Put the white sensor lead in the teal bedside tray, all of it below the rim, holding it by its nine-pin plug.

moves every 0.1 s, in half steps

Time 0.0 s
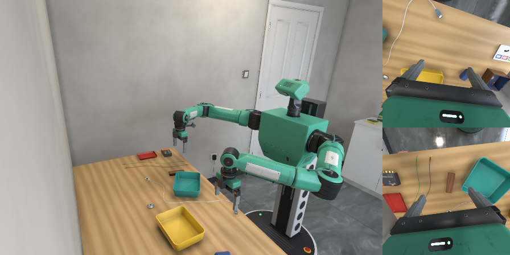C520 R488667595501600500554500416110e529622677 L544669467500600500555500417110e633626443

R502498499 L502498499
R511500490500498500500 L507498496
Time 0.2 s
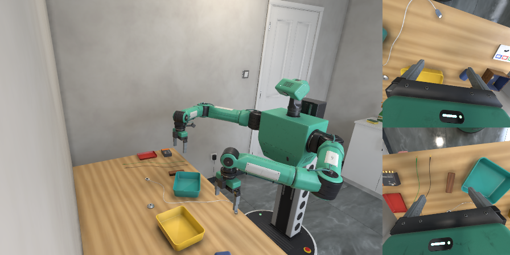C520 R488667594501600500554500416110e529622677 L544669467500600500555500416110e633626443

R521504477500494500493 L513498491
R536508458500490500500 L519498484
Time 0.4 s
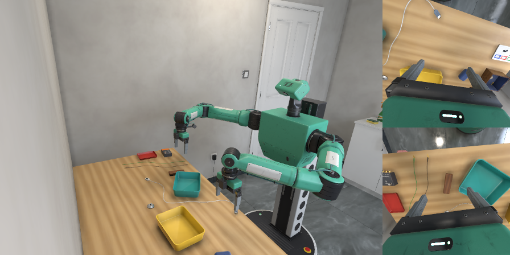C520 R491668591501600500556500417103e529622676 L546669465500600500555500416110e634626442

R551512439500484500495 L525500476
R561516425500480500500 L533500467
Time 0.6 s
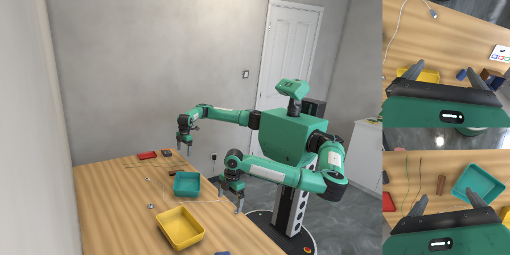C520 R497669584501600500562500422098e527623672 L548669462500600500555500417110e637626441

R564518422499480502495 L539498461
R565518420499480502500 L542498459
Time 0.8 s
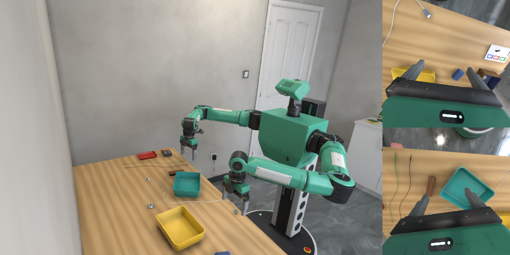C520 R503672575500600500568500427093e525624667 L553669458500600500555500416110e642626438

R565518420500480500495e481500431 L544498458
R567520418500480500500 L547498455
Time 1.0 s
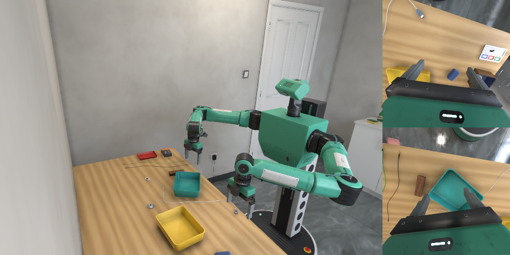C520 R510674565500600501574500432088e522624659 L557669453500600500555500416110e647626436

R567518418500480500495 L547498455
R567520418500480500500 L545500456
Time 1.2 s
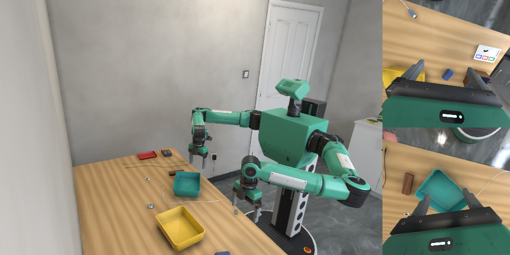C520 R517676556500600501579501438083e520625651 L562669448500600500555500416110e652626434

R565520418498478499494 L544500460
R565520420498478499500 L539498463
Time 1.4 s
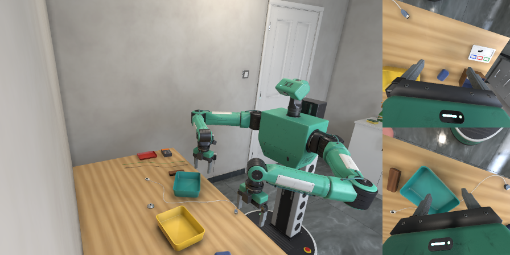C520 R524679547500600501584500445077e519626642 L567669443500600500555500416110e657627432

R567520420500480500495 L533496469
R567520420500480500500 L525496478
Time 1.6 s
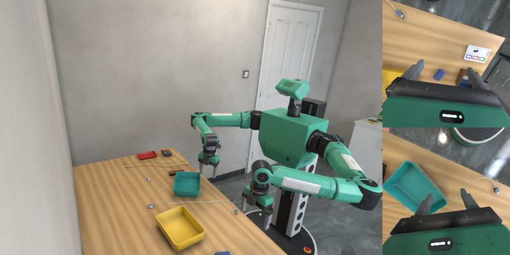C520 R532681538500600501587501452072e519628632 L570669440500600500555500417110e661627431

R565518420498480499495 L519498484
R565518418498480499500e512508408 L510498492
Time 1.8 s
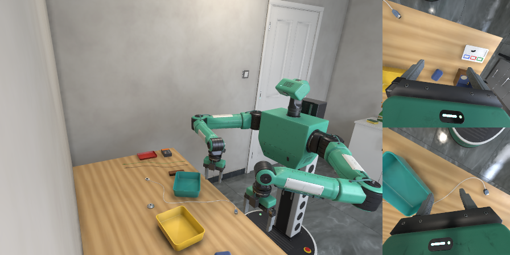C520 R539684528500600501591500458067e519629622 L572669438500600500555500417110e663627430

R564518422498480499495e516506407
R565520420498478501500 L501498502e496498501
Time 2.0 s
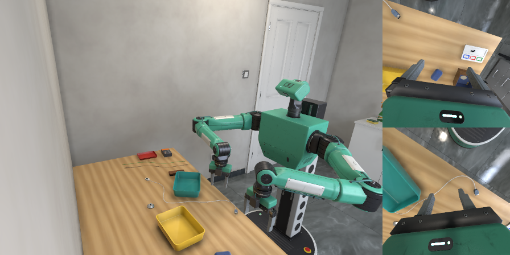C520 R546686519500600501594500466062e521629612 L572670438500600500555500416110e663627430

R565520420499478502495 Le498496501
R564516424500480500500e532514411 L501494502
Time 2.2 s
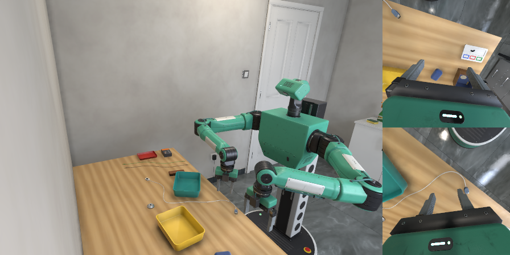C520 R552688510500600501597501474057e524629601 L572669438500600500555500417110e664626430

R563520428498482499500 Le496502501
R549516440498484499500
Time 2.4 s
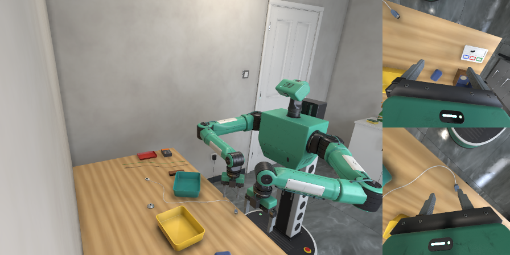C520 R557690504500600501598500479057e527632592 L572670438500600500555500416110e664627430

R536508458498488499500
R522506479498494499500
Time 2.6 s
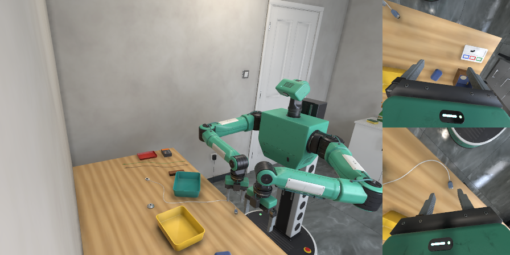C520 R562691498500600501599500484057e530632586 L572669438500600500555500416110e664626430

R508500494498498499497
R500498500500500500497
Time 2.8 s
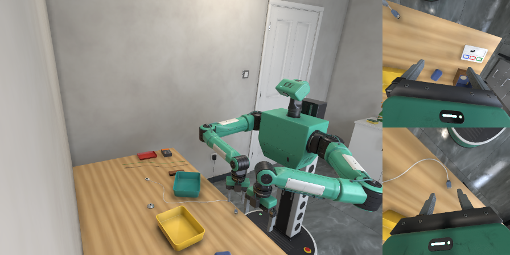C520 R563692497500600500599500485056e531632585 L572669438500600500555500417110e663626430

hold
R501498502
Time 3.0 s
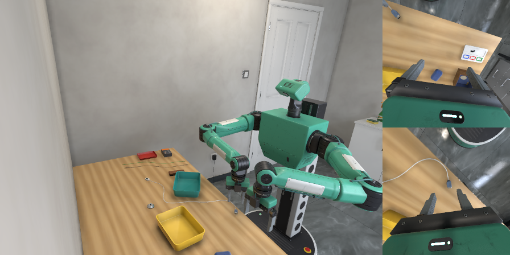C520 R562692497500600501599500485054e531632585 L572669438500600500555500417110e664626430

hold
hold
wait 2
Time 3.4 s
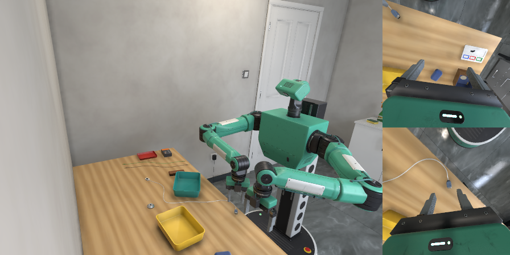C520 R562692497500600501599500484054e531632585 L572669438500600500555500417110e664626430

hold
R501496504 L501496504
R500496506
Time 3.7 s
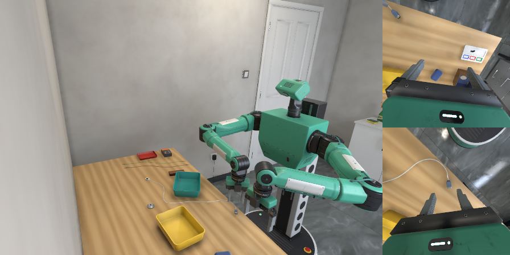C520 R563691497500600501599500484054e531632585 L572669438500600500555500417110e664626430

L501496504
hold
hold
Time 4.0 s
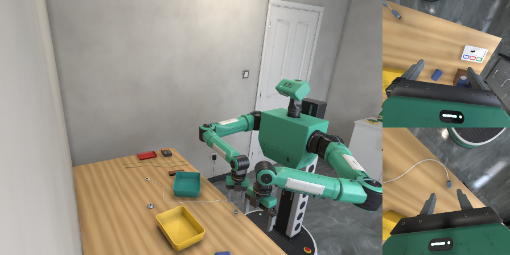C520 R562691498500600501599500484054e531632585 L572669438500600500555500416110e664626430

R504510501500500500497
R508524502
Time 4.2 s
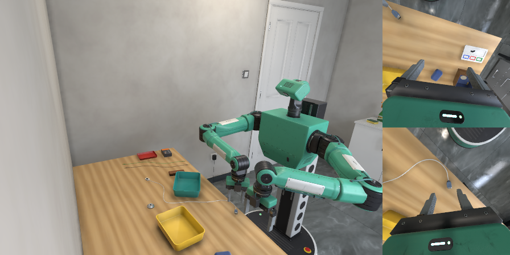C520 R563692498500600501599500484051e531633585 L572669438500600500555500416110e664626430

R510542501498500501495
R510552501498500501493
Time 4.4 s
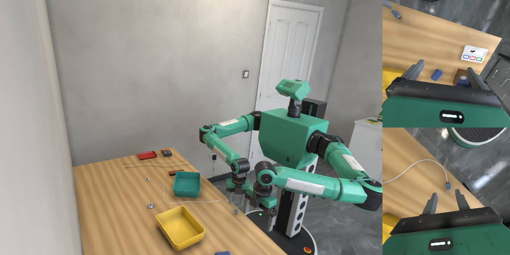C520 R564697497500600500599500484046e531635585 L572669438500600500555500416110e664626430

R510550503
R506540502
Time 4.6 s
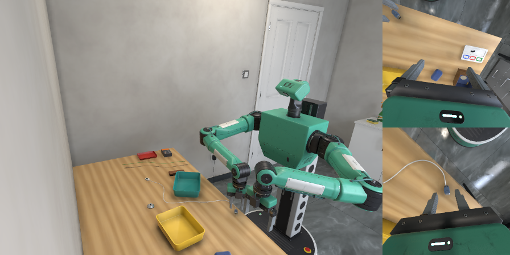C520 R565703497500600500599500484044e532638584 L572669438500600500555500417110e664626430

R503534503
R499526504
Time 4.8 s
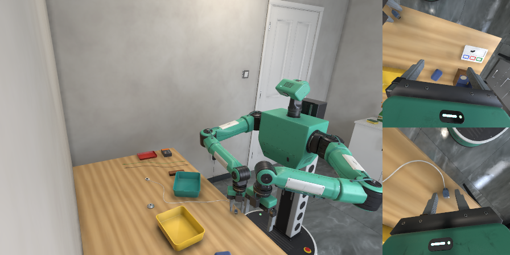C520 R565707497500600500599500484044e532640584 L572669438500600500555500417110e664626430

R499512502
hold
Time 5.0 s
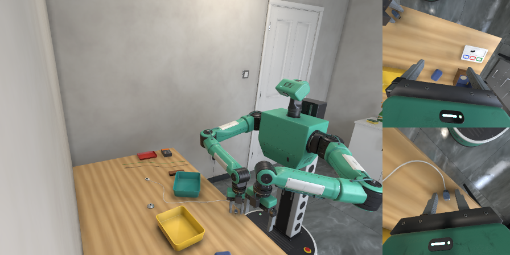C520 R565709497500600500599500484044e533641584 L572669438500600500555500417110e664626430

hold
R501498502500498500460
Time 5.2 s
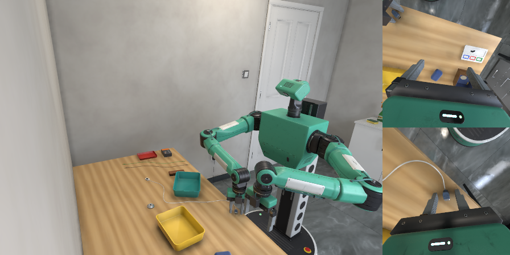C520 R565709497500600500599500484044e533641584 L572669438500600500555500417110e664626430

R501498502500500500460
R499498502500500500471
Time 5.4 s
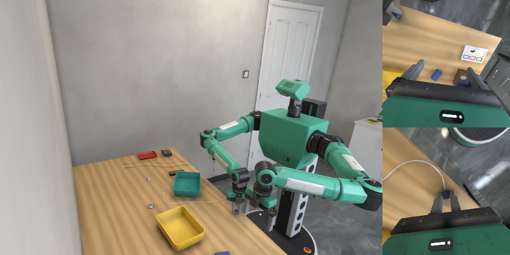C520 R565709497500600500599500485016e533641584 L572669438500600500555500417110e664626430

hold
hold
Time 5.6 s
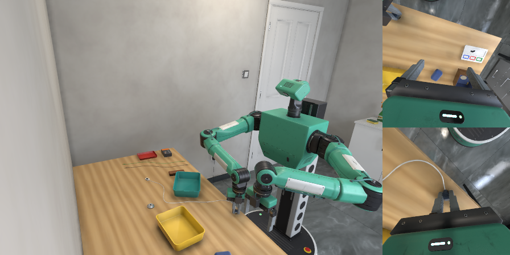C520 R565709497500600500599500485015e533641584 L572669438500600500555500417110e664626430

hold
R501478504
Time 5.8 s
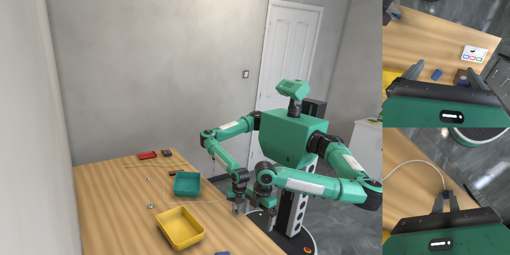C520 R565708497500600500599500485015e533641584 L572669438500600500555500417110e664626430

R498456506
R490432508494504500500
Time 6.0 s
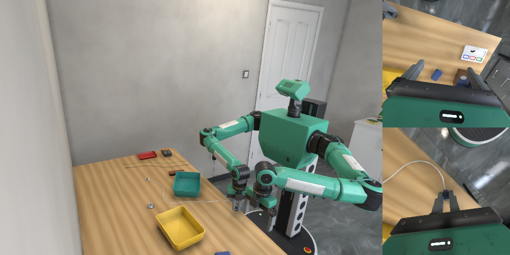C520 R565703498500600499599500485015e532639584 L572669438500600500555500417110e664626430

R480416511487506503500
R470408519481508503500
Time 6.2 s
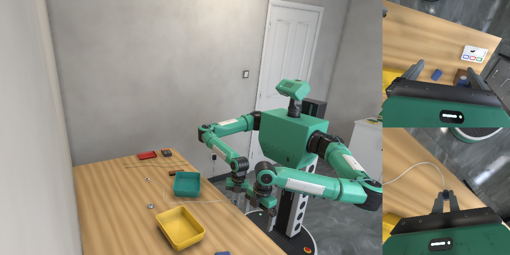C520 R562693499498600493598501482015e529634588 L572669438500600500555500416110e664626430

R458408524474510504500
R449412530472512505500
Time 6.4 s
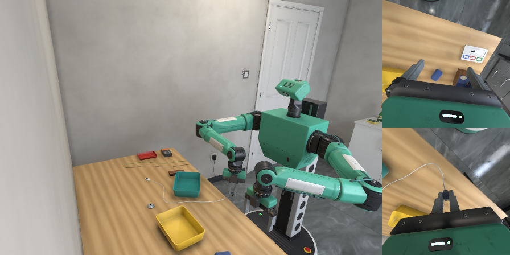C520 R557683502496598483597500477015e526630596 L572669438500600500555500417110e664626430

R444416533474512505500
R442418532476510506500
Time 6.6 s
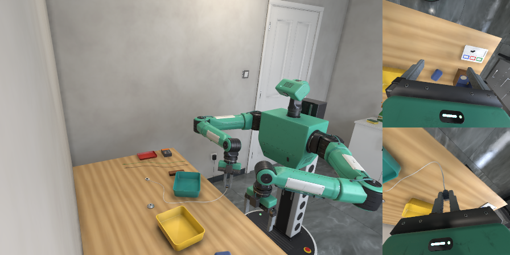C520 R550674505493596473596500473015e522627605 L572669438500600500555500417110e664626430

R440418532473510507500
R439416534473512509500
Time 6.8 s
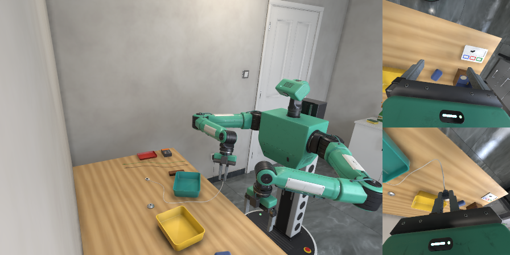C520 R543665509488593464595500469015e520624614 L572669438500600500555500417110e664626430

R439416536473512509500
R439416536473512509500
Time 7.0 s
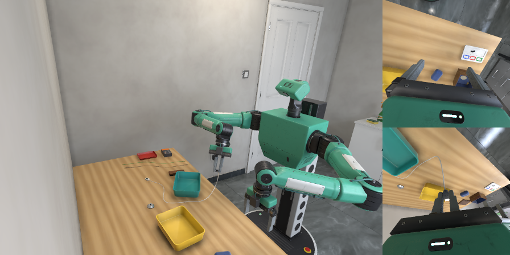C520 R537656512483588455594500465015e519621623 L572669438500600500555500417110e664626430

R439416534475512510500
R439414534474512512500
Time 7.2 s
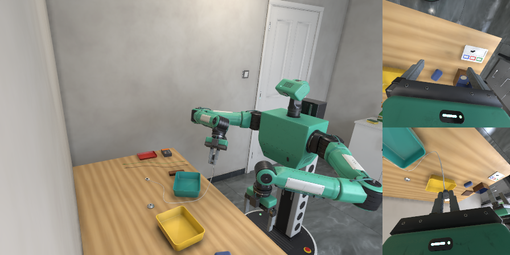C520 R530646516477582448592500460015e519619631 L572669438500600500555500417110e664626430

R439414534474512512500
R439414536474512512500
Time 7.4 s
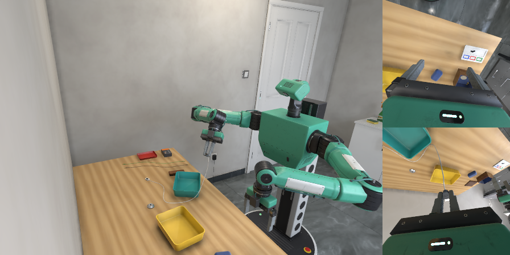C520 R523637520471576441590500456015e519618638 L572669438500600500555500417110e664626430

R441414536474510512500
R441412536474512514500
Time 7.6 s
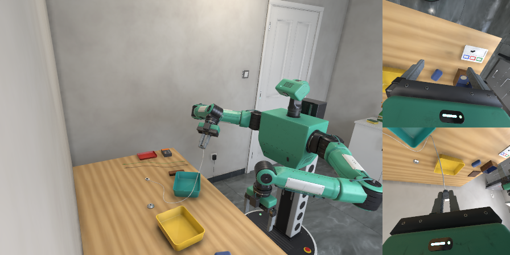C520 R516627524465568436588500453015e520617645 L572669438500600500555500417110e664626430

R441412536473512516500
R443414535475512516500
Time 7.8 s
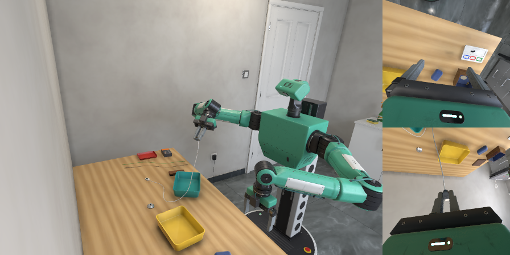C520 R510618527458559431586500449015e521616651 L572669438500600500555500417110e664626430

R441412536476512514500
R441410536476512514500
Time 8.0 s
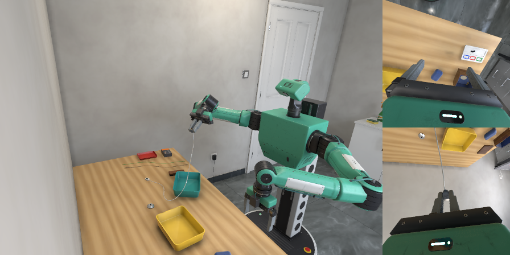C520 R503608531452550428583500445015e522615656 L572669438500600500555500417110e664626430

R443410537475512516500
R443410537475512518500
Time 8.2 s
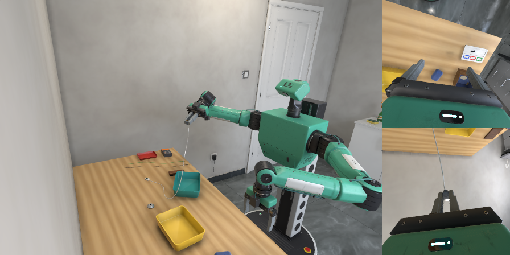C520 R496598535446540426581500441015e523615660 L572669438500600500555500417110e664626430

R443410537476512519500
R445410537476512519500
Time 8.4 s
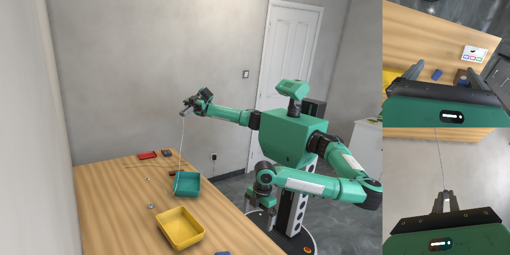C520 R490589539440530426578500437015e524615662 L572669438500600500555500417110e664626430

R442408539476514519500
R442408539476514521500
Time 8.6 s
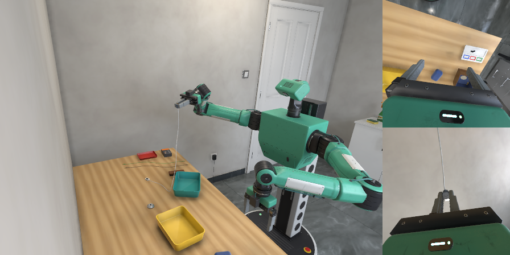C520 R483579544434519427574500433015e524614664 L572669438500600500555500417110e664626430

R445408537478512521500
R447410538478512521500e501492502
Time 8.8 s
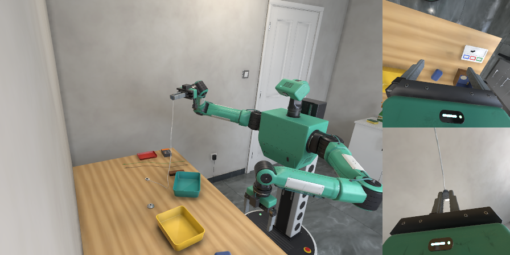C520 R476569548430507429572500430015e525614665 L572669438500600500555500417110e664626430

R445408537478512521500
R447410538483512516500
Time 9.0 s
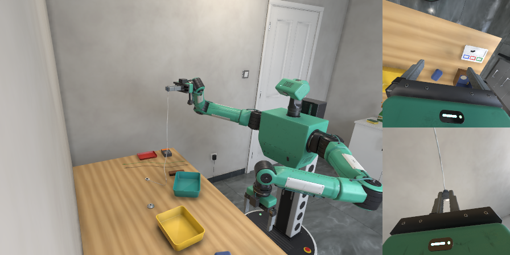C520 R470559552427497432568500427015e525613665 L572669438500600500555500417110e664626430

R447412536489512511500 L502498501
R450412534494512507500
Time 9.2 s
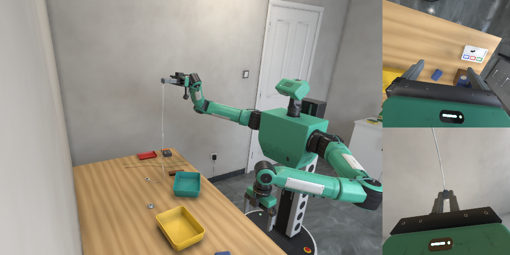C520 R464549556424492435565500424015e525610664 L572669438500600500555500417110e664626430

R450412534499512504500
R456408532499512502500
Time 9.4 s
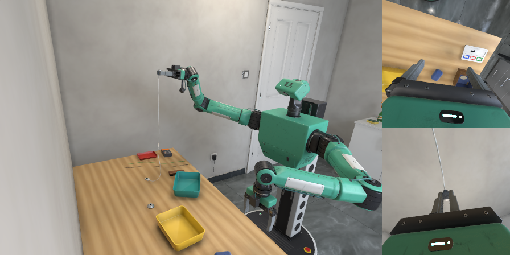C520 R458539559422491439562501421015e525606661 L572669438500600500555500417110e664626430

R461406529500514500500
R474402522500512500500
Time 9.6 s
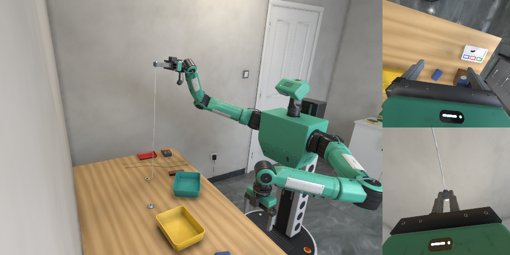C520 R453529562419492442558501418015e525600657 L572669438500600500555500417110e664626430

R491400512500512500500
R519404497498512499500
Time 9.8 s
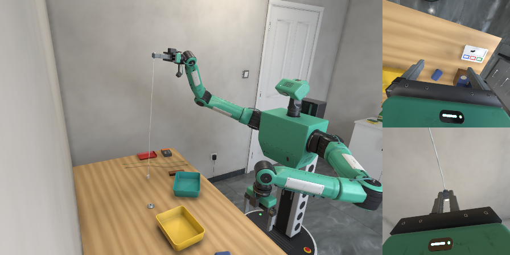C520 R453518563416492446554500416015e526593651 L572669438500600500555500417110e664626430

R544414483498512499500
R561436473500508500500
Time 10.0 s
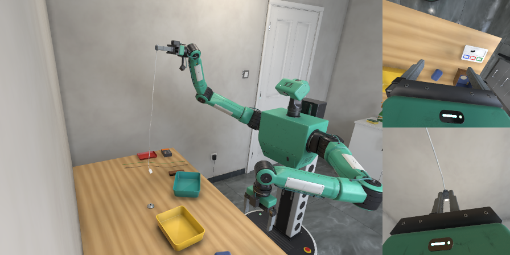C520 R458510560414492449551500414015e528586646 L572669438500600500555500417110e664626430

R566456468
R568474468499502502500
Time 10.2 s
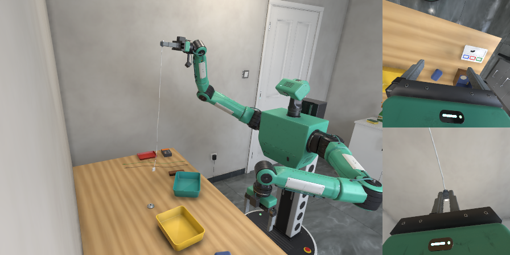C520 R465506557414491450550500413015e529582643 L572669438500600500555500417110e664626430

R573486466
R573494466
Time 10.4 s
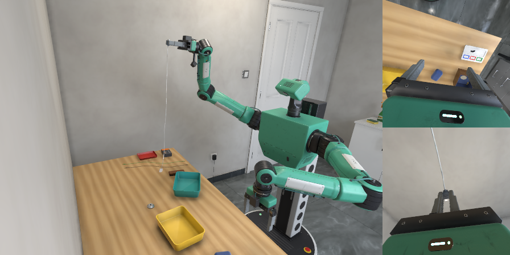C520 R473505552414491451550500413015e530580641 L572669438500600500555500417110e664626430

R576498464
R576498464
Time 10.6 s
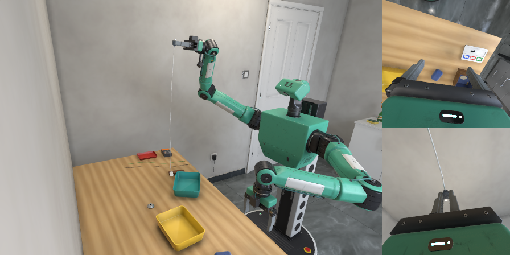C520 R481505548414491450550500413015e531578639 L572669438500600500555500417110e664626430

R574498464
R571498465
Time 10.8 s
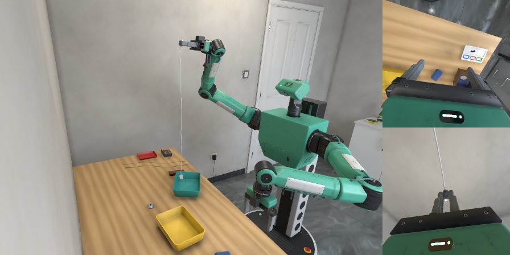C520 R489505544414491450550500413015e532576637 L572669438500600500555500417110e664626430

R569498466
R557498474
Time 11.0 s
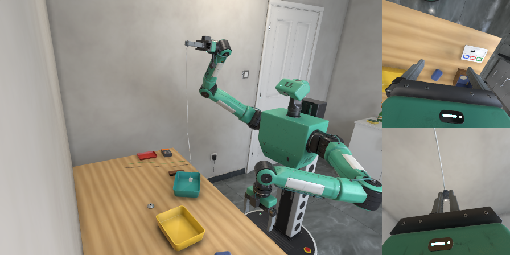C520 R496505540414491450550500413015e533574635 L572669438500600500555500417110e664626430

R544500481
R523500492
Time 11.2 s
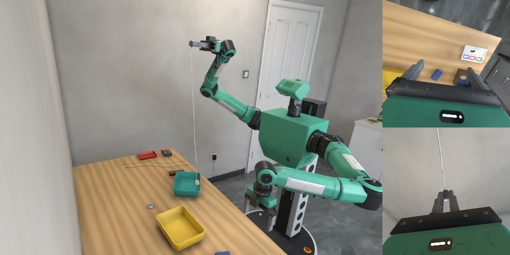C520 R500505538414491450550500413015e534572633 L572669438500600500555500417110e664626430

R509498498
hold
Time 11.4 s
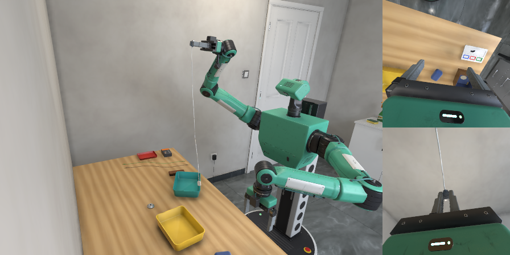C520 R501505537414491450550500413015e534572632 L572669438500600500555500417110e664626430

R501498504
hold
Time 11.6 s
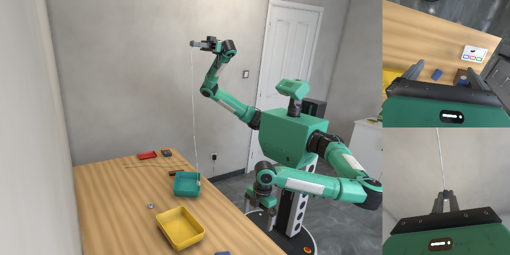C520 R500505538414491450550500413015e534572632 L572669438500600500555500417110e664626430

hold
hold
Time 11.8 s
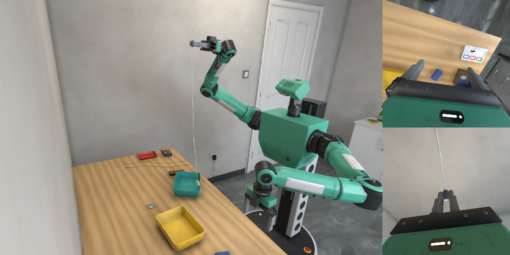C520 R501505538414491450550500413015e534572632 L572669438500600500555500417110e664626430

hold
hold
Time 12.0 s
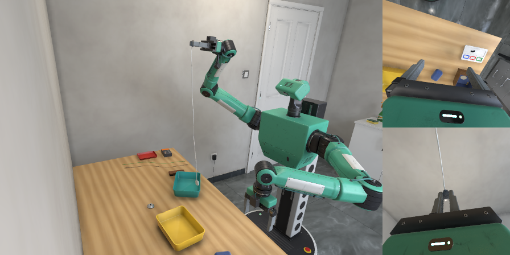C520 R500505538414491450550500413015e534572632 L572669438500600500555500417110e664626430

hold
hold
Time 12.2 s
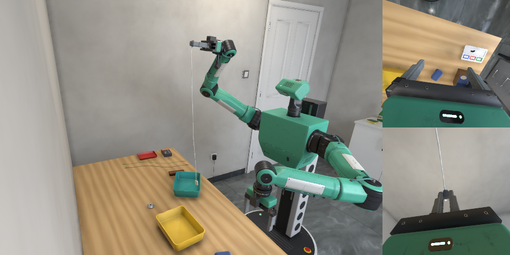C520 R500505538414491450550500413015e534572632 L572669438500600500555500417110e664626430

hold
hold
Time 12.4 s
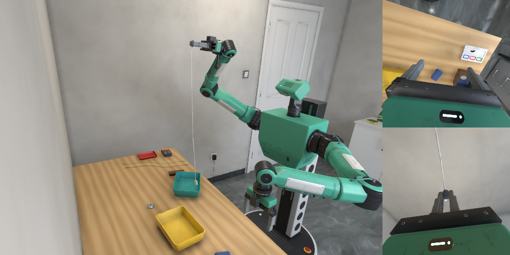C520 R500505538414491450550500413015e534572632 L572669438500600500555500417110e664626430

hold
hold
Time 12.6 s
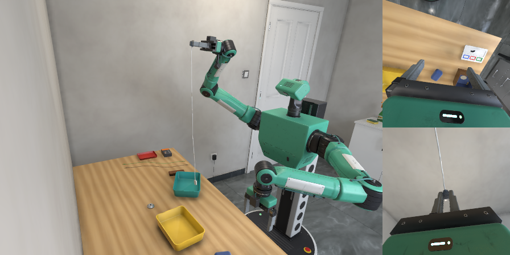C520 R500505538414491450550500413015e534572632 L572669438500600500555500417110e664626430

hold
hold
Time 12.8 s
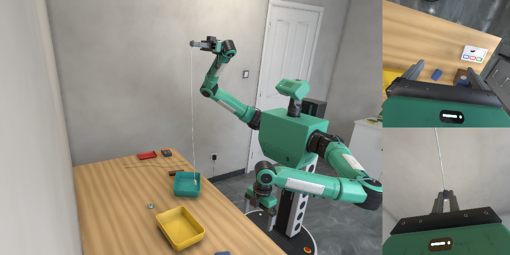C520 R500505538414491450550500413015e534572632 L572669438500600500555500417110e664626430

hold
hold
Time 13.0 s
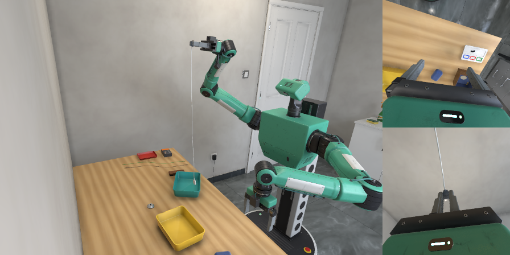C520 R500505538414491450550500413015e534572632 L572669438500600500555500417110e664626430

hold
hold
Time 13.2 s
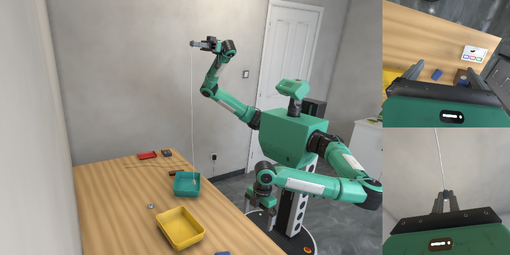C520 R500505538414491450550500413015e534572632 L572669438500600500555500417110e664626430

hold
hold
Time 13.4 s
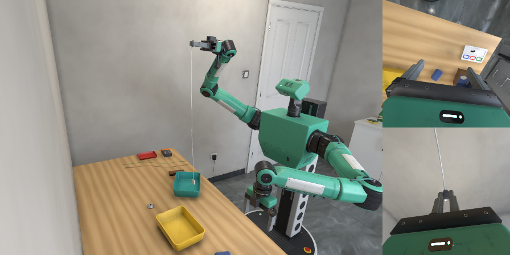C520 R500505538414491450550500413015e534572632 L572669438500600500555500417110e664626430

hold
hold
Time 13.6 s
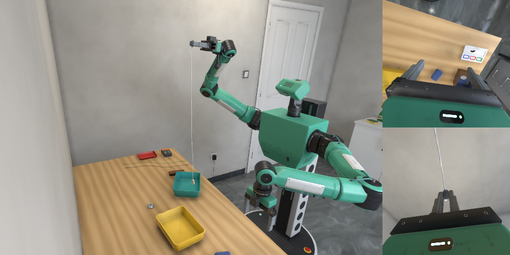C520 R500505538414491450550500413015e534572632 L572669438500600500555500417110e664626430

hold
hold
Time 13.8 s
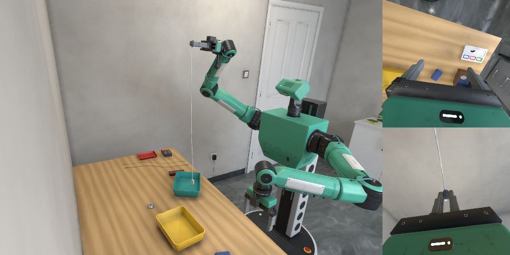C520 R500505538414491450550500413015e534572632 L572669438500600500555500417110e664626430

hold
hold
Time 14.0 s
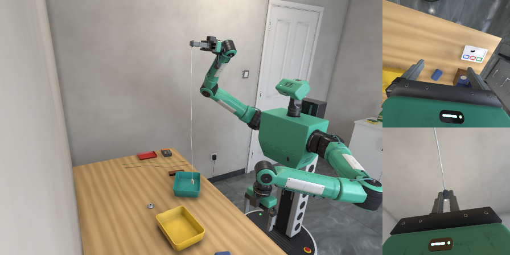C520 R500505538414491450550500413015e534572632 L572669438500600500555500417110e664626430

hold
hold
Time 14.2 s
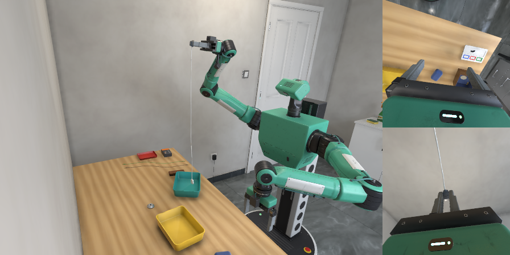C520 R500505538414491450550500413015e534572632 L572669438500600500555500417110e664626430

hold
hold
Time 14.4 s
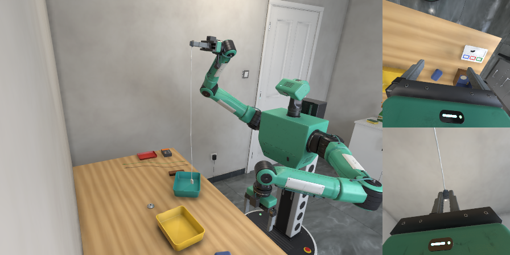C520 R500505538414491450550500413015e534572632 L572669438500600500555500417110e664626430

hold
hold
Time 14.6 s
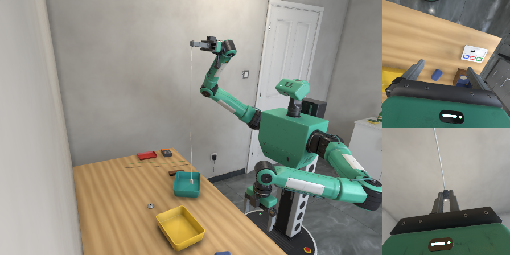C520 R500505538414491450550500413015e534572632 L572669438500600500555500417110e664626430

hold
hold
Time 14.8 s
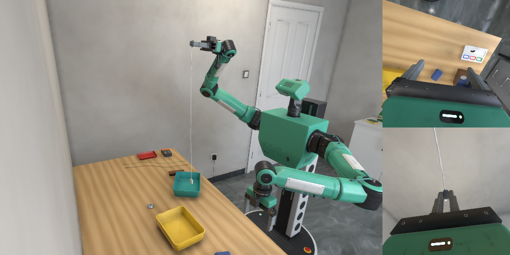C520 R500505538414491450550500413015e534572632 L572669438500600500555500417110e664626430

hold
hold
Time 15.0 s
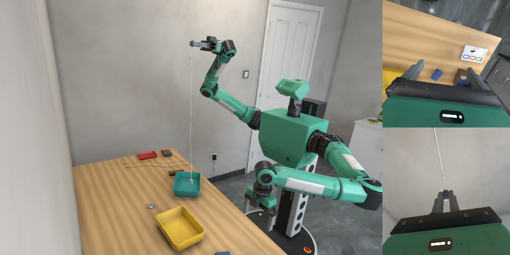C520 R500505538414491450550500413015e534572632 L572669438500600500555500417110e664626430

hold
hold
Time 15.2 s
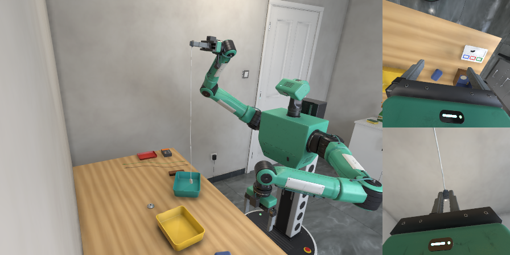C520 R500505538414491450550500413015e534572632 L572669438500600500555500417110e664626430

hold
hold
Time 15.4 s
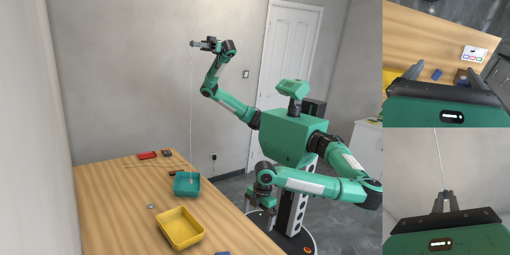C520 R500505538414491450550500413015e534572632 L572669438500600500555500417110e664626430

hold
hold
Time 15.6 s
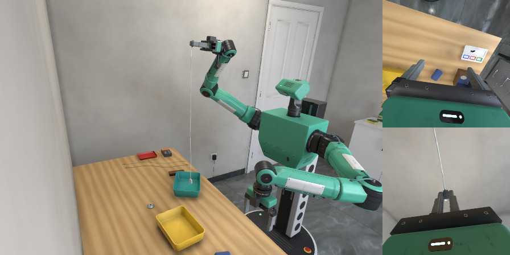C520 R500505538414491450550500413015e534572632 L572669438500600500555500417110e664626430

hold
hold
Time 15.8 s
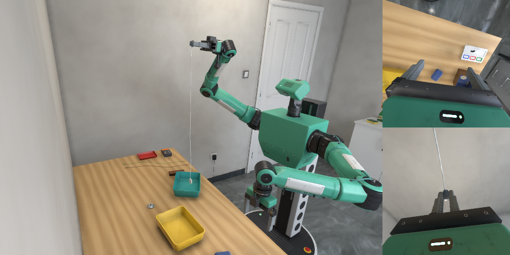C520 R500505538414491450550500413015e534572632 L572669438500600500555500417110e664626430

hold
hold
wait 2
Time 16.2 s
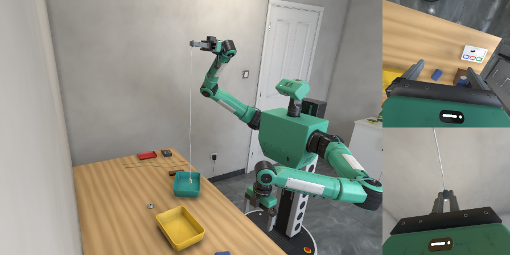C520 R500505538414491450550500413015e534572632 L572669438500600500555500417110e664626430

hold
hold
hold
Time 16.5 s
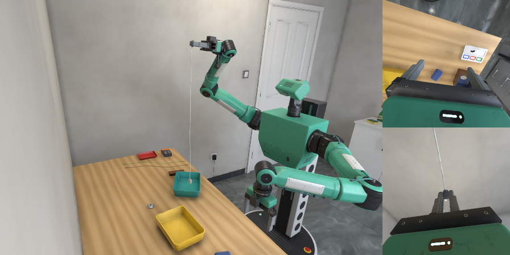C520 R500505538414491450550500413015e534572632 L572669438500600500555500417110e664626430

R510512492501500498500
R515530483501498496500
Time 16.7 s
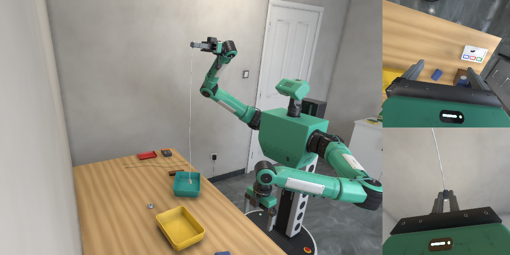C520 R502507536414492450550500413015e534572632 L572669438500600500555500417110e664626430

R515554483503498495500
R512572495506498491500
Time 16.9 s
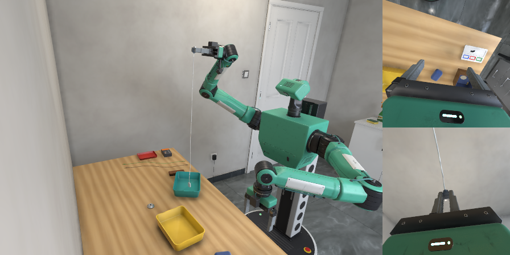C520 R503514534414495449551501414015e533574632 L572669438500600500555500417110e664626430

R513570528504498491500
R520552563503498495500
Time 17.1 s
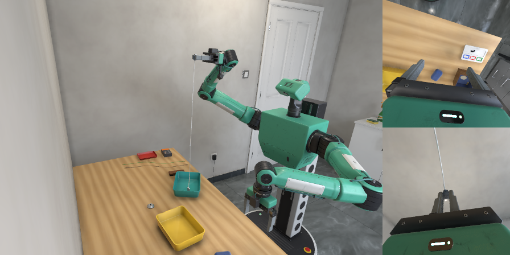C520 R505522538414498449551500414015e531578636 L572669438500600500555500417110e664626430

R533530587
R541514596501500496500
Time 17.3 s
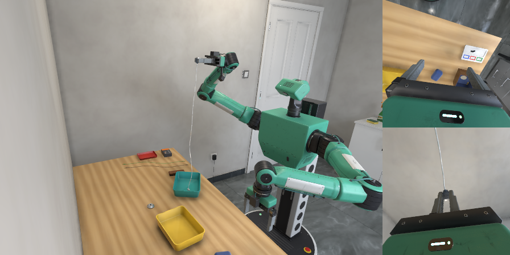C520 R509524548414499448552500414015e530580644 L572669438500600500555500416110e664626430

R542508598
R541506596
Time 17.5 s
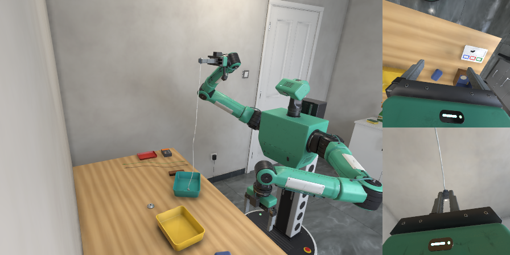C520 R512525556414499448552500414015e531582652 L572669438500600500555500417110e664626430

R540508598
R539512595502500499500
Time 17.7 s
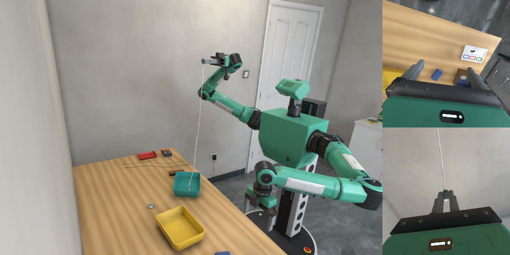C520 R518527569414500448552500414015e532584660 L572669438500600500555500417110e664626430

R536516582
R528522565501500496500
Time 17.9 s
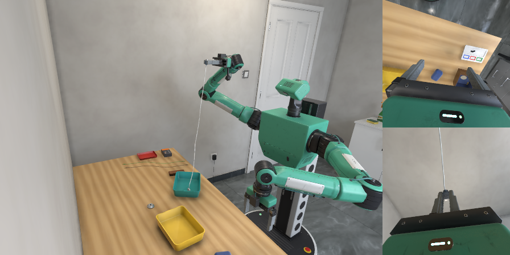C520 R522529578414501448552500414015e534586668 L572669438500600500555500417110e663626430

R518538542503498495500
R505550520504498493500
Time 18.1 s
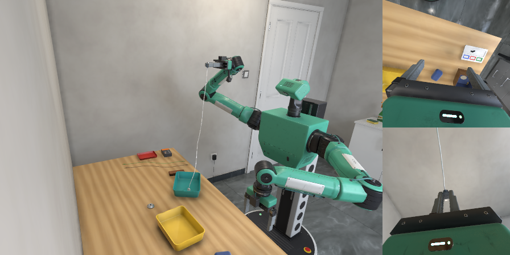C520 R523534582415503447553500415015e535589673 L572669438500600500555500417110e663626430

R483548487503500495500
R464536457503500497500
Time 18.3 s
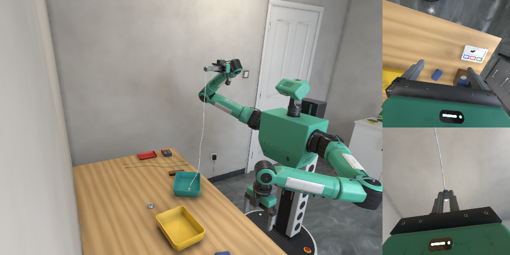C520 R520539579415505448552500415015e534592674 L572669439500600500555500417110e663626430

R447530436503498497500
R441526426501498496500
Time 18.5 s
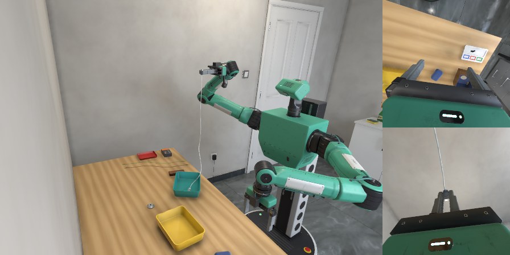C520 R513542572415507447553500415015e532593670 L572669438500600500555500416110e663626430

R439528424501500498500
R443534425502500499500
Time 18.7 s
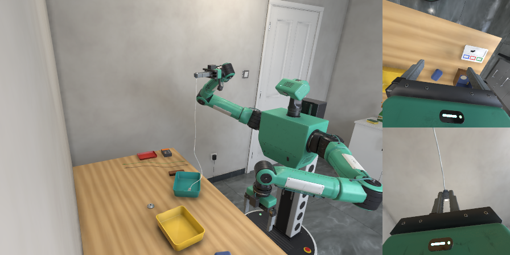C520 R506546563415509447553500415015e529594665 L572669438500600500555500416110e663626430

R454548432503498495500
R465568437504498493500
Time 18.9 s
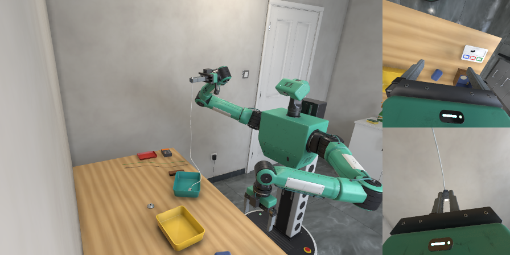C520 R501552555416512447554500416015e527596660 L572669438500600500555500416110e663626430

R484582452504498493500
R500596467506496491500
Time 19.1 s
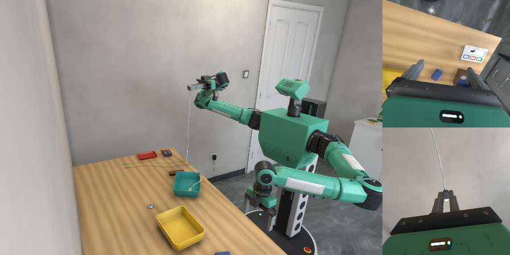C520 R499562550417515446554500416015e525599658 L572669438500600500555500417110e664626430

R512602485507496489500
R517604498507496487500
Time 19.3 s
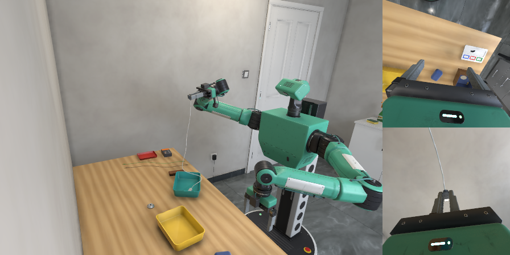C520 R501574549418520446555500417015e525603658 L572669438500600500555500417110e664626430

R520604509507496487500
R521602516509498490500
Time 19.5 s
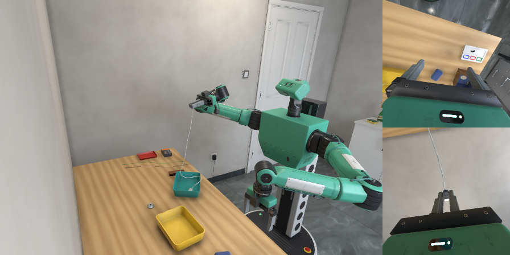C520 R503586550420525445556500417015e524608661 L572669438500600500555500417110e664626430

R516604517509498490500
R509604515507496489500
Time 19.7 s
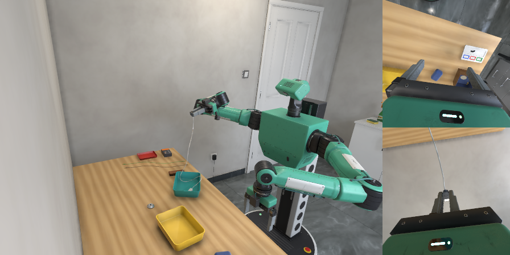C520 R504598552422530445557500418015e525612665 L572669438500600500555500417110e664626430

R500604508507496489500
R495604505509498488500
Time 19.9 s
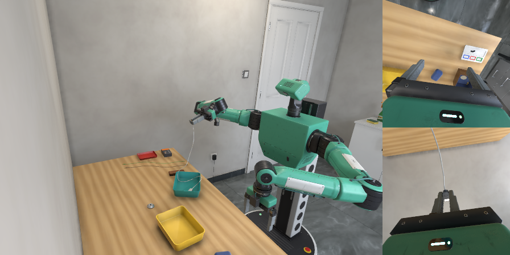C520 R504609552424534445558500419015e526617668 L572669438500600500555500417110e664626430

R490604499509498488500
R488606497509496490500
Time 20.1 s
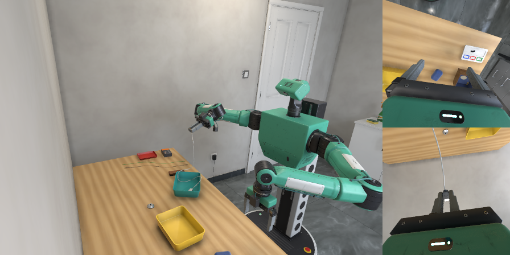C520 R502621552426540446559500419015e526622670 L572669438500600500555500417110e663626430

R491606496509494488500
R492606498510492484500
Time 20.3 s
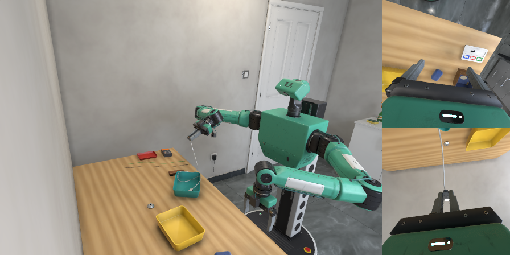C520 R501633552429545446561500421015e526626671 L572669438500600500555500416110e663626430

R493606496513490483500e504524507
R494608492515488483500
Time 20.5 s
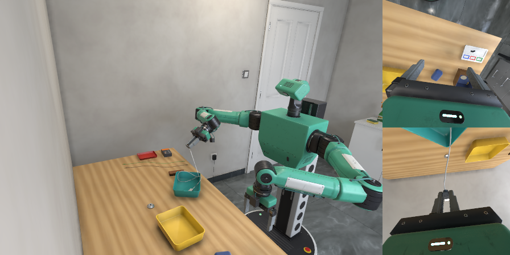C520 R500646551435553445564500423015e527629673 L572669438500600500555500416110e663626430

R493604486514488485500
R492600481514490485500
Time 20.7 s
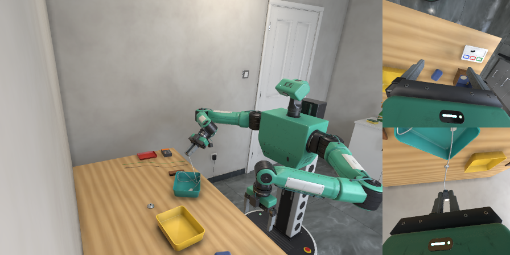C520 R499657549441559446568500426015e527632672 L572669438500600500555500417110e663626430

R494590478517492482500
R496574476520492478500
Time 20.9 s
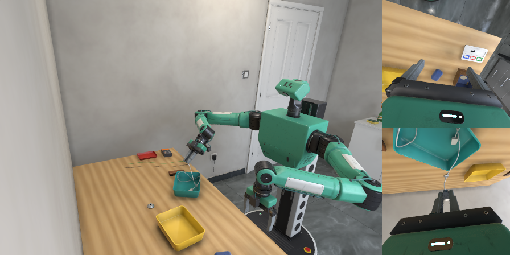C520 R498667547447567448570500428015e526634669 L572669438500600500555500417110e663626430

R496562476525492476500
R495552478527494476500
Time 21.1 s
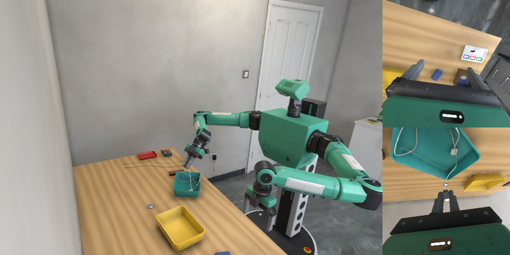C520 R497674544455577454572500430015e524635664 L572669438500600500555500417110e663626430

R497550479527496476500
R497552479527496476500
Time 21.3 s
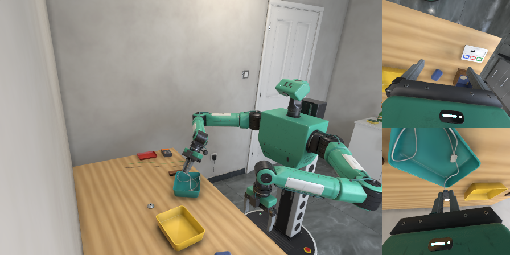C520 R497680541464585462573500432015e522635657 L572669438500600500555500417110e663626430

R496550482527496476500
R496552484527496476500
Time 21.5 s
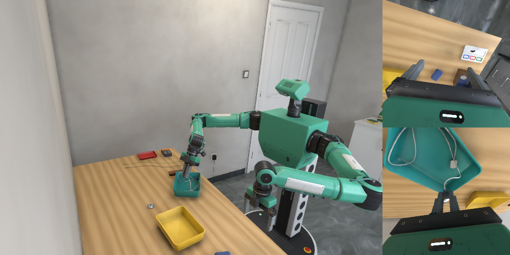C520 R496686539473592470574500433015e521635651 L572669438500600500555500417110e664626430

R495560486526494478500
R495566488524494479500
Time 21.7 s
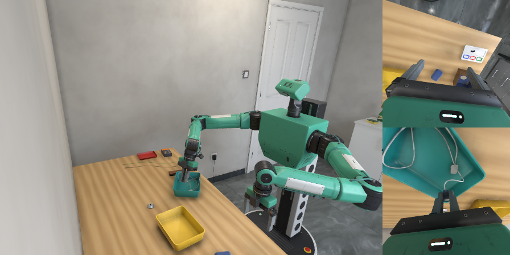C520 R496693538482596479576500435015e520637643 L572669438500600500555500417110e664626430

R496564491519496484500
R498558493513500489500
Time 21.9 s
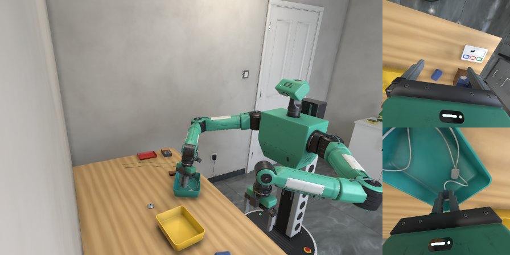C520 R495700537488598485577500436015e520639637 L572669438500600500555500417110e664626430

R497544497510500494500
R498530499507500496500
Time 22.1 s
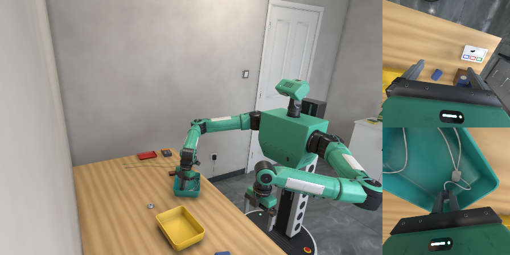C520 R495705536490599489577501436015e520641634 L572669438500600500555500417110e664626430

R500514500
R500504500
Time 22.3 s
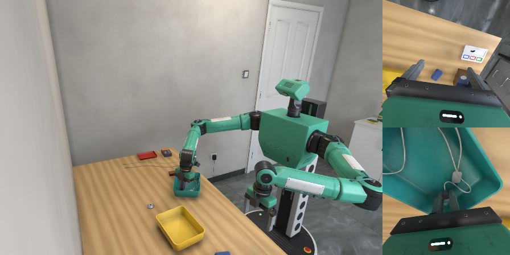C520 R495706536491599490576501436015e520642633 L572669438500600500555500417110e664626430

hold
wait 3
R502496501
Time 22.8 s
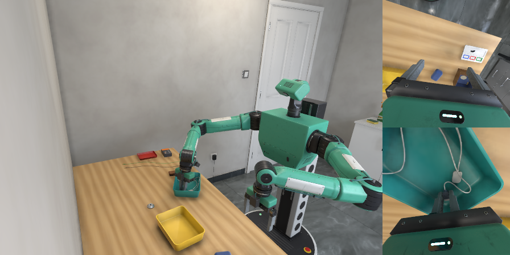C520 R494706536490599490576501436015e520642633 L572669438500600500555500417110e664626430

hold
hold
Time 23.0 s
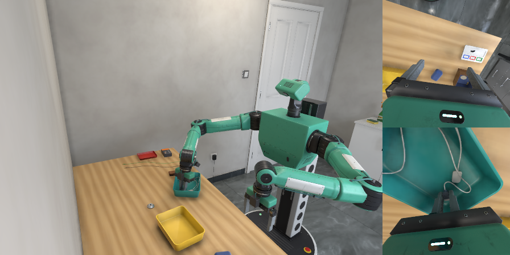C520 R495706536490599490576501435015e520642633 L572669438500600500555500417110e664626430

hold
R502480501495500503500
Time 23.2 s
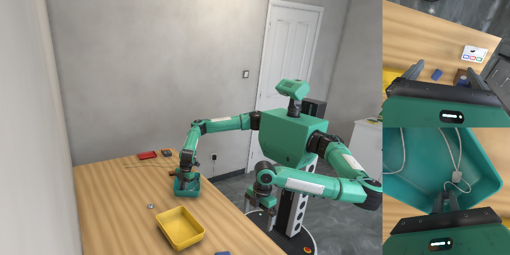C520 R495706536490599489576501436015e520642633 L572669438500600500555500417110e664626430

R502458501492500506500
R501434502487500511500
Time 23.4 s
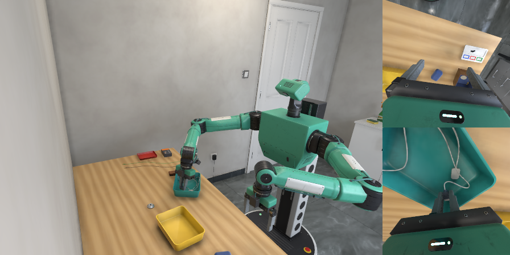C520 R495700536487598485576501435015e520640635 L572669438500600500555500416110e664626430

R501420502482502514500
R499422502476504519500e499472541
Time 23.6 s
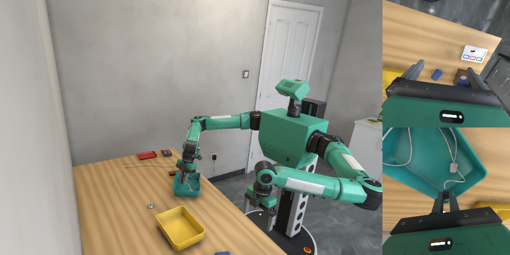C520 R494691536480596478576500434015e519637639 L572669438500600500555500417110e664626430

R501438502474506522500
R501446502473506524500
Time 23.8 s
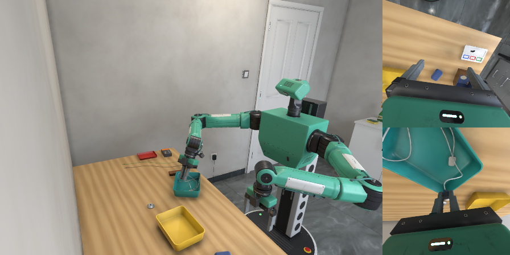C520 R495685536471591469574500433015e520634645 L572669438500600500555500417110e664626430

R501446502473504524500
R501446504473504524500
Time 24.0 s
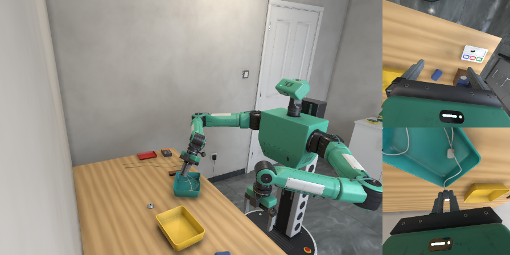C520 R494679536463584461573500432015e520634650 L572669438500600500555500417110e664626430

R501446504473506524500
R501442504475506524500
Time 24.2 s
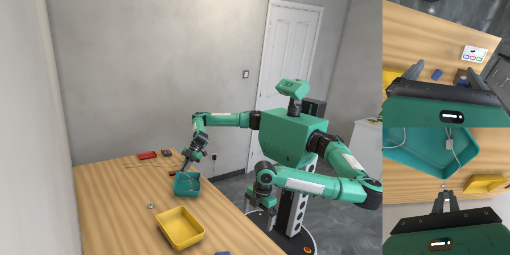C520 R494673537454576454571500430015e521634654 L572669438500600500555500417110e664626430

R500434506475506524500
R502416507475506524500
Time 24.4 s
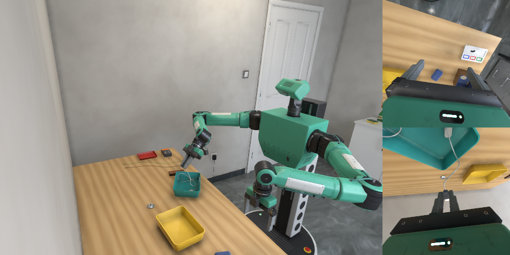C520 R494665537446567448569500428015e522634658 L572669438500600500555500417110e664626430

R502398509477508523500
R501390511483510518500
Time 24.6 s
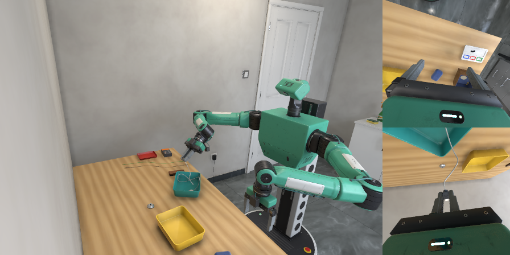C520 R494653538439557445567500426015e523632660 L572669438500600500555500417110e664626430

R501390511485512517500
R502394509485512517500
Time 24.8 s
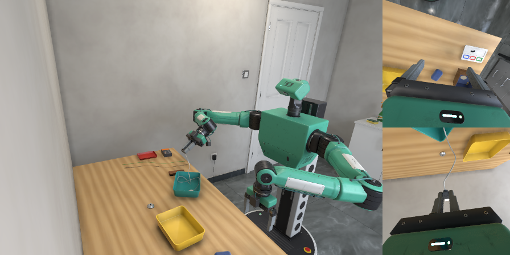C520 R494642539433551445564500423015e523629661 L572669438500600500555500417110e664626430

R504392509488510515500
R503388511488508515500e499460496
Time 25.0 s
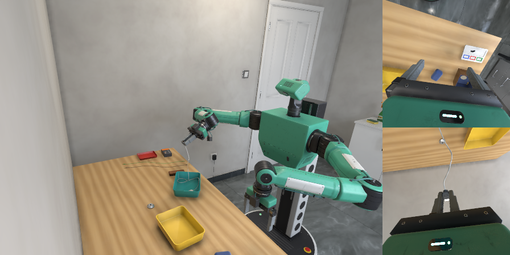C520 R494630540429544445561500421015e523626660 L572669438500600500555500417110e664626430

R503392511490506514500
R501390511491504512500
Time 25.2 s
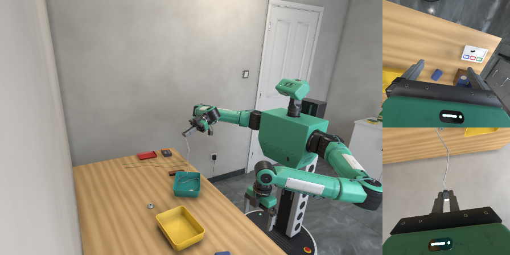C520 R495618541426538445559500419015e523621660 L572669438500600500555500417110e664626430

R501394511491504510500
R503394511493504511500
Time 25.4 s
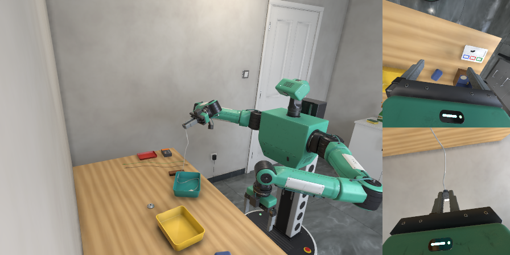C520 R495606542423534445558500419015e523617660 L572669438500600500555500417110e664626430

R503392511493504513500
R504392509491504512500
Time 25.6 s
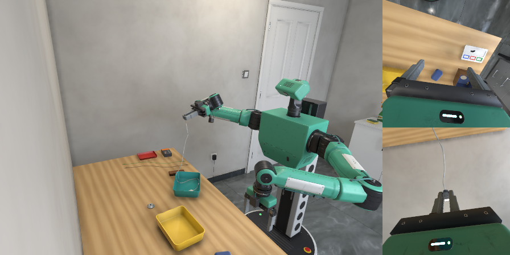C520 R495594543421529446557500418015e523613659 L572669438500600500555500417110e664626430

R504396509493502511500
R502404509493502511500
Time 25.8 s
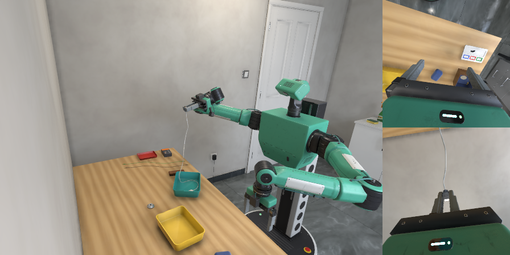C520 R495583544420524445556500417015e523609657 L572669438500600500555500417110e664626430

R502416509494502509500
R502428509494502507500
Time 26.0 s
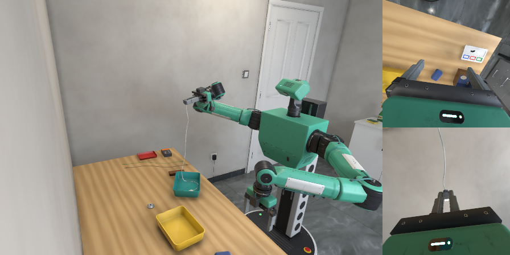C520 R495575545419521446556500417015e523606656 L572669438500600500555500417110e664626430

R504442507496502507500
R513480507499500504500
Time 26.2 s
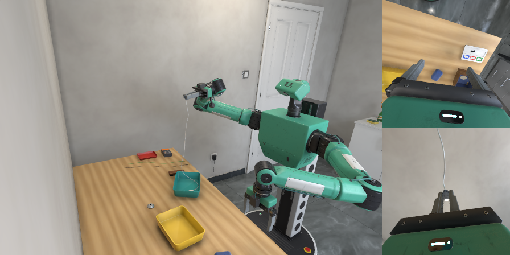C520 R495569545418518446555501417015e524603655 L572669438500600500555500417110e664626430

R523522506501500498500
R537556508503500495500
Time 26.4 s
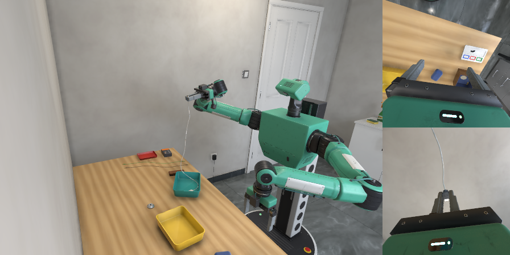C520 R498574546418520446555500417015e524604656 L572669438500600500555500417110e664626430

R547576508506498491500
R547588504507496489500
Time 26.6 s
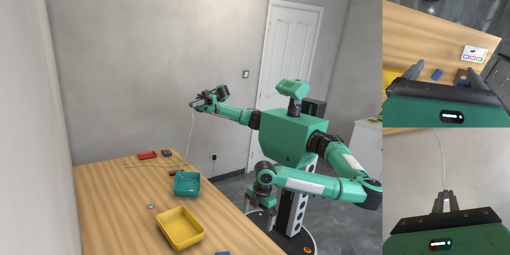C520 R504583546420524446556500417015e524606658 L572669438500600500555500417110e664626430

R537598500507496489500
R523604492507498489500
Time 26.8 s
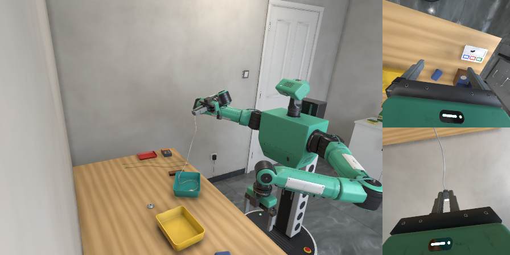C520 R507594546421528445557500418015e523610659 L572669438500600500555500417110e664626430

R508606486507498489500
R496604484509496490500
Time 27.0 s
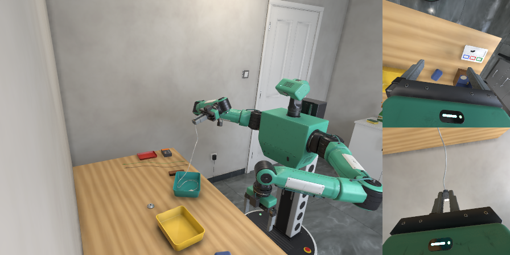C520 R507606544423533445558500418015e523614658 L572669438500600500555500417110e663626430

R488604491509496490500e499536510
R483600508507496489500
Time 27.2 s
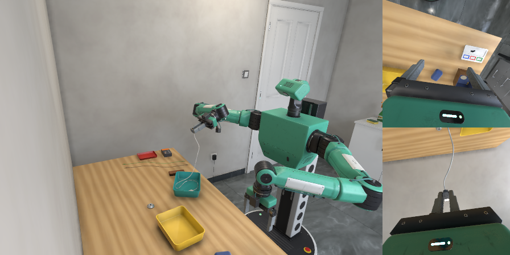C520 R506615543425537446559501419015e523618659 L572669438500600500555500417110e663626430

R479598523507496489500
R476594537509494488500
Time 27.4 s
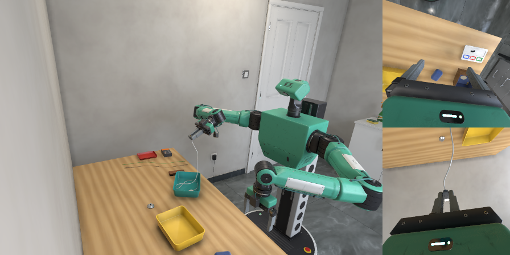C520 R503629546428542445560500420015e524623664 L572669438500600500555500417110e664626430

R473592547512492487500
R476594545512490485500
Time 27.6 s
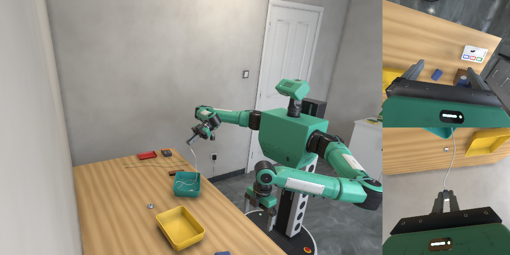C520 R500639552432549445563501422015e526626671 L572669438500600500555500417110e664626430

R481598540513490483500
R492602531514490485500
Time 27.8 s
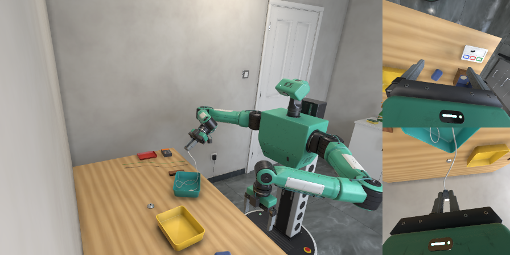C520 R498651556438556445566500425015e529629677 L572669438500600500555500417110e664626430

R501604521517490484500
R507592512518492480500
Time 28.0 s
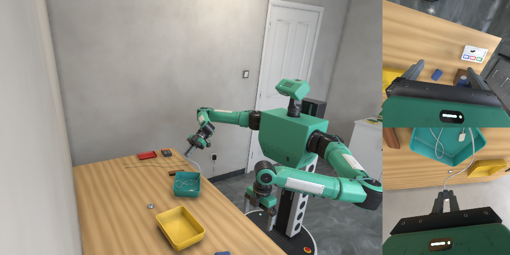C520 R498662557444563447569500427015e531632680 L572669438500600500555500417110e663626430

R509578506520492478500e493500486
R506562500525494478500e485496471
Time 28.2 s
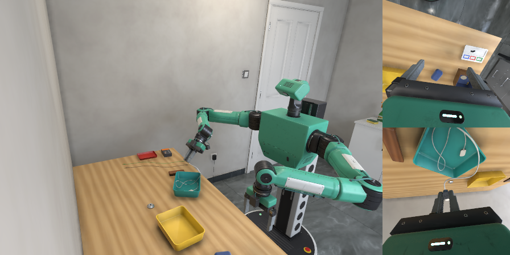C520 R499670558451572451571500429015e530632679 L572669438500600500555500417110e663626430

R506552493527494476500
R502552486528494474500
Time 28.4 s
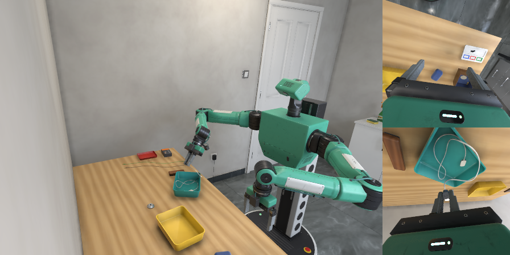C520 R499677557459581457573500431015e528632675 L572669438500600500555500416110e663626430

R497552481528496474500
R495552472527496476500
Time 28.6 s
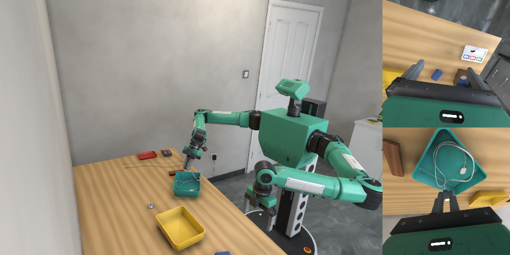C520 R498682554468588466574500432015e525632668 L572669438500600500555500417110e663626430

R493552465526494478500
R490558460526494478500
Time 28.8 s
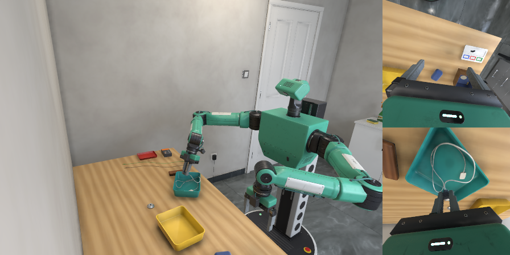C520 R497689550477594474575500434015e523633659 L572669438500600500555500417110e663626430

R489564462524496479500
R493566471519496484500
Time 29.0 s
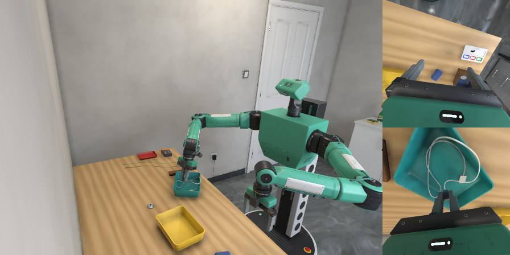C520 R496696546485597482576500435015e521635649 L572669438500600500555500417110e664626430

R496558482513498489500
R498544491510500494500
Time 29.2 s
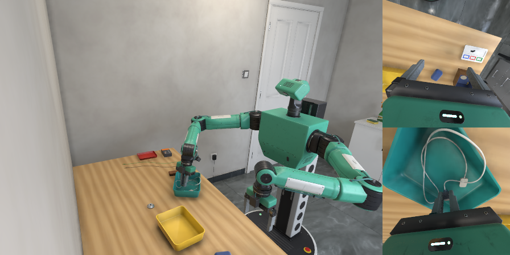C520 R495703544489599487577500436015e520638644 L572669438500600500555500416110e664626430

R499532496507500496500
R501516498
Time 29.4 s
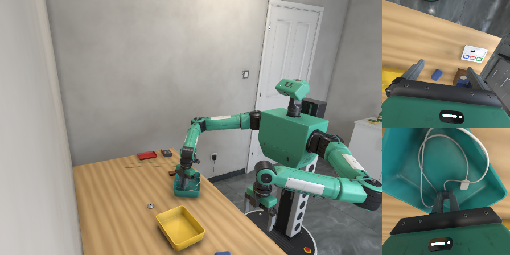C520 R495705544491599489577500436015e520639641 L572669438500600500555500417110e664626430

hold
hold
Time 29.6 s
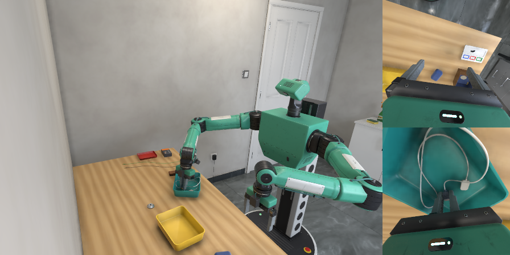C520 R495706544491599489577500436015e520640640 L572669438500600500555500417110e664626430

R501480502499506502500
R501458502499512502500
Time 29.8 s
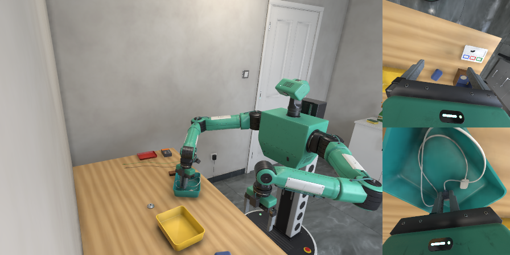C520 R495703544490599489575501433015e520639640 L572669438500600500555500417110e664626430

R500434506498520501500
R500418515498528501500
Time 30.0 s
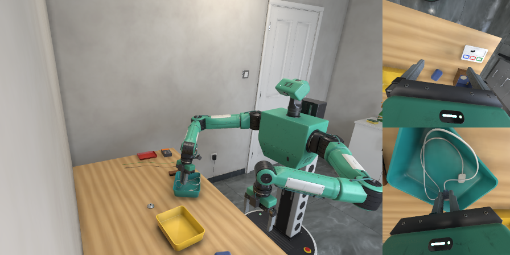C520 R495696545488599489568500427015e520636641 L572669438500600500555500417110e664626430

R501416527497534503500
R501422533497534505500
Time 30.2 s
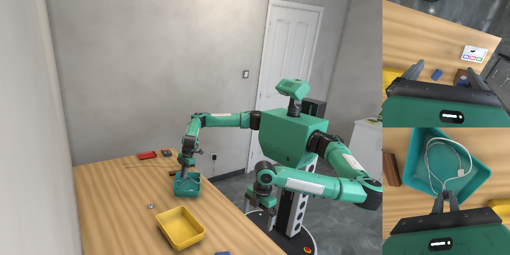C520 R495686548485598490558501419015e520632644 L572669438500600500555500417110e664626430

R500426539497534505500e502462532
R500424539497536505500e503462530
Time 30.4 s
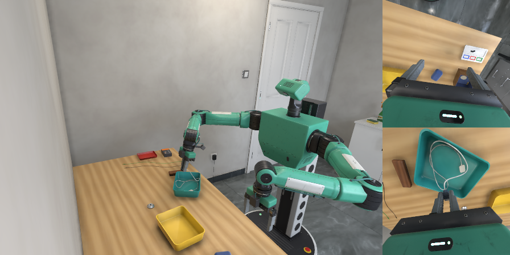C520 R495678552481598491547500412015e520628648 L572669438500600500555500417110e664626430

R500424539496536507500
R500426539497536505500
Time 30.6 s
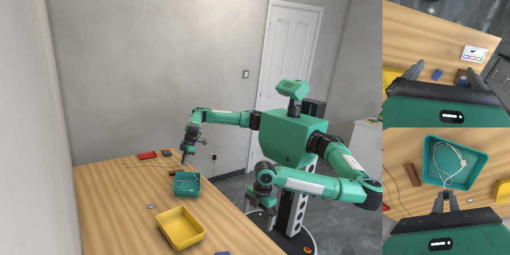C520 R495670556478597492534500406015e520625652 L572669438500600500555500417110e664626430

R500426539499536504500
R499426541499536504500
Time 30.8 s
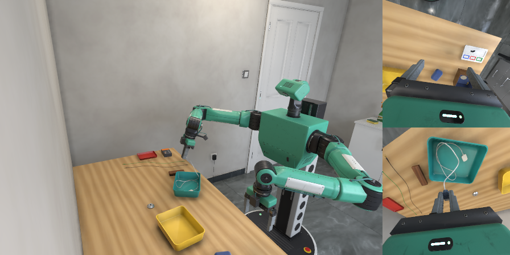C520 R495662560475597495521500402015e521621654 L572669438500600500555500417110e664626430

R500426539499536502500
R500424539501536502500
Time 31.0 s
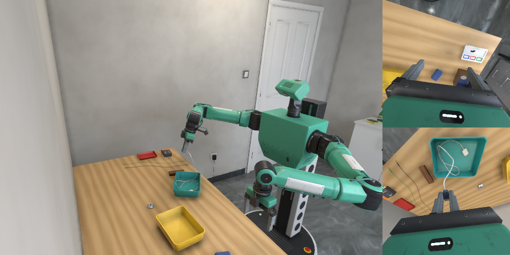C520 R494654565474597498507500400015e522618656 L572669438500600500555500417110e663626430

R504426532501536502500
R507426520499536502500
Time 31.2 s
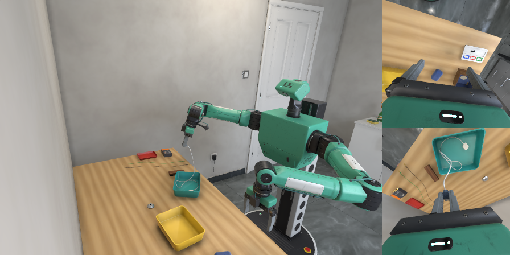C520 R495646568473596502493500400015e522615657 L572669438500600500555500417110e663626430

R514426504499536502500e502444476
R520426487501536502500e505422464
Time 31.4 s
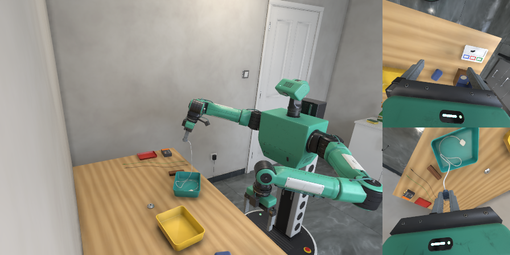C520 R496638567473596506479500402015e523609655 L572669438500600500555500417110e664626430

R525426469501536502500e511408451
R530428458499534502500e519400443
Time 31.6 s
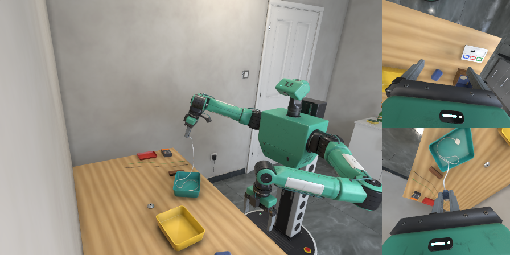C520 R499630563473596510466500406015e524599650 L572669438500600500555500417110e664626430

R531428454499534502500e527398437
R530428456500536500500e536398435
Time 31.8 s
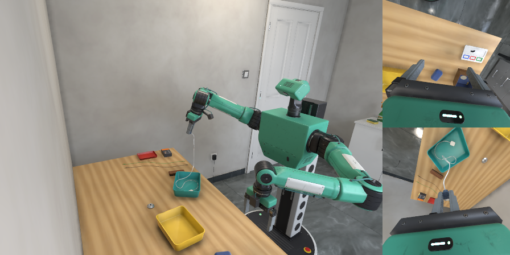C520 R502622558474596514453500412015e527588644 L572669438500600500555500417110e664626430

R530426456500536500500e545398431
R530428456499534502500e551406431
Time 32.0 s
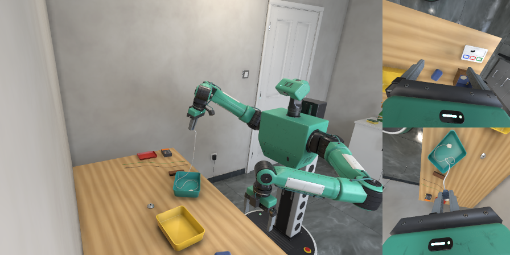C520 R505614553476596518441500419015e531576637 L572669438500600500555500417110e664626430

R531428454499536502500e555416426
R528434458499536502500e554432427
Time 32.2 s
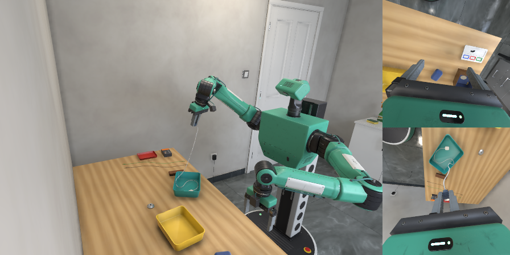C520 R508606548478595521430500428015e538566629 L572669438500600500555500417110e664626430

R519456466499536502500e540458434
R508490477500534500500e516490448
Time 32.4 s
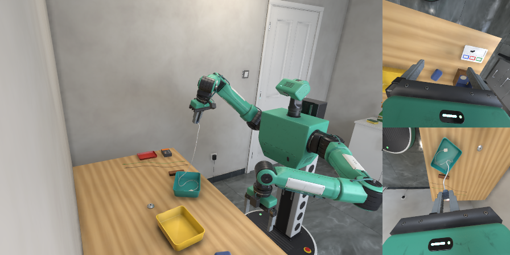C520 R510603544481595524421500439015e543561623 L572669438500600500555500417110e664626430

R489538495498532499500e489516470
R475576510498528499500e473532491
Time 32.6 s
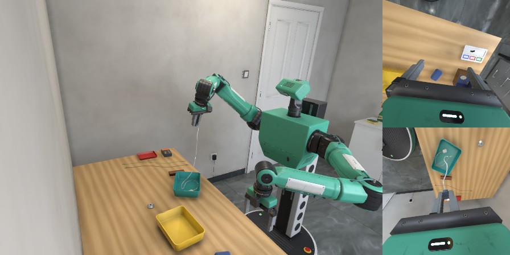C520 R508609543484595526414499449015e542562620 L572669438500600500555500417110e664626430

R468594518498524499500e469540500
R468596518498522499500e468542502
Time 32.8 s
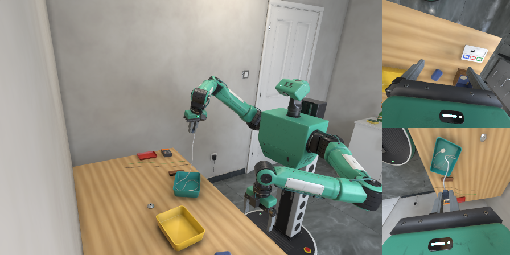C520 R504620545487595527410500457015e539566620 L572669438500600500555500416110e664626430

R470598519496522499500
R470596519496522499500
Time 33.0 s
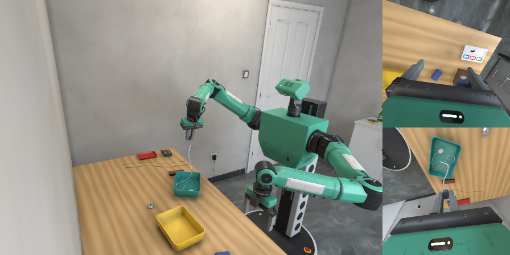C520 R501630547489596527407500464015e536570622 L572669438500600500555500417110e664626430

R474598520496524499500
R482600522496528499500
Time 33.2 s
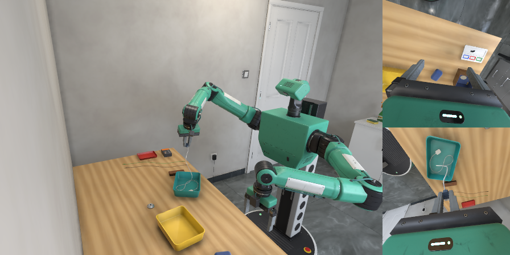C520 R498642549493596527403500474015e532576623 L572669438500600500555500417110e664626430

R492598523496530499500
R499600527496532499500
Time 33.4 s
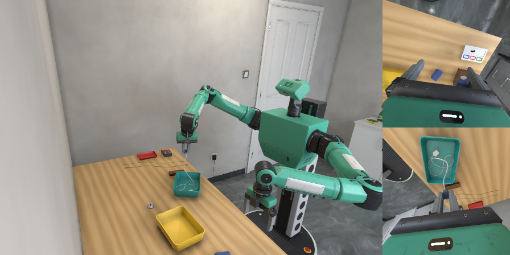C520 R497653552496596526401500486015e529581624 L572669438500600500555500417110e664626430

R503598528496534501500
R505598528494534500500
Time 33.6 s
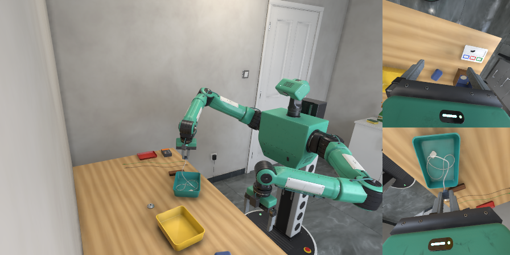C520 R498664555499597525400499499015e527585627 L572669438500600500555500416110e664626430

R507598527492534500500e477556525
R505598528489534501500e475568533
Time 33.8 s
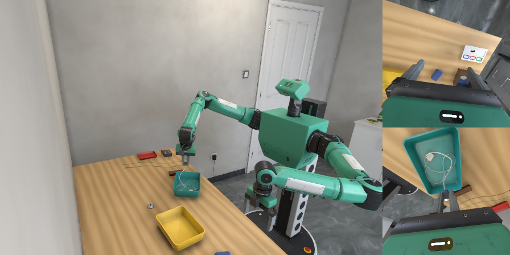C520 R498675557502598522401499512015e525591630 L572669438500600500555500416110e664626430

R505600528489534501500
R505598528489534501500
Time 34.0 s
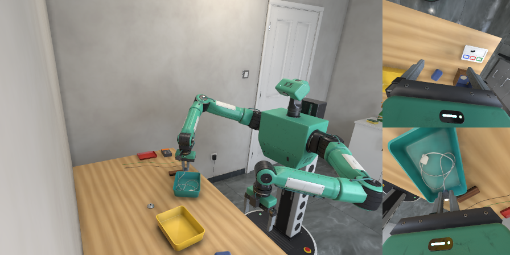C520 R499687561504598518403500525015e522598634 L572669438500600500555500417110e664626430

R506592524491532502500
R506584522493528502500
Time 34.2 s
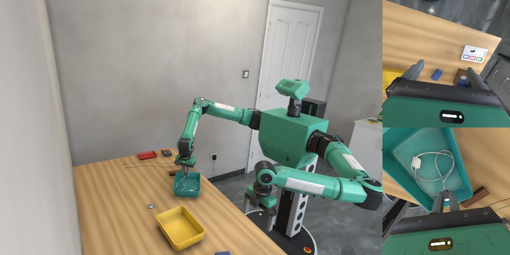C520 R499697563505599514407500537015e521603637 L572669438500600500555500417110e664626430

R506566518498522501500e490554514
R503546513498518501500
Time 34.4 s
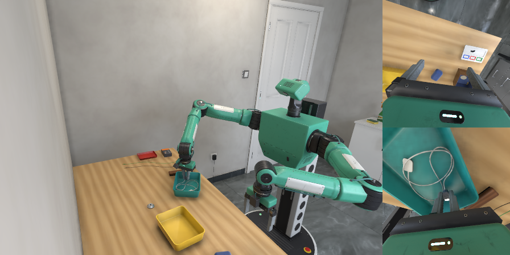C520 R500704565506599513410500544015e520608639 L572669438500600500555500417110e664626430

R502526509
hold
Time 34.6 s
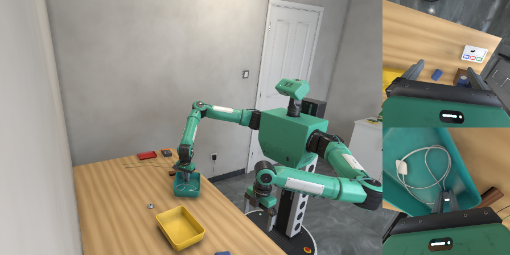C520 R500706565506599512411500546015e520611640 L572669438500600500555500417110e664626430

R502496501500500500500
hold
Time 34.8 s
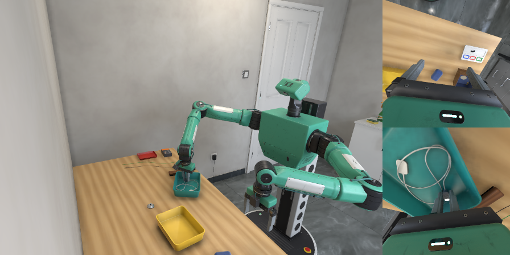C520 R500706565506599512412500547015e520611640 L572669438500600500555500417110e664626430

hold
hold
R501498502500500500514
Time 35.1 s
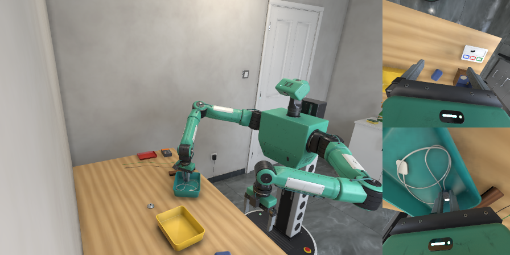C520 R500706565506599512412500547015e520611640 L572669438500600500555500417110e664626430

hold
hold
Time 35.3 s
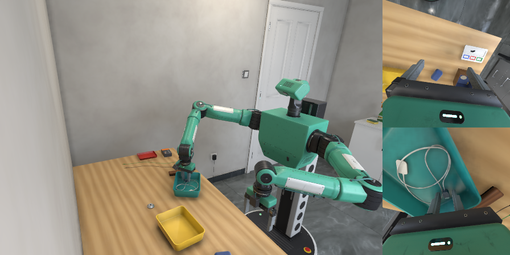C520 R500706566506599512412500547029e520611640 L572669438500600500555500417110e664626430

hold
R501488498
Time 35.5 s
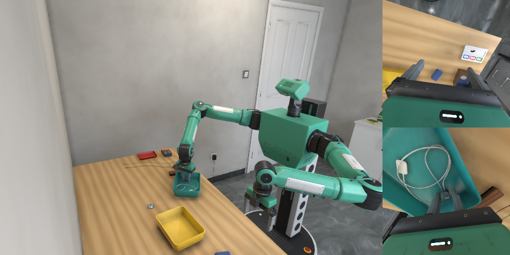C520 R500706566506599512412500547029e520611640 L572669438500600500555500417110e664626430

R499470498
R497444497
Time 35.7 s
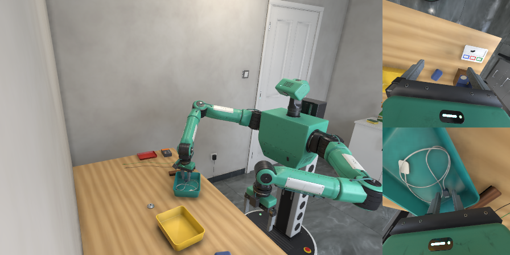C520 R499703565506599512412500547029e520610640 L572669438500600500555500417110e664626430

R495420497
R488404507500500500507
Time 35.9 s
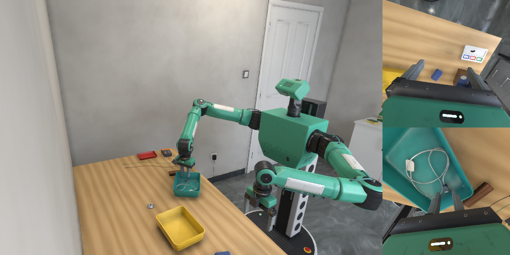C520 R499694564506599512411500547029e521606642 L572669438500600500555500417110e664626430

R481402526
R475404541502500501512e513462530
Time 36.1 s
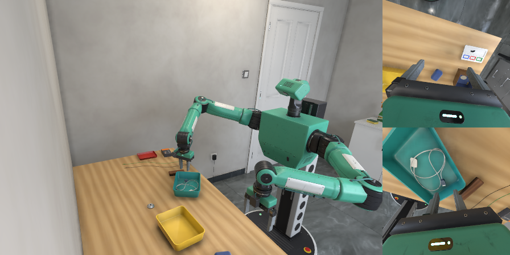C520 R496684567506599512411500547036e522602645 L572669438500600500555500417110e664626430

R474412545e514466533
R475424539500500500503e511476528
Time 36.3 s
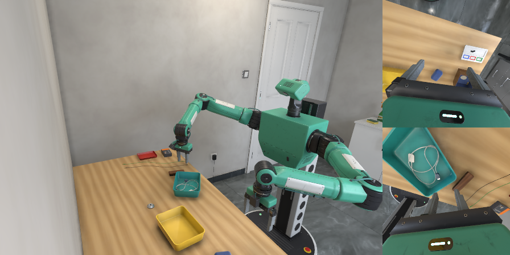C520 R493674572506599513412499547042e524598650 L572669438500600500555500417110e664626430

R482446528
R491468518
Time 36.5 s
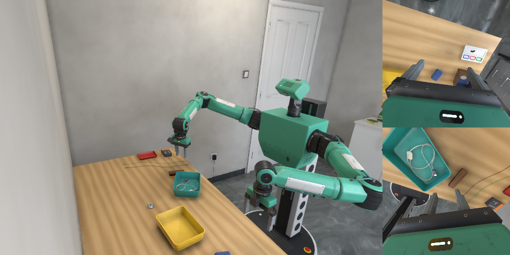C520 R491668575506599512412500547045e525596653 L572669438500600500555500417110e664626430

R498486508
hold
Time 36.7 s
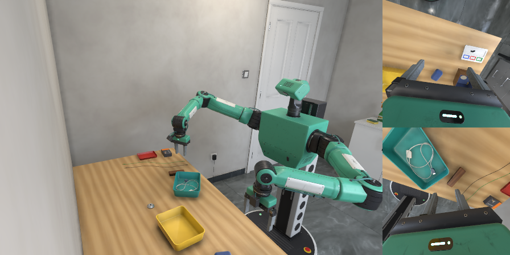C520 R491666576506599512411500547045e525596653 L572669438500600500555500417110e664626430

hold
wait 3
R502500501
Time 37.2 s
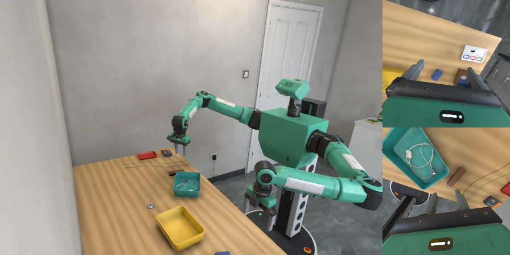C520 R491666576506599513412500547045e525596653 L572669438500600500555500416110e664626430

hold
hold
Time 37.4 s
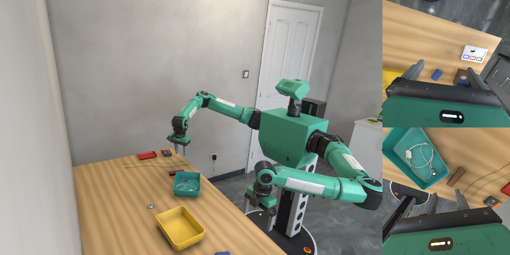C520 R491666576506599513411500547045e525596653 L572669438500600500555500417110e664626430

hold
hold
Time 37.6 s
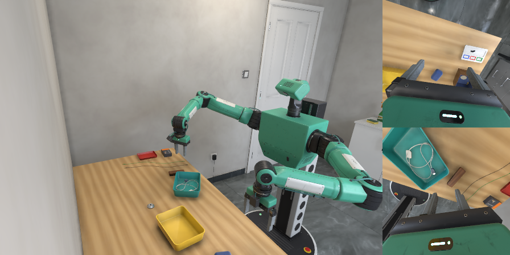C520 R491666576506599513411500547045e525596653 L572669438500600500555500417110e664626430

hold
hold
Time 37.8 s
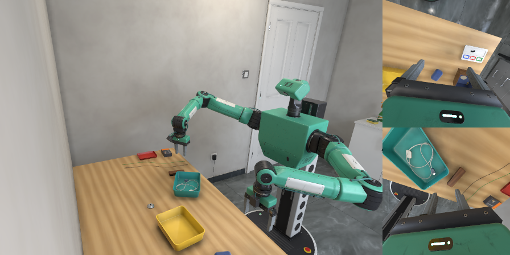C520 R491666576506599513411500547045e525596653 L572669438500600500555500417110e664626430

hold
hold
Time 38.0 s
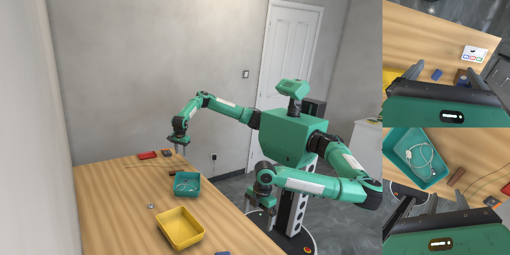C520 R491666576506599513411500547045e525596653 L572669438500600500555500417110e664626430

done
